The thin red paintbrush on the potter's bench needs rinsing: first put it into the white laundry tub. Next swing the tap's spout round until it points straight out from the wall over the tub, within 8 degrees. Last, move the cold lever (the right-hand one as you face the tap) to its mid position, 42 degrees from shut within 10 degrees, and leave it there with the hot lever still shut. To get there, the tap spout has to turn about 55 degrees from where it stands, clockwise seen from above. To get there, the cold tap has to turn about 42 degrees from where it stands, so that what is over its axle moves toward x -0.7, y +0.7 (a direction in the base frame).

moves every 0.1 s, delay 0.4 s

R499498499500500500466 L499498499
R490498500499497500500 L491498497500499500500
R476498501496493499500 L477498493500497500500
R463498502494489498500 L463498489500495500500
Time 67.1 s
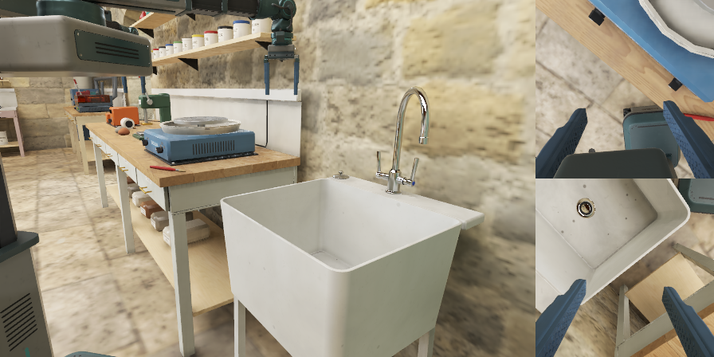C515 R512501527500600500402500519080e491438512 L346501648499600499598500481080e342438623

R455497503493486497500 L454498486500493500500
R452496504492485497500 L450498484500492500500
R452496505491484497500 L448498484500492500500
R455496507492483497500 L447498484500492500500
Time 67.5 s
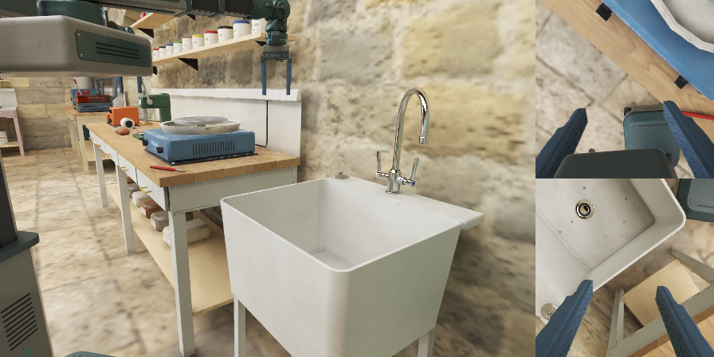C515 R503501528501600495400502509052e482438515 L338501645499600499599501485080e335438620

R458495508492483497500 L447499484500492500500
R460495508492484497500 L448498484500491500500
R462494509493484497500 L448498484500491500500
R464494510493483497500 L448498484500491501500
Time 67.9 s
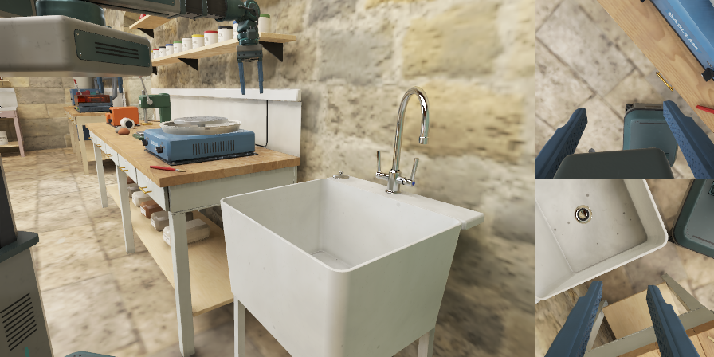C515 R484499530509598484401507485046e461438521 L317501639500600499600500496080e316438614

R465494512493483497500 L448499484500491501500
R466494514493483496500 L448499484500491500500
R467493515493483496500 L447499484500491500500
R467492516494484495500 L451498485500491501500
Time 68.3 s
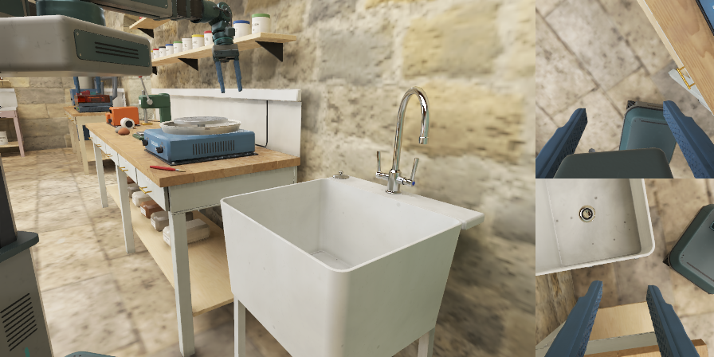C515 R468497534519595477408509461046e443437527 L295500632500600499600500509080e297437607

R468492518494483495500 L455498486500492501500
R468491520494483495500 L463498488500493500500
R468491522494483495500 L470498490500494500500
R467490524494484494500 L481498493
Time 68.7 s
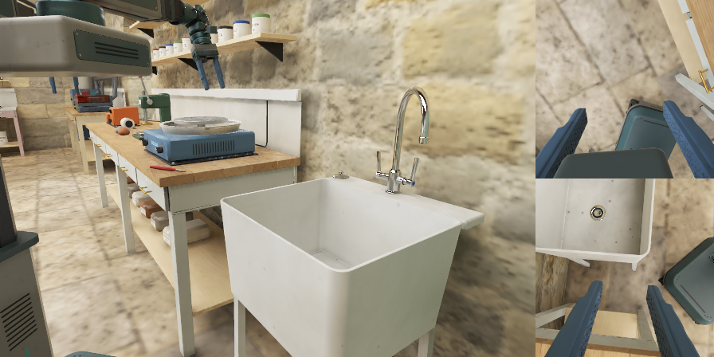C515 R453495541532591473421509439046e425438533 L273501626500600499597500523080e279438602

R466489525494484494500
R465489527495484494500
R464488529495484493500 L501498499
R462487531495484493500
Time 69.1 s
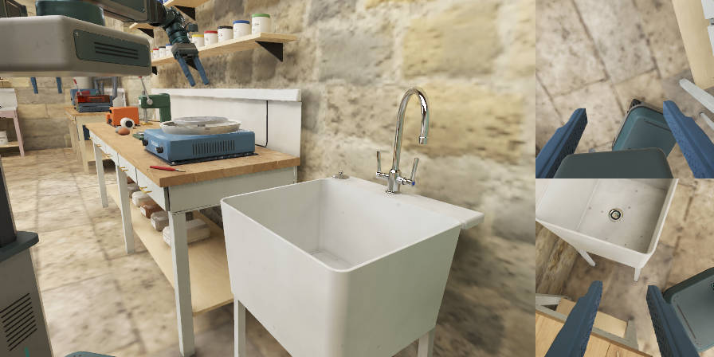C515 R439491551546585475440509421046e408438541 L260501622500600499595500530080e268438598

R460487533495485492500
R460486533496486492500
R459486532496486492500
R459486532496487492500
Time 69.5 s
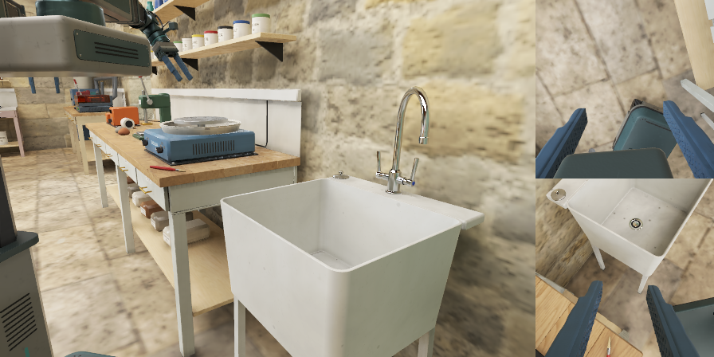C515 R423487563560578481461507408046e388438550 L260501622500600499595500530080e268438598

R459486532497489492500
R459485532497490492500
R459485531497490492500
R460486529497491493500
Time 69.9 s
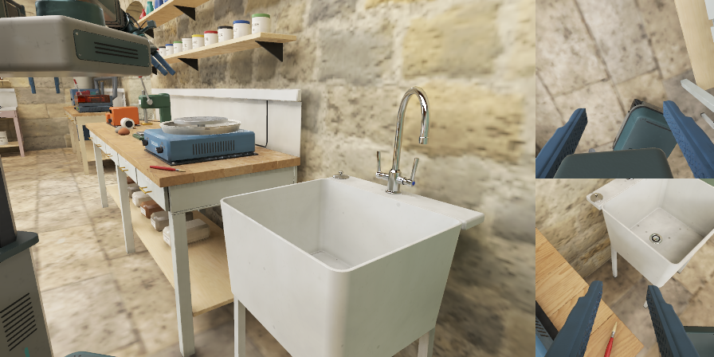C515 R405481578572569490481505402046e367438559 L260501622500600499595500530080e268438598

R464487525498492494500
R469488521499494494500
R476490516499495495500
R485493510
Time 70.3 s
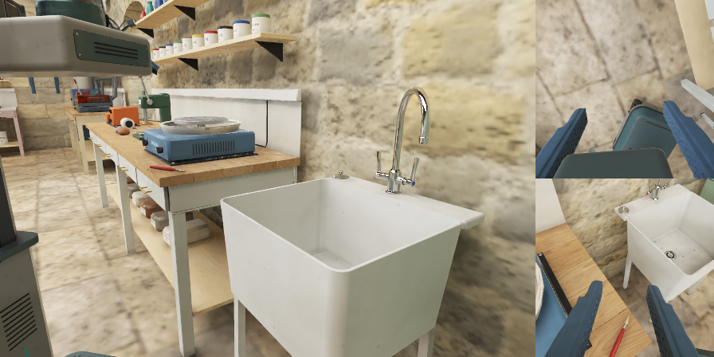C515 R387476591580560498496502400046e347438569 L260501622500600499595500530080e268438598

hold
R500498499
hold
hold
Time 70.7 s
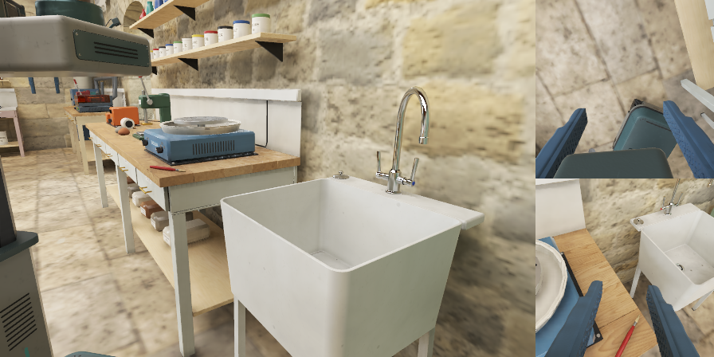C515 R376472599584554503503500400046e335438574 L260501622500600499595500530080e268438598

hold
hold
R503498498
R503498498500500500500
R502498498
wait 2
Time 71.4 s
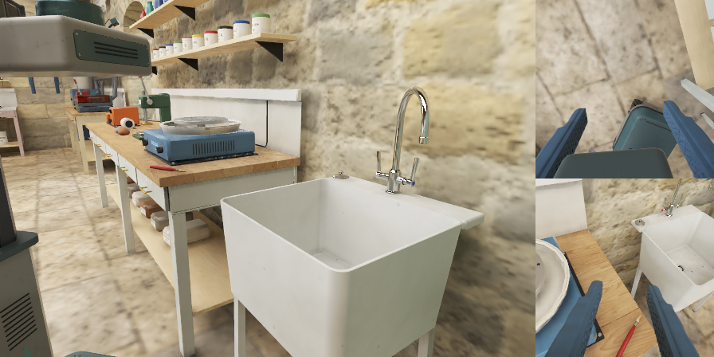C515 R376472599584554503503500400046e335438574 L260501622500600499595500530080e268438598

R501499498 L501499499
R501501498 L501501499
R501505499e500506500 L501504498e500506500
R501509499e500510500 L501508498e500510499
R501513499e500514500 L500512499e500514500
R501516498e500518499 L500516499e500518500
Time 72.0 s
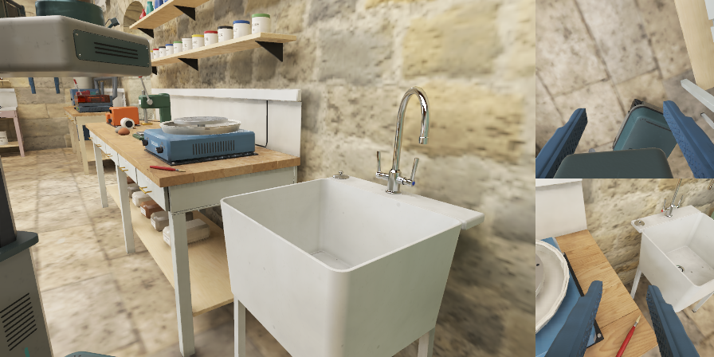C515 R376472598584554503503500400046e335438574 L260501622500600499595500530080e268438598

R501519498e500521499 L501519499e500521500
R501522498e501522499 L501522498e501522500
R501525499e501522500 L501525499e501522500
R501528499e503523500 L501528499e500523500
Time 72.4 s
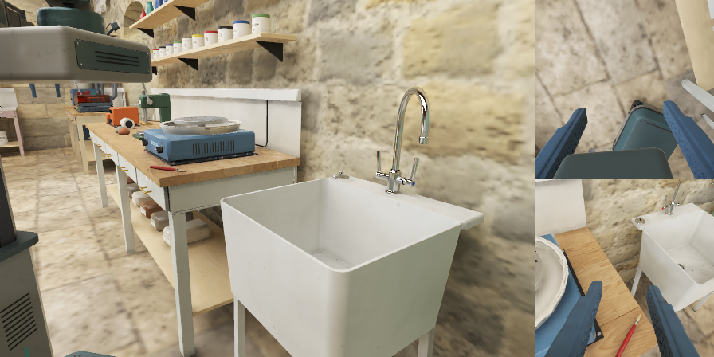C515 R376478599584554503503500400046e335444574 L260507622500600499595500530080e268444598

R501527499e502523500 L501528499e500523500
R501525498e501523499 L501528498e500523499
R501523498e500523499 L501527498e500523500
R501524498e500523499 L501528499e500523500
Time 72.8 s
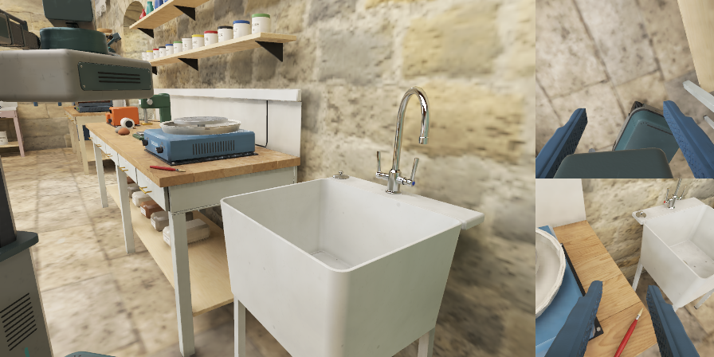C515 R376488599583555503503500400046e336453574 L260516622500600499595500530080e268453598

R500524499e500522500 L501527499e500522500
R501524499e500523500 L501527499e500523500
R501524499e500523500 L501527499e500523500
R501524498e500523499 L501527499e500523500
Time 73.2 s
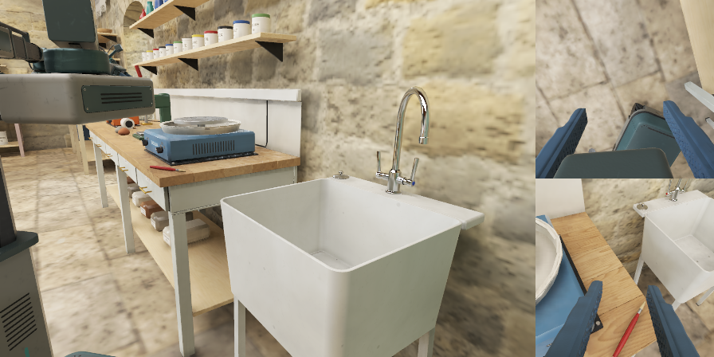C515 R376498598583555503503500400046e336463574 L260526622500600499595500530080e268463598

R501524498e500523499 L501527499e500523500
R501524499e500522500 L501527498e500522500
R501525499e501523500 L500528498e500523499
R501525499e501523500 L500528499e500523500
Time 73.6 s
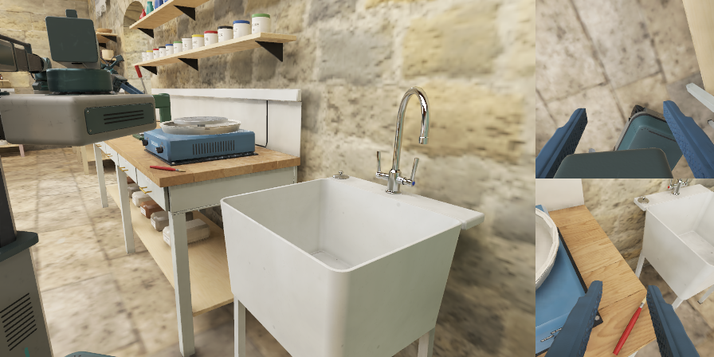C515 R376509599583555503503500400046e336473574 L260536622500600499595500530080e268473598

R501523498e500522499 L501527499e500522500
R500523499e500523499 L501527499e501523500
R500524499e500522500 L501527499e500522500
R501524499e501523500 L501527499e500523500
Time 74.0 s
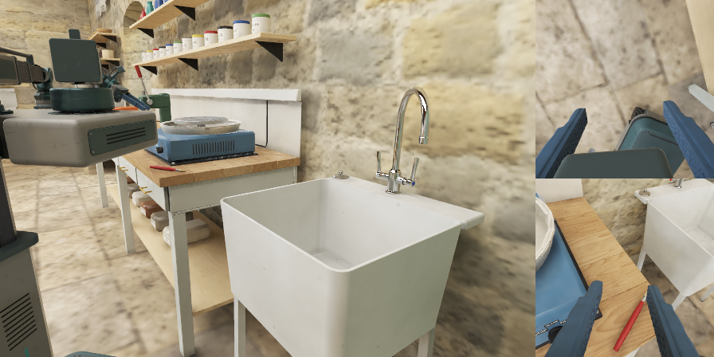C515 R376519599583556503503500400046e336483574 L260546622500600499595500530080e268483598

R501524498e501523499 L501528499e500523500
R501524498e501523499 L501527499e500523500
R501524499e500523499 L500527499e500523500
R501525499e501523500 L500528499e500523500
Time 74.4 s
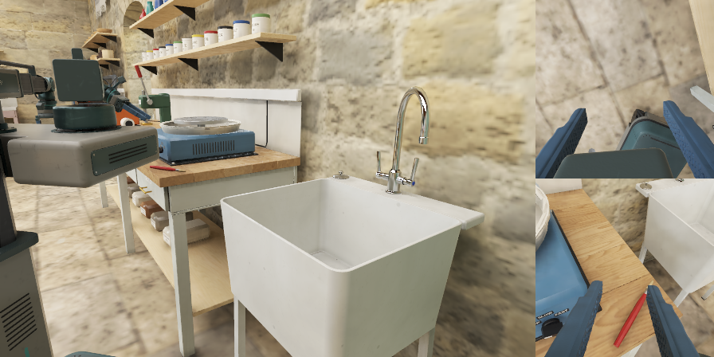C515 R376528599583555503503500400046e336493574 L260556622500600499595500530080e268493598

R501524499e500523500 L501527499e500523500
R501524499e500523499 L501528499e501523499
R500524499e500522500 L501527499e501522499
R500524499e500523499 L501527499e500523499
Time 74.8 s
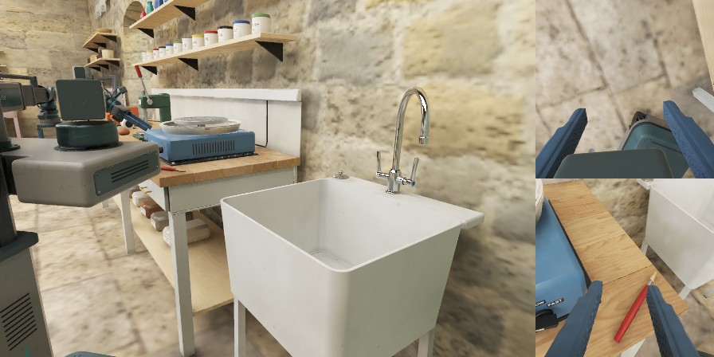C515 R376539599583556503503500400046e336503574 L260566622500600499595500530080e268503598

R501524498e500523499 L501527499e500523499
R501523498e500522499 L501527498e500522499
R501524499e501523500 L500528498e500523499
R500524499e500523500 L500527499e500523500
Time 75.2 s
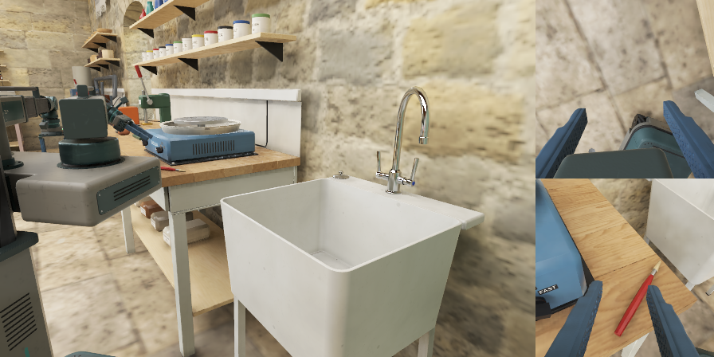C515 R376549599583556503503500400046e336513574 L260576622500600499595500530080e268513598

R501522499e500522500 L501525500e500522500
R501519499e499523500 L501522499e501523500
R501515499e499519500 L501517499e500519500
R500511499e499514500 L500512499e500514500
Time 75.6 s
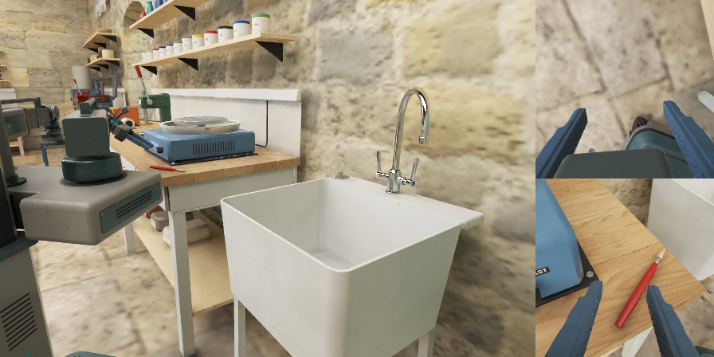C515 R376558598583555503503500400046e336523574 L260586622500600499595500530080e268523598

R501506499e500508500 L500506499e500508500
R501502499
L501499499
hold
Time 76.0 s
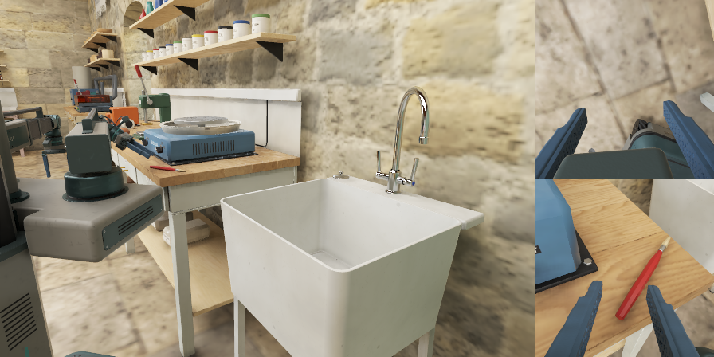C515 R376566598584554503503500400046e335532574 L260595622500600499595500530080e268532598

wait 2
R503502498500502502500
R504505497500504504500
R506508496501506505500
R506509495501507506500
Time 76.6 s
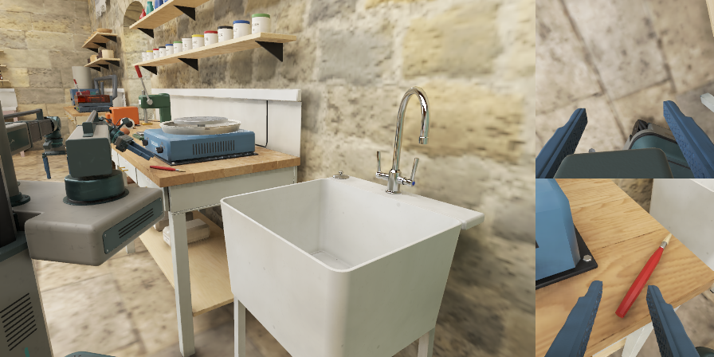C515 R376567598584554503503500400046e335532574 L260595622500600499595500530080e268532598

R506511495501507507500
R505511496500507508500
R504511497500506507500
R503510498501505507500
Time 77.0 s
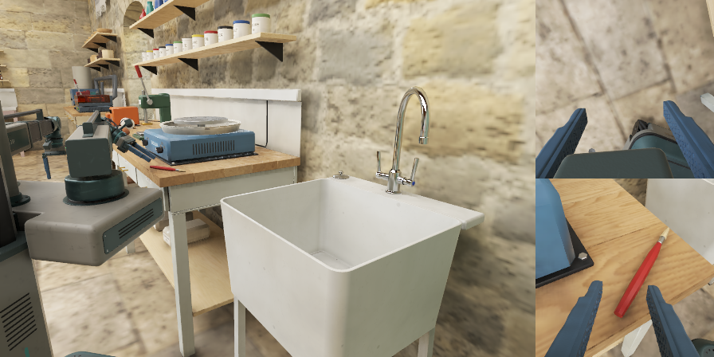C515 R378570598581558498497500400046e339533576 L260596622500600499595500530080e268533598

R502508499501504506500
R501506499501503505500
hold
hold
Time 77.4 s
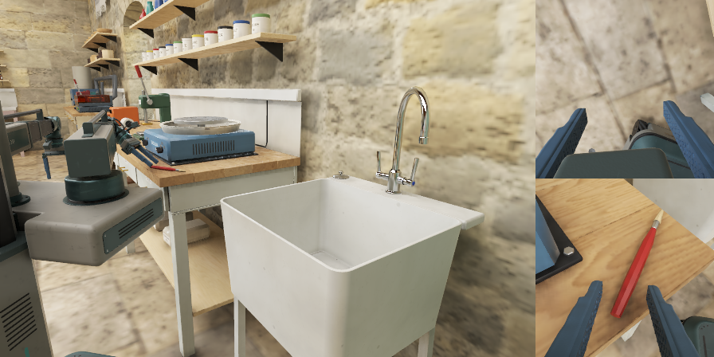C515 R380575597574566490487500401046e344533579 L260596622500600499595500530080e268533598

hold
R500499499500500500495
hold
R501498499500500500495
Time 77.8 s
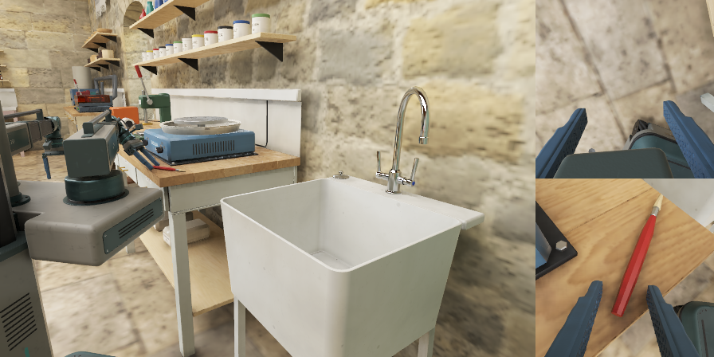C515 R380577596570571489484500401046e346533580 L260596622500600499595500530080e268533598

hold
R501498499500500500495
hold
R500499499500500500495
R501499499500500500495
R501499499500500500495
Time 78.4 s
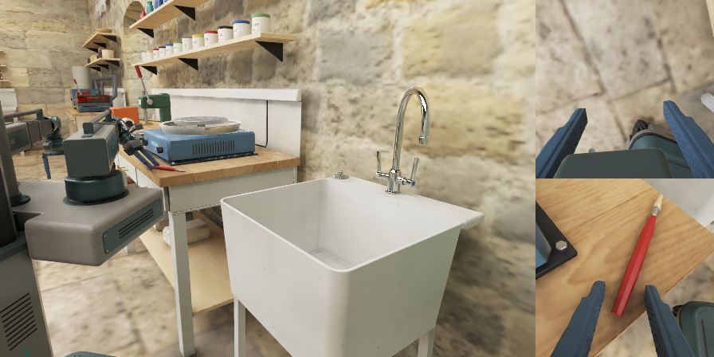C515 R380577596570570488484500401041e346533580 L260596622500600499595500530080e268533598

hold
R500499499500500500495
hold
R501498499500500500495
R501498499
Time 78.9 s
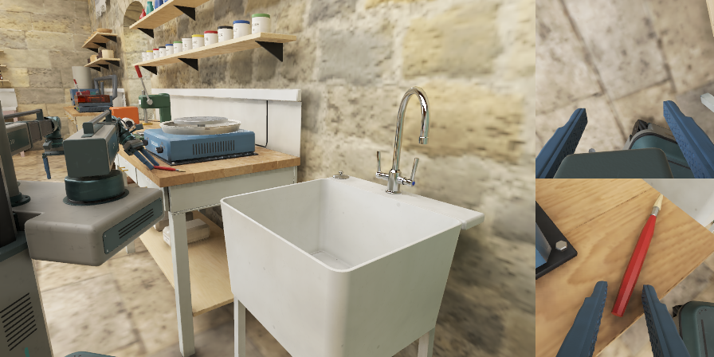C515 R380577596570571488484500401033e346533580 L260596622500600499595500530080e268533598

R501499499501500500495
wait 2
R500498499500500500495
hold
R501498499500500500495
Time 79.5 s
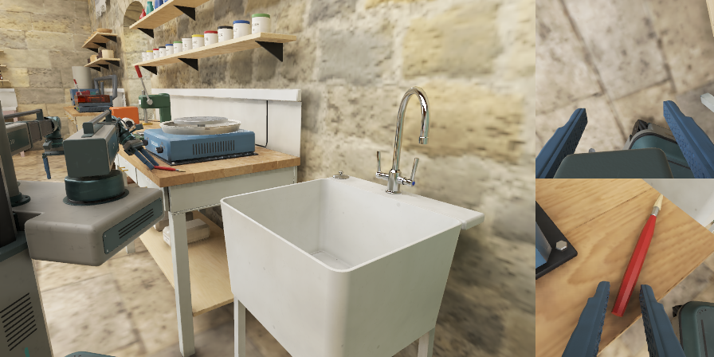C515 R380577596570571489484500401027e346533580 L260596622500600499595500530080e268533598

hold
R501499499500500500495
hold
R500499499500500500495
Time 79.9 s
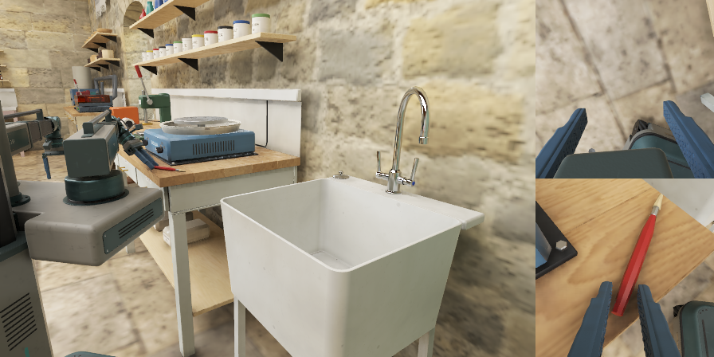C515 R380577596570570489484500401021e346533580 L260596622500600499595500530080e268533598

hold
R501498499500500500495
R501498499500500500495
hold
R500499499500500500495
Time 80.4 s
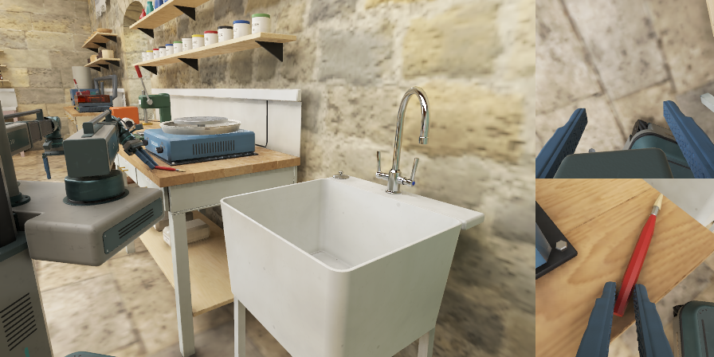C515 R380577596570571489484500401016e346533580 L260596622500600499595500530080e268533598

hold
R501499499500500500496
hold
R503496497500500498496
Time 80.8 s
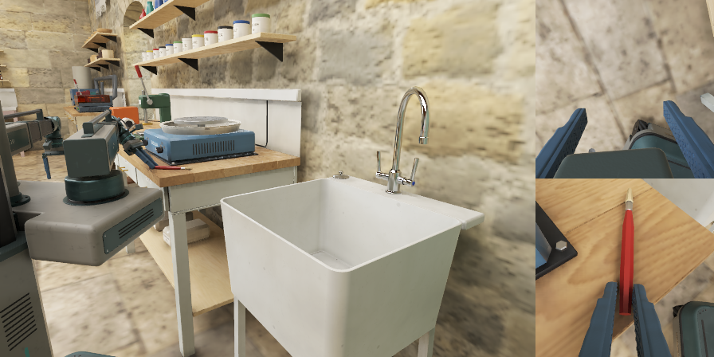C515 R380577596570570488484500401013e346533580 L260596622500600499595500530080e268533598

R506490494499498495500
R509484488499496492500
R512480481499495489500
R514479477499495489500
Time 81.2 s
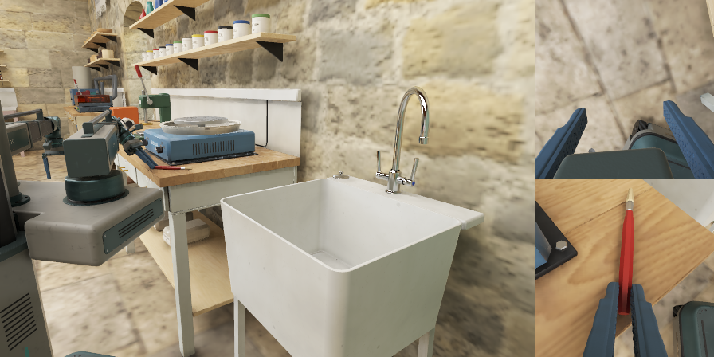C515 R380577596571570488484500401012e346533580 L260596622500600499595500530080e268533598

R514481476499495490500
R510486482499496493500
R505492491
hold
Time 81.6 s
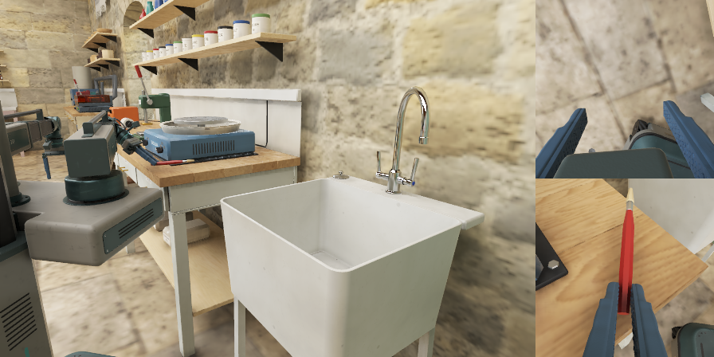C515 R385570590580559492490500400012e345533571 L260596622500600499595500530080e268533598

hold
hold
R514499490501502500500
R528500481501505501500
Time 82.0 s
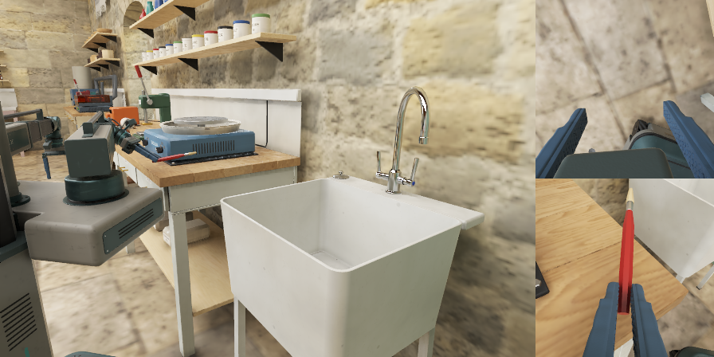C515 R387567585584554495494500400012e345533565 L260596622500600499595500530080e268533598

R540502473500507502500
R545502469500509502500
R547501466501510501500
R547501465501510501500
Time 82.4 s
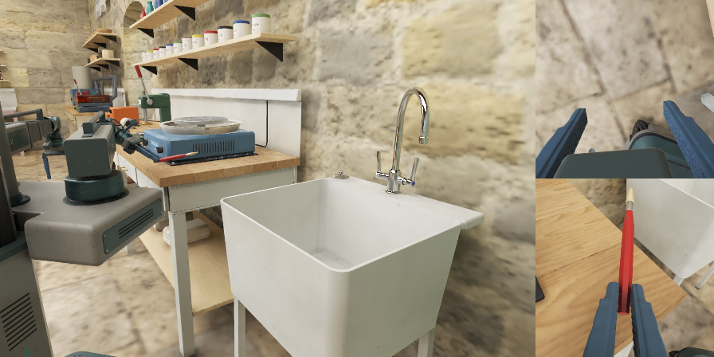C515 R393567582584554492491500400012e350533563 L260596622500600499595500530080e268533598

R547502465500511502500
R547502464500511502500
R546501464501512501500
R545501462501513501500
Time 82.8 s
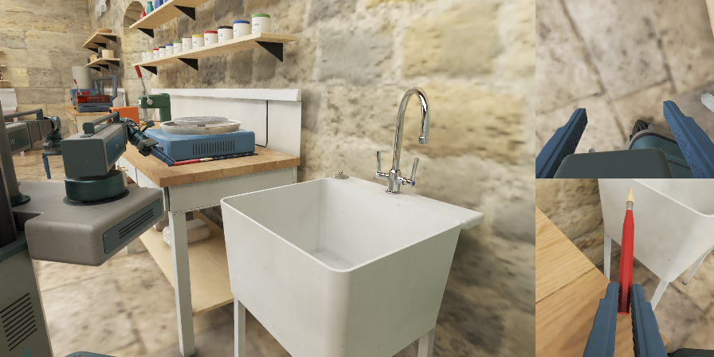C515 R412568569580557481477501403012e369533556 L260596622500600499595500530080e268533598

R544501462501513501500
R544502462501514501500
R544502462501515501500
R544502461501515501500
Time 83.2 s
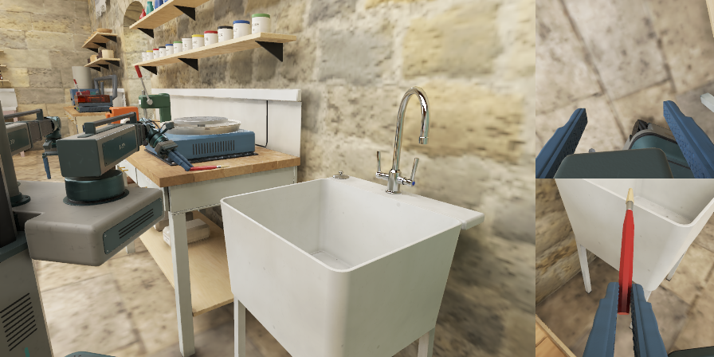C515 R432570554574559468460500408012e388533549 L260595622500600499595500530080e268533598

R542501461501515501500
R542501461501516501500
R542502462501517501500
R543502462501517501500
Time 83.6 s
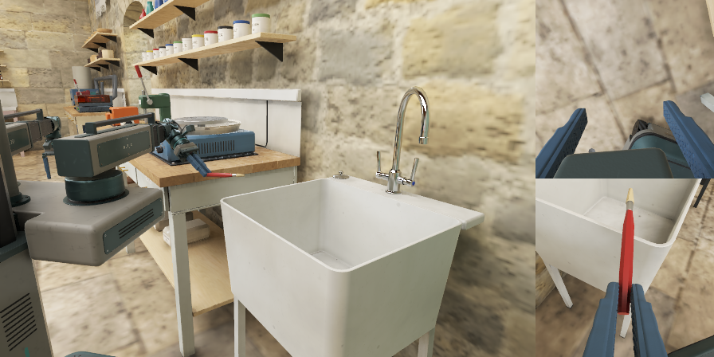C515 R451571538564562454442501419012e408533542 L260595622500600499595500530080e268533598

R543502463502517501500
R543503465502518501500
R544504467503518501500
R544506470505518501500
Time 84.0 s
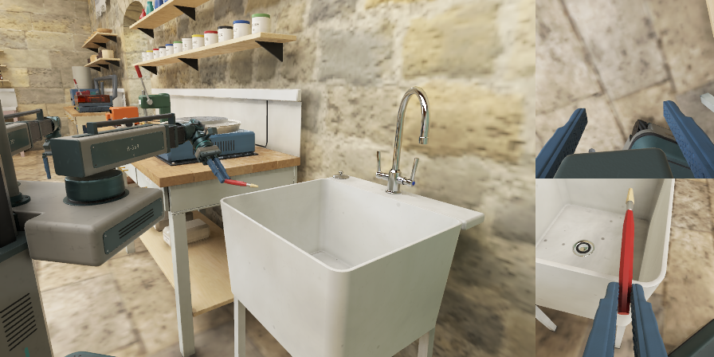C515 R469573522550564441424500436012e429533535 L260595622500600499595500530080e268533598

R542509474507517501500
R540511478508517500500
R538513483510516499500
R535514488511515499500
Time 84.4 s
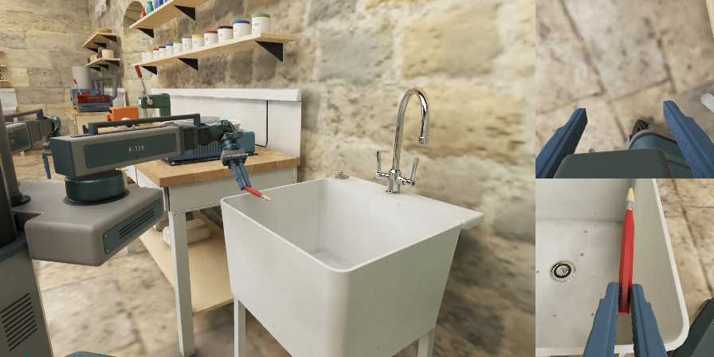C515 R488575509531568434409501458012e454533529 L260595622500600499595500530080e268533598

R529515493513514499500
R525515497514514498500
R521515501514513498500
R518514504514513498500
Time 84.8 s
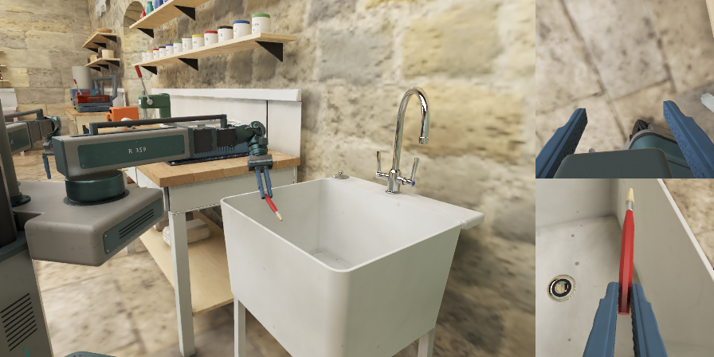C515 R504581501515577438402505481012e476533522 L260595622500600499595500530080e268533598

R515513507515513498500
R513512509515513498500
R513510510515513498500
R514508510514513498500
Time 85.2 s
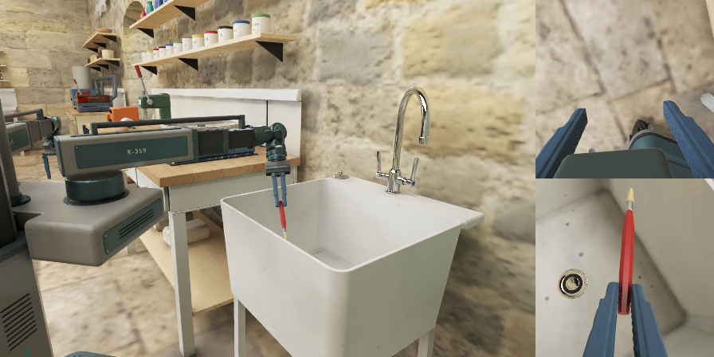C515 R514589502505589455401509506012e489533516 L260595622500600499595500530080e268533598

R516507511514513498500
R516505511514513498500
R515504511513513499500
R514502509512512499500
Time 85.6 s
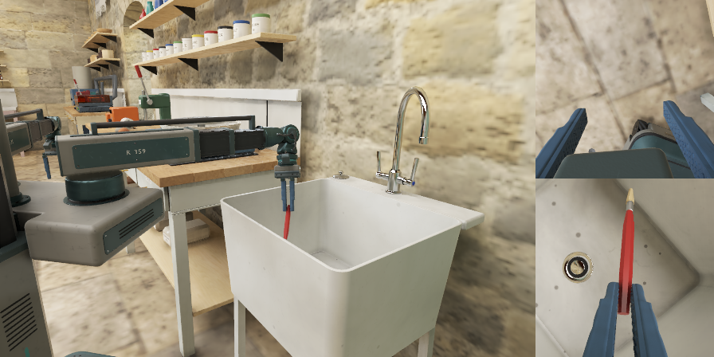C515 R519593506501596472403508524012e497533510 L260595622500600499595500530080e268533598

R512501508510510500500
R509500505507507500500
R505499503504504500500
hold
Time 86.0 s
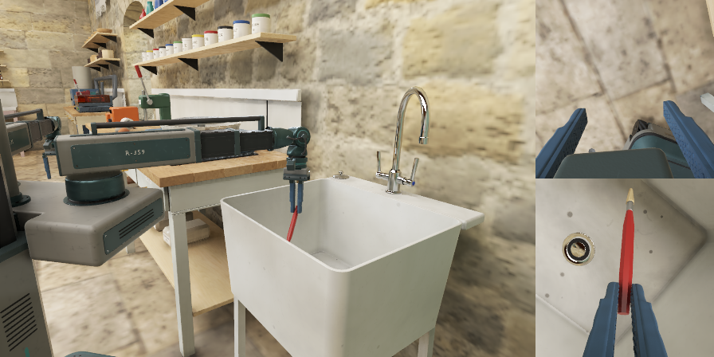C515 R526595511499600490410503543012e504533505 L260595622500600499595500530080e268533598

hold
hold
hold
R500499499
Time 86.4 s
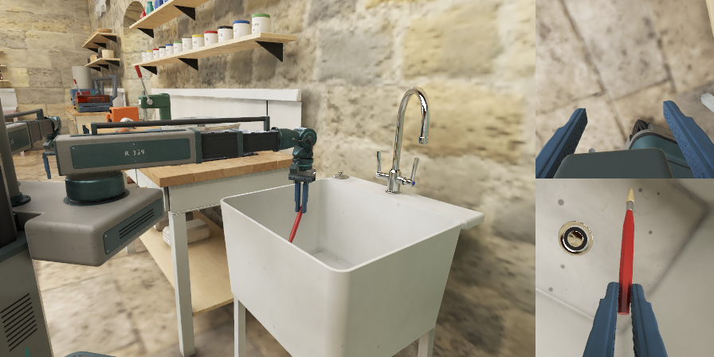C515 R528595513498600497413500549012e507533503 L260595622500600499595500530080e268533598

R500502499e500503501 L500502499e500503499
R500508499e500509500 L500508499e500509499
R499515499e499516500 L500515499e500516500
R499521499e499520500 L499521500e500520500
R500526499e499523500 L499526500e500523500
R500529500e500523500 L499529499e500523500
R500527500e500523500 L500527499e500523499
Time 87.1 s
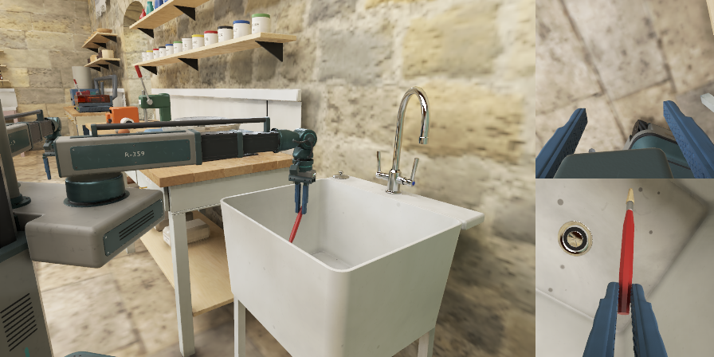C515 R528599513498600497413500549012e507536503 L260599622500600499595500530080e268536598

R499528499e499523500 L500528499e500523499
R500528499e499522500 L500529499e500522500
R500527499e500522500 L500528499e500522500
R500528499e500523500 L500528500e500523500
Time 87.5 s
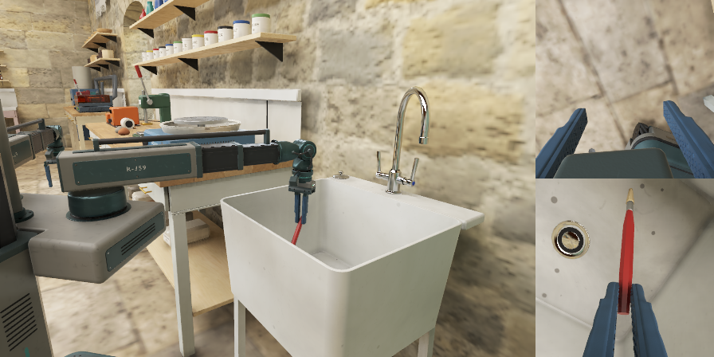C515 R528608513498600497413500549012e507546503 L260608622500600499595500530080e268546598

R499528499e499523500 L499528500e500523500
R499528499e499523500 L499528499e500523500
R500528500e500523501 L500528499e500523499
R500527500e500523501 L500528499e501523500
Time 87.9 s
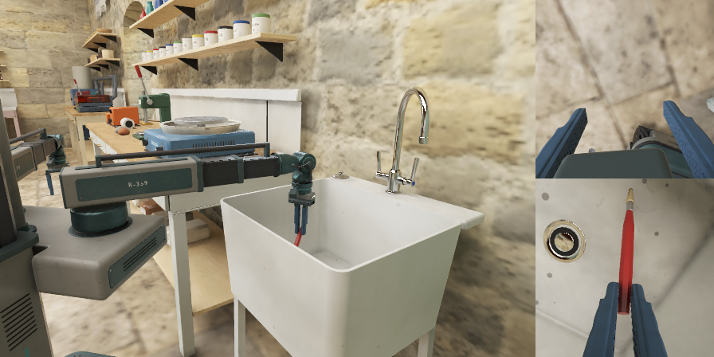C515 R529619513498600497413500549012e507556503 L260619622500600499595500530080e268556598

R500524499e500523501 L500524500e500523500
R499518499e500519500 L499518500e500519500
R500509499e500510500 L500509499e500510500
L500501499
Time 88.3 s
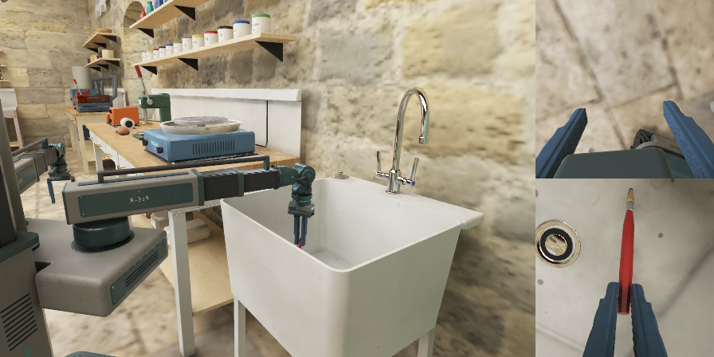C515 R529628513498600497413500549012e507566503 L260628622500600499595500530080e268566598

hold
hold
hold
R499499500500500500520
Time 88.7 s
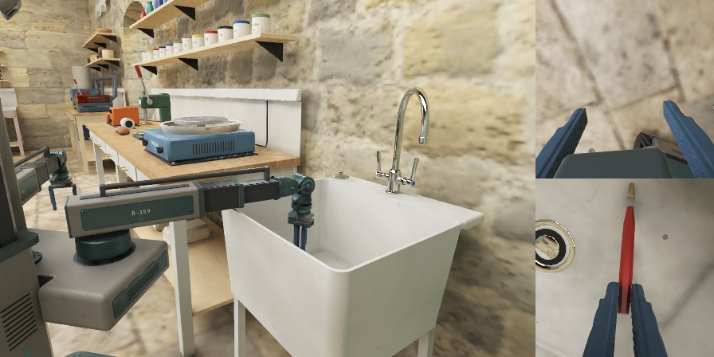C515 R528634513498600497413500549012e507571503 L260634622500600499595500530080e268571598

hold
hold
R500499499
hold
hold
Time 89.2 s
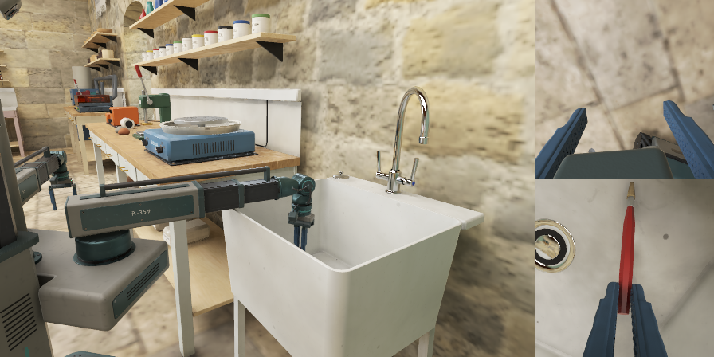C515 R528634513498600497413500549012e507571503 L260634622500600499595500530080e268571598

hold
hold
hold
hold
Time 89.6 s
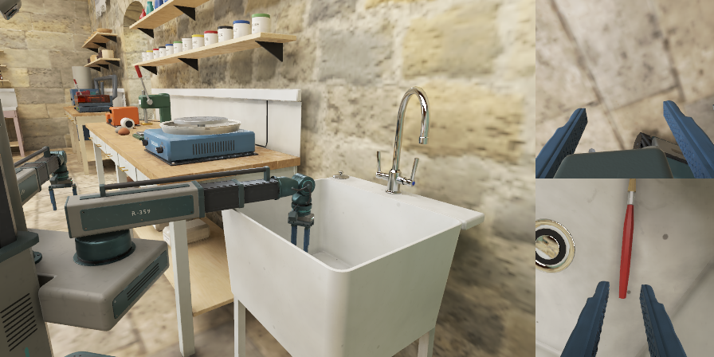C515 R528634513498600497413500549032e507571503 L260634622500600499595500530080e268571598

R499499500
R498499500
hold
hold
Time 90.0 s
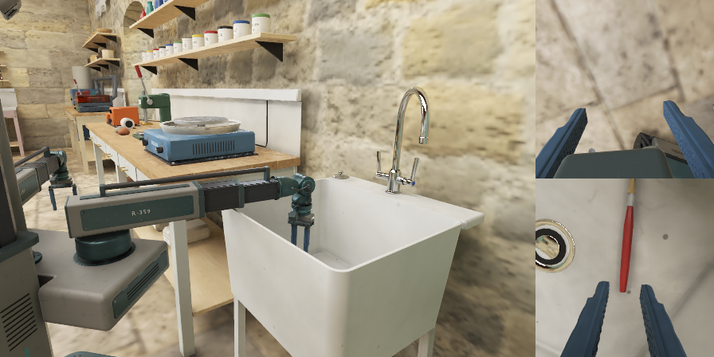C515 R528634513498600497413500549032e507571503 L260634622500600499595500530080e268571598

hold
R500498500 L499498499
R500494499e500495500 L499494499e500495499
R500488499e499489500 L500488499e500489499
R500480499e499483500 L500480500e501483500
R500474500e499478501 L500474500e500478500
R499469500e499477501 L500469499e500477500
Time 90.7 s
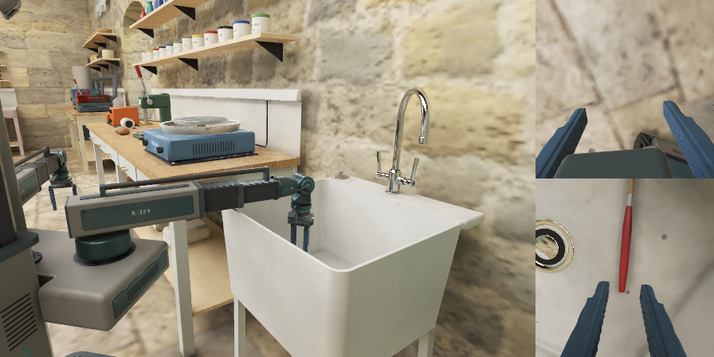C515 R528634513498600497413500549032e507571503 L260634622500600499595500530080e268571598

R499470499e499477500 L500470499e500477499
R500470499e499478500 L500470499e500478500
R500469499e500477500 L499469500e500477500
R500470499e499477500 L499470500e500477500
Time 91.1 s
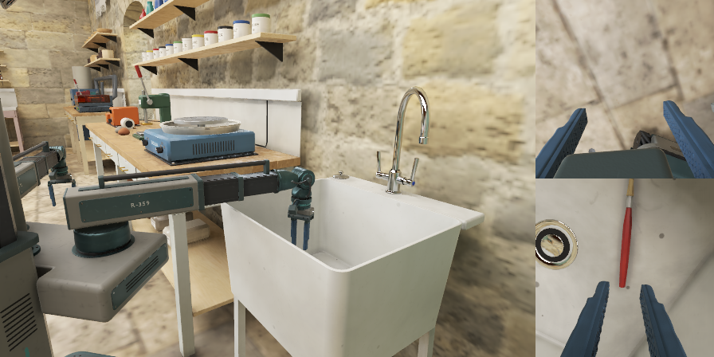C515 R528626513498600497413500549032e507562503 L260626622500600499595500530080e268562598

R500470499e499477500 L499470499e500477499
R500470499e499478500 L500470499e501478499
R499470499e499478500 L500470499e501478499
R499470500e499477500 L500470499e501477500
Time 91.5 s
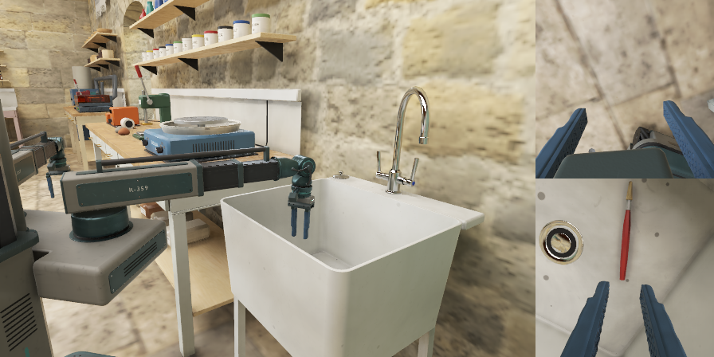C515 R528616513498600497413500549032e507552503 L260616622500600499595500530080e268552598

R500472500e499477500 L500472499e500477499
R500478499e499479500 L500478500e500479500
R500487499e499488500 L499487500e500488500
hold
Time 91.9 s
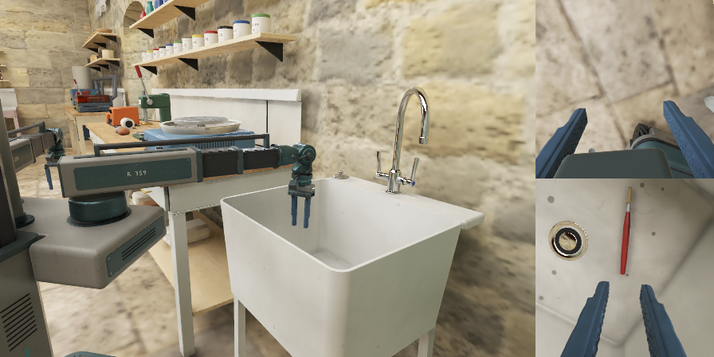C515 R528606513498600497413500549032e507542503 L260606622500600499595500530080e268542598

hold
L500499499
hold
R499498499500500500538
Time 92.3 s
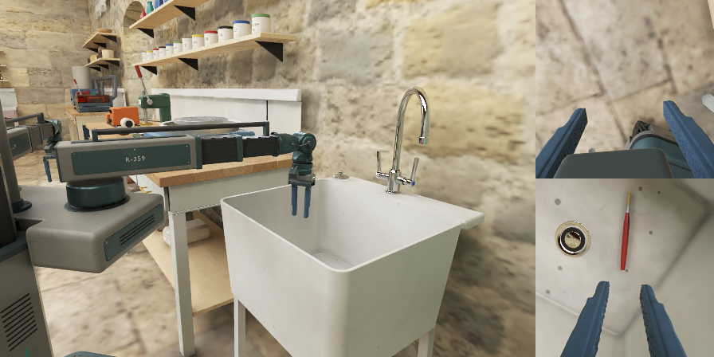C515 R528599513498600497413500549032e507536503 L260599622500600499595500530080e268536598

R500498499503504500500
R501498499507511501500
R503498499512518503500
R504496499515524504500
R507493499517527505500
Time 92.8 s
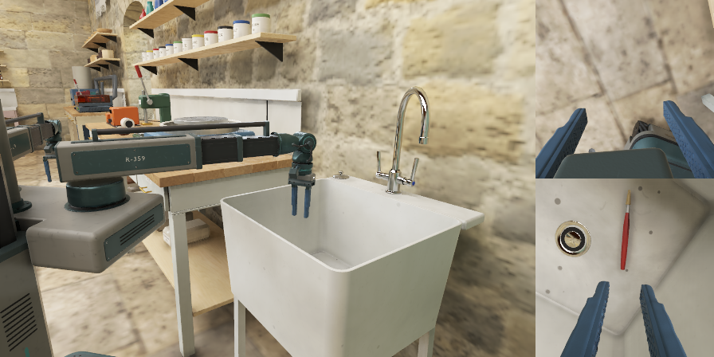C515 R528599513498600497413500549032e507536502 L260599622500600499595500530080e268536598

R509490499518527506500
R512488498518527506500
R514485497517527507500
R517483497518527508500
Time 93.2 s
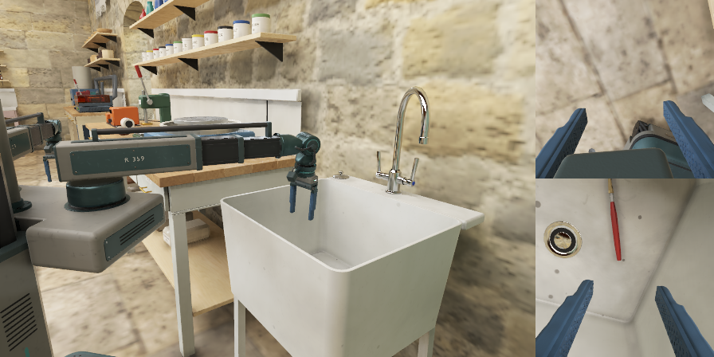C515 R530598513496599516431485571070e509536491 L260599622500600499595500530080e268536598

R520481497518527509500
R522478496518526510500
R523476495519525511500
R526474493519525511500
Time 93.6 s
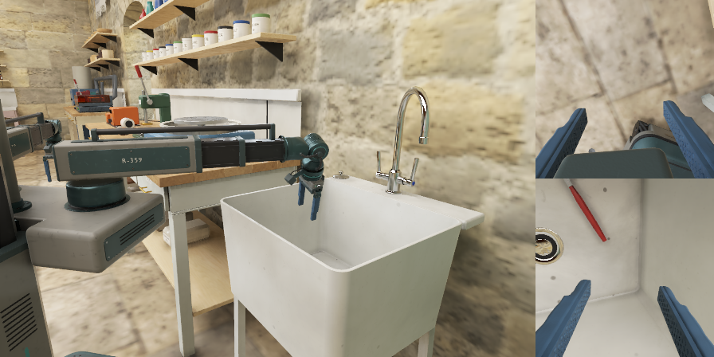C515 R535593512498591542466460585070e513536477 L260599622500600499595500530080e268536598

R527473492519524512500
R528471491520523513500
R530469490521522514500
R531467488521521515500
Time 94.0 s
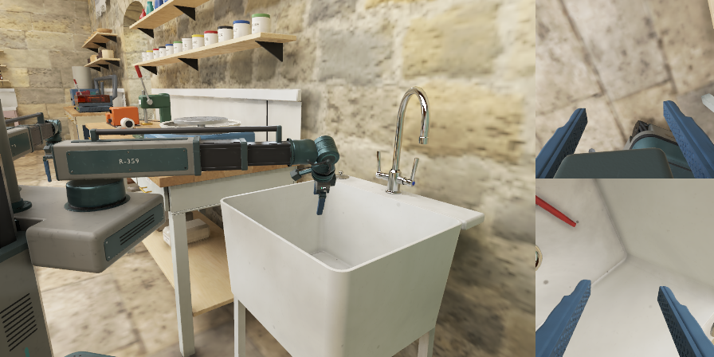C515 R545584511505577564506436576070e517536465 L260599622500600499595500530080e268536598

R532466486522520515500
R532465484522519515500
R532464482523518516500
R533462480524517517500
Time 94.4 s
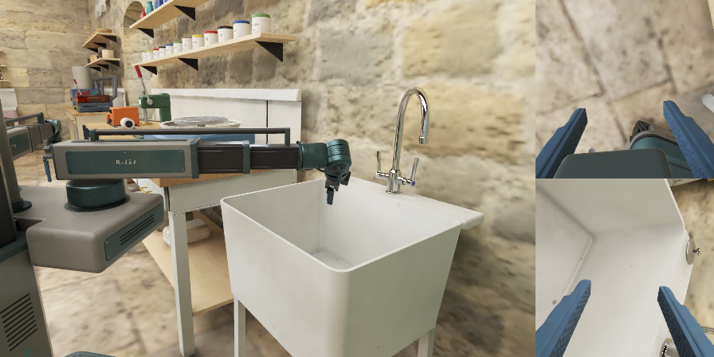C515 R557573507516558580542423548070e523536453 L260599622500600499595500530080e268536598

R533462479525515517500
R533461476525513517500
R533461473526512517500
R533461471526511517500
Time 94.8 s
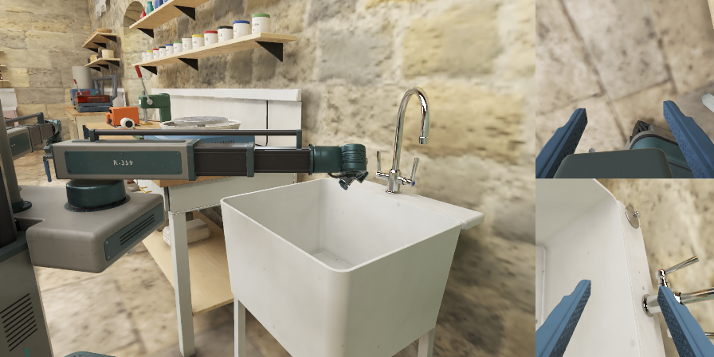C515 R573557499529532590571430502070e530536443 L260599622500600499595500530080e268536598

R532460469527510517500
R532461470527508516500
R532464473526506515500
R532470484522505512500
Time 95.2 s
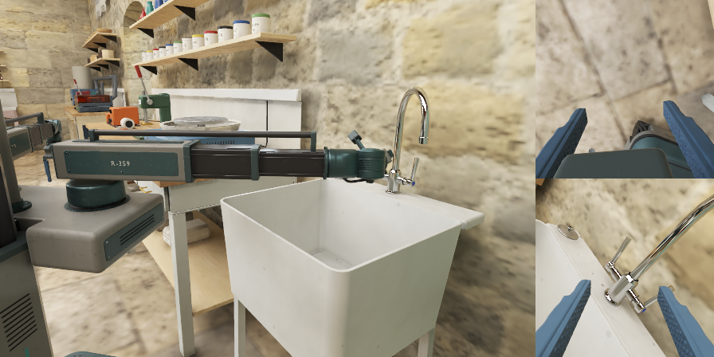C515 R586543490539511591583452471070e537536433 L260599622500600499595500530080e268536598

R529477498517503509500
R525486512510502505500
R522493523504501502460
R517496526501500500460
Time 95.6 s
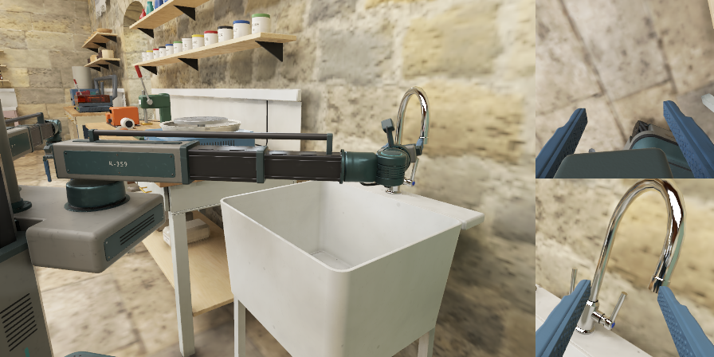C515 R600529478549488587586488450070e545536427 L260599622500600499595500530080e268536598

R513497522500500499460
R508498512
R503499505500501500469
hold
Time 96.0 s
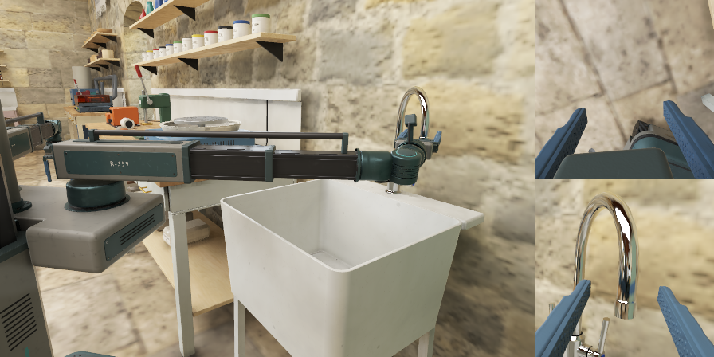C515 R610525485551481584585500448070e554536435 L260599622500600499595500530080e268536598

hold
hold
hold
R492498500500499500500
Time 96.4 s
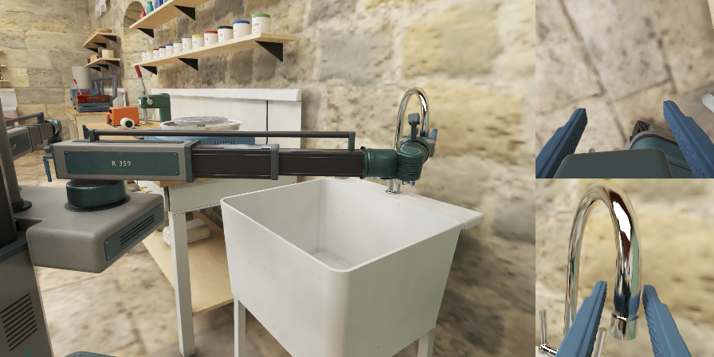C515 R614525489552481583585500447028e556536438 L260599622500600499595500530080e268536598

R484498501
R474498503
R469499506500499500500
R465499509
R463499512500499500500
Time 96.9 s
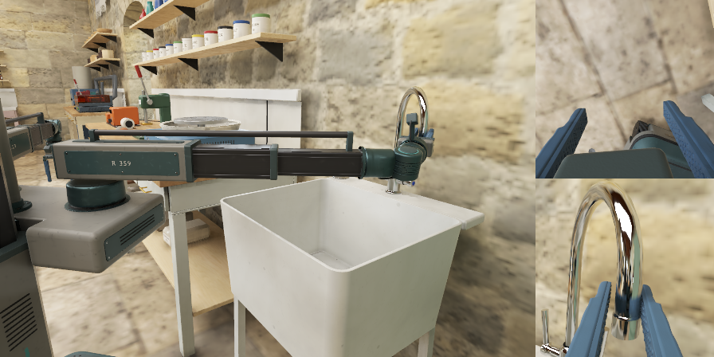C515 R611525490551481584585500448028e553536438 L260599622500600499595500530080e268536598

R463498516500499500500
R464498519
R466498522500498500500
R469499523
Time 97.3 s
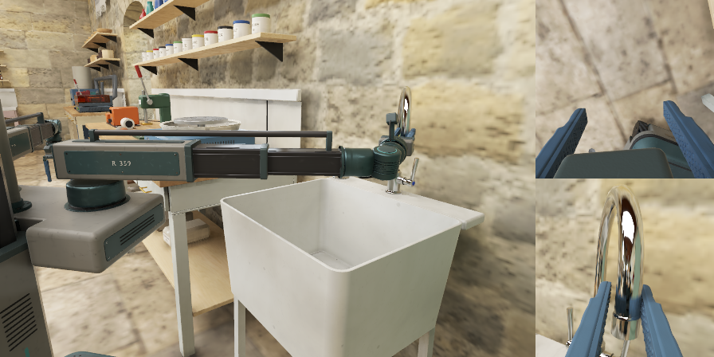C515 R597525493551481584586500448028e540536441 L260599622500600499595500530080e268536598

R473499523
R477498523500499500500
R482498520
R487499515500499500518
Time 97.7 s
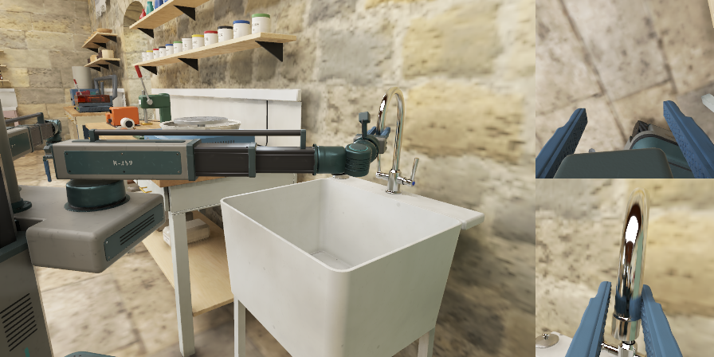C515 R581525503549481585587500450028e527536448 L260599622500600499595500530080e268536598

R492499508
hold
hold
hold
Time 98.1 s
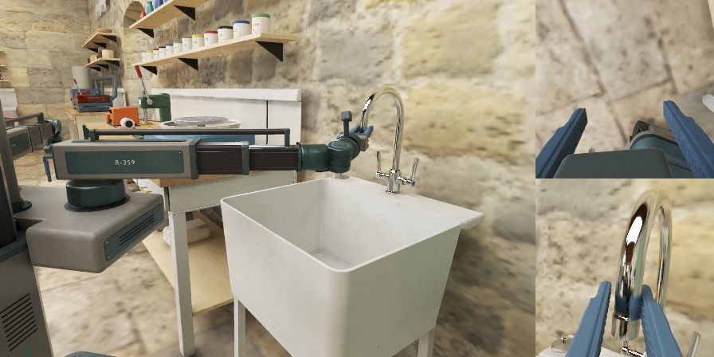C515 R575525510548481585587500451028e519536455 L260599622500600499595500530080e268536598

hold
hold
R499506500497499501500
R499515501493499503500
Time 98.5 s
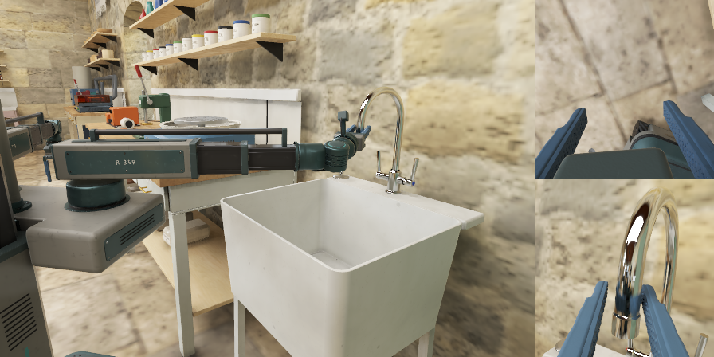C515 R574525511548481586587500451046e519536455 L260599622500600499595500530080e268536598

R498523500490499505500
R497529499488499507500
R499533497486500508500
R504535495486501508500
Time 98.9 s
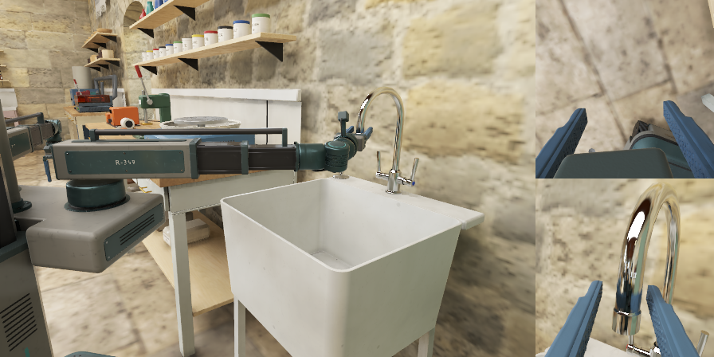C515 R574528511548486587588500452046e519536455 L260599622500600499595500530080e268536598

R516531493487503508500
R528525493490505507492
R540518495493507505500
R548512497496509504500
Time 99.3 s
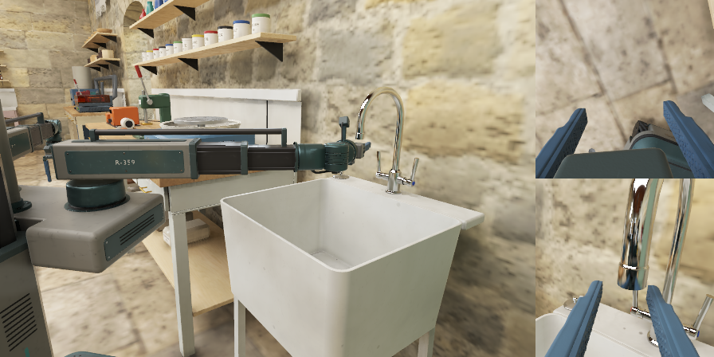C515 R574541510548507588588500452046e519536454 L260599622500600499595500530080e268536598

R552510498498511506500
R550511499499513508500
R543511500499513508500
R533509500500512508500
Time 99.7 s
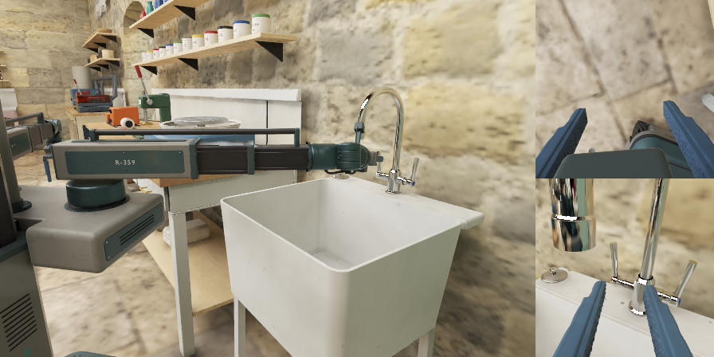C515 R593550509556521580582502442038e530536456 L260599622500600499595500530080e268536598

R525506500501510506500
R519504500501508505500
R510502499
hold
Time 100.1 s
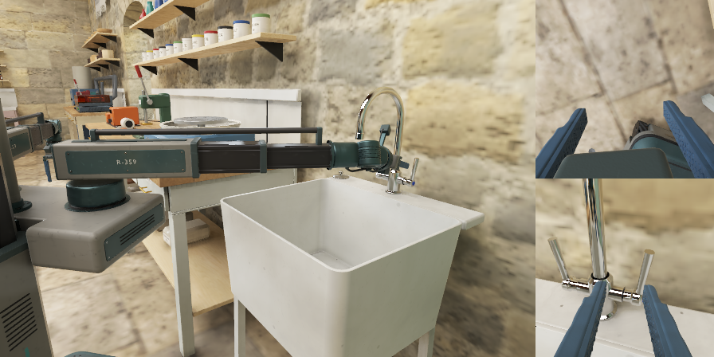C515 R610555509566529569570511429038e543536462 L260599622500600499595500530080e268536598

hold
hold
hold
hold
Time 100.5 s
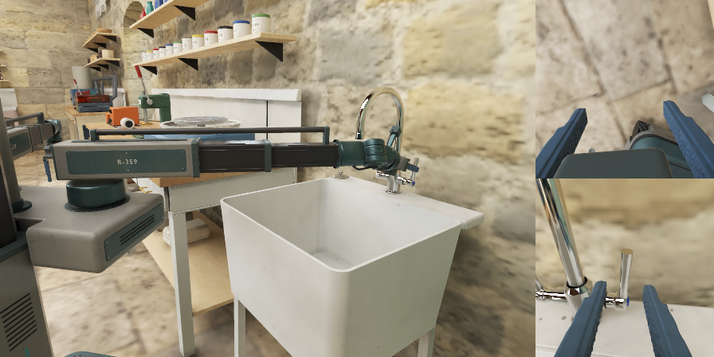C515 R614556509568531566566513426038e546536464 L260599622500600499595500530080e268536598

R507498505500500500496
R514498512
R518497516
R518497517501500499500
R516496515501500499496
R513497511
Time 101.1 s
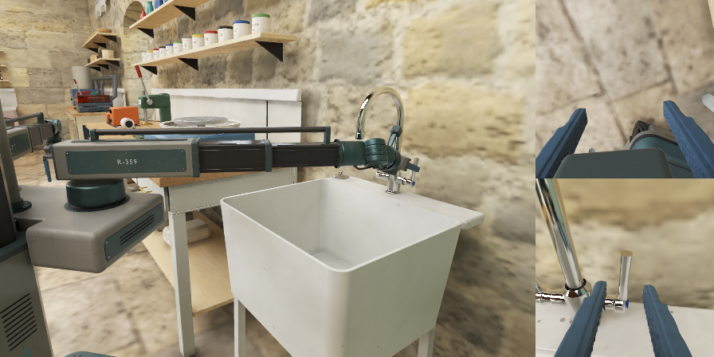C515 R617556512569531566566513426037e549536466 L260599622500600499595500530080e268536598

R507498505
hold
hold
R499498500500500500496
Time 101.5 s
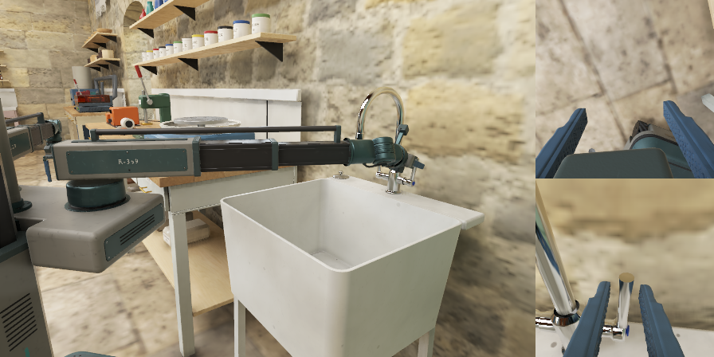C515 R624555518569530566566513426030e556536472 L260599622500600499595500530080e268536598

R499498500
R499498499500500500496
hold
R499498499500500500496
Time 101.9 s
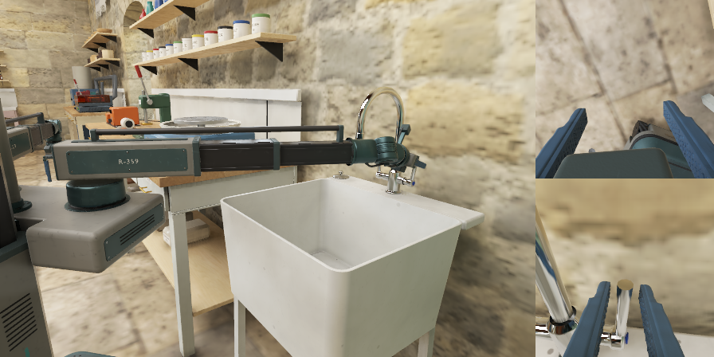C515 R624555518569530566566513426026e556536472 L260599622500600499595500530080e268536598

hold
R499498499500500500496
hold
R499498499500500500496
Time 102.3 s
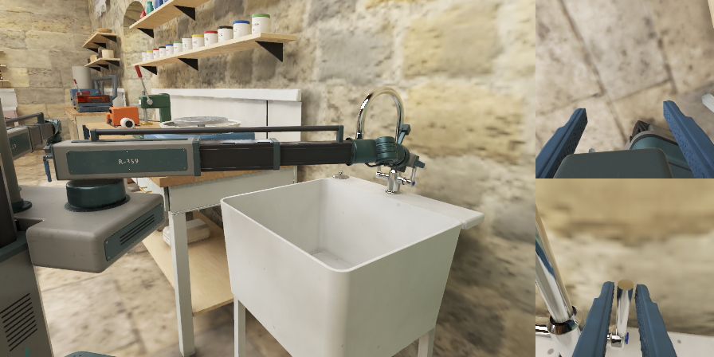C515 R624555518569530566566513426018e556536472 L260599622500600499595500530080e268536598

hold
R499498499500500500496
R496499497
R492499494499499499500
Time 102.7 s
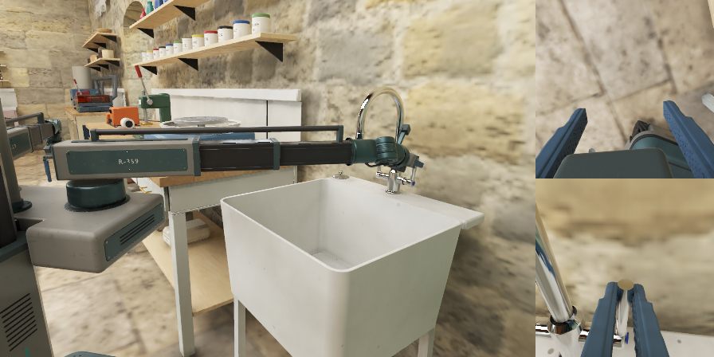C515 R624555518569530566566513426013e556536472 L260599622500600499595500530080e268536598

R487501491498499499500
R484502489497499500500
R483505488496499501500
R483507488495499501500
R484509489495499502500
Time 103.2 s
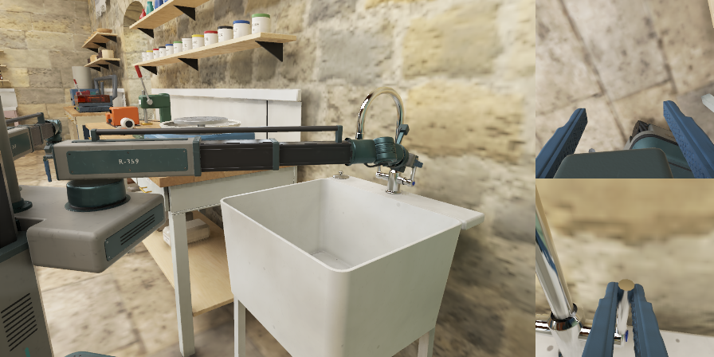C515 R623556517569530566567510426013e554536471 L260599622500600499595500530080e268536598

R486509490495499502500
R489509492495499502500
R491508494496499502500
hold
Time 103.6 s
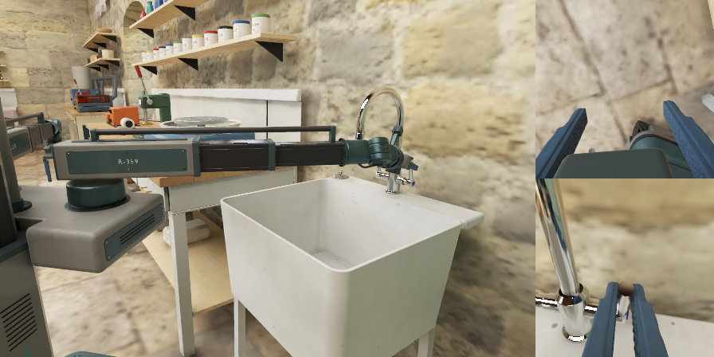C515 R617558514568534565568506427013e550536468 L260599622500600499595500530080e268536598

R496503497
R497502498499499501500
hold
hold
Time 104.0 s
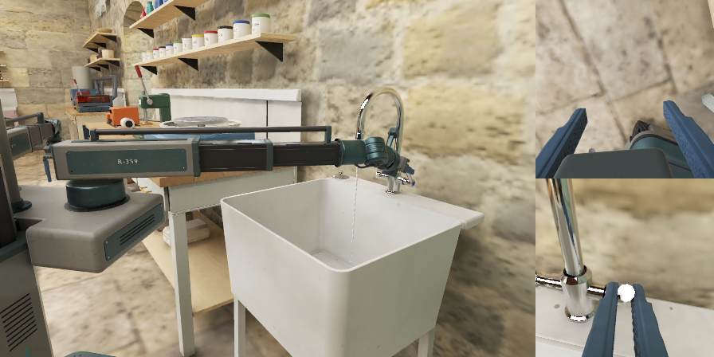C515 R614560512567538564568503427013e548536468 L260599622500600499595500530080e268536598

R498501498500500501523
hold
hold
hold
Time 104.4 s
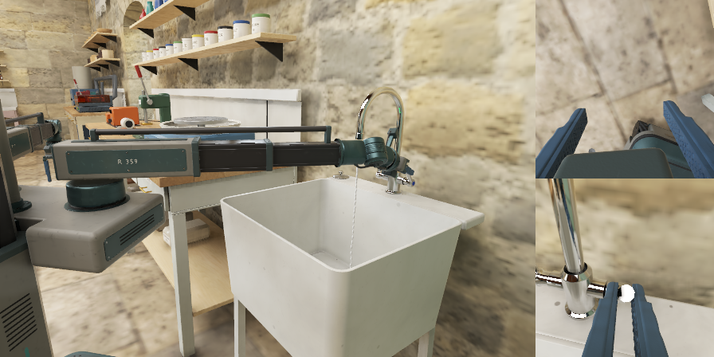C515 R614560512567538564568502427013e547536468 L260599622500600499595500530080e268536598

hold
hold
R498499498
R489499491
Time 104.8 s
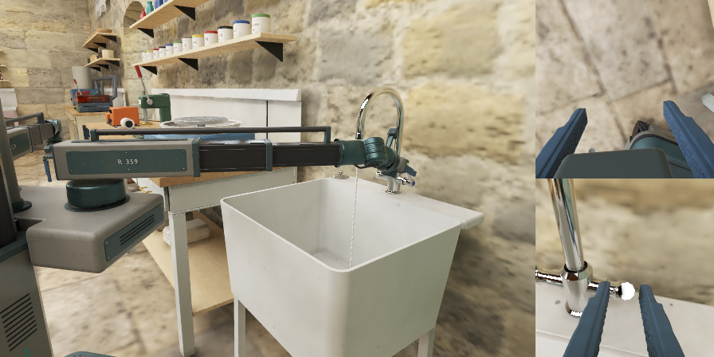C515 R614561511567539564568503427036e547536467 L260599622500600499595500530080e268536598

R480499482
R471498473
R467499467500499500520
R464499463
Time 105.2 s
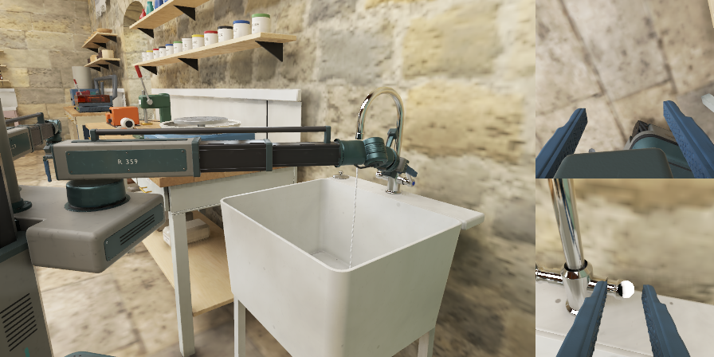C515 R613561510566539564568503427036e546536466 L260599622500600499595500530080e268536598

R466499463
R468499466
R473499469
R478499474
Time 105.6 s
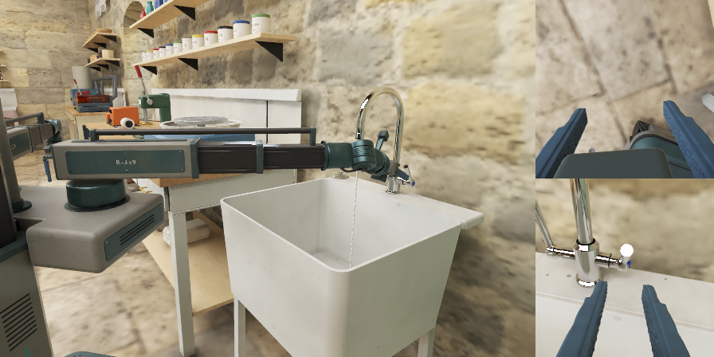C515 R600561497566539564569503428036e533536455 L260599622500600499595500530080e268536598

R483499481
R491499489
R497499496
hold
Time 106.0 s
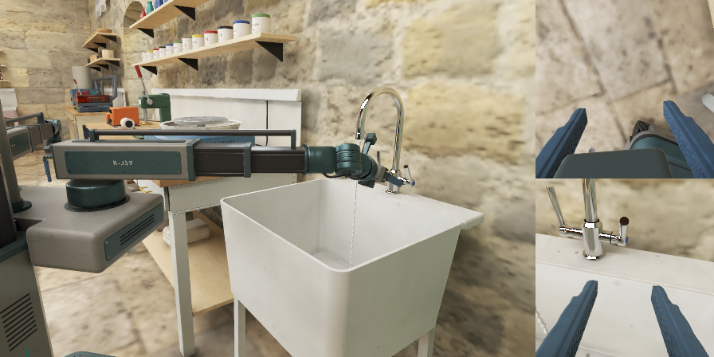C515 R588561484566539564569503428056e522536444 L260599622500600499595500530080e268536598

R499499500500501500500
hold
hold
hold
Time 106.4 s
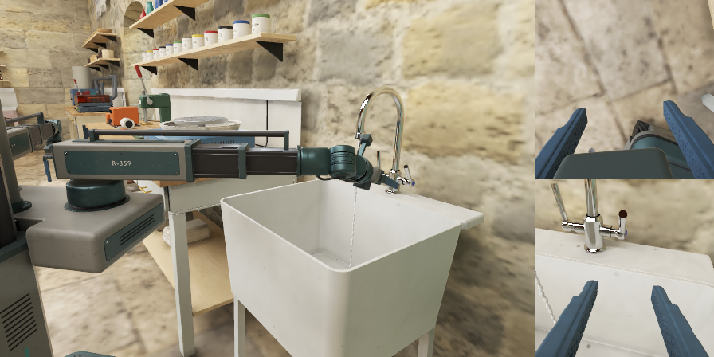C515 R586561481566539564569503428056e519536441 L260599622500600499595500530080e268536598

hold
hold
hold
hold
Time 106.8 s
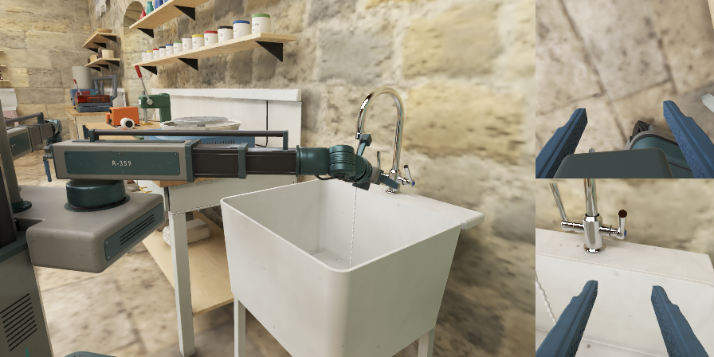C515 R586561481566539564568503427056e519536442 L260599622500600499595500530080e268536598

hold
hold
hold
hold
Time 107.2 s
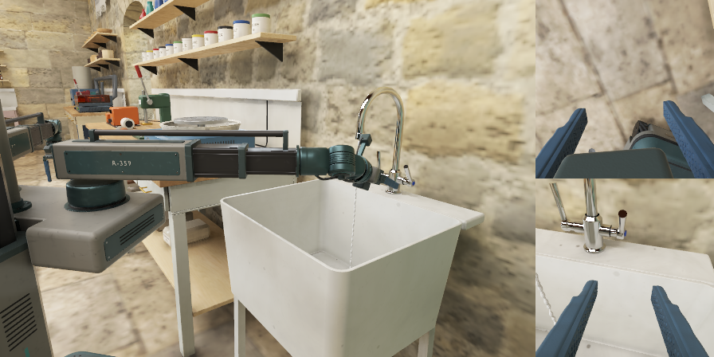C515 R586561481566539564568503427056e519536442 L260599622500600499595500530080e268536598

hold
hold
hold
hold
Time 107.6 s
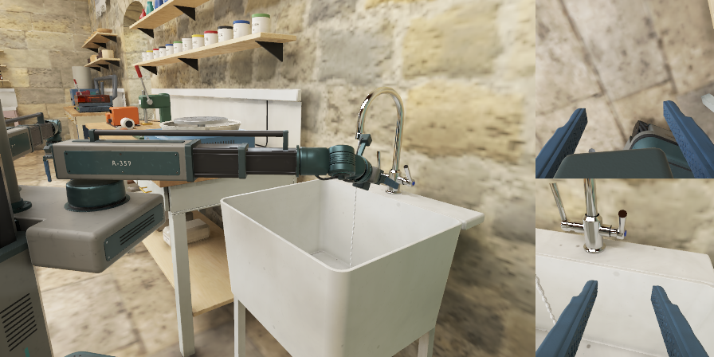C515 R586561481566539564568503427056e519536442 L260599622500600499595500530080e268536598

hold
hold
hold
hold
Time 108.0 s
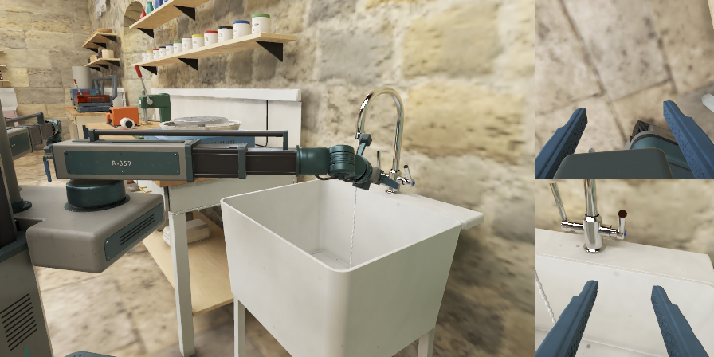C515 R586561481566539564568503427056e519536442 L260599622500600499595500530080e268536598

done
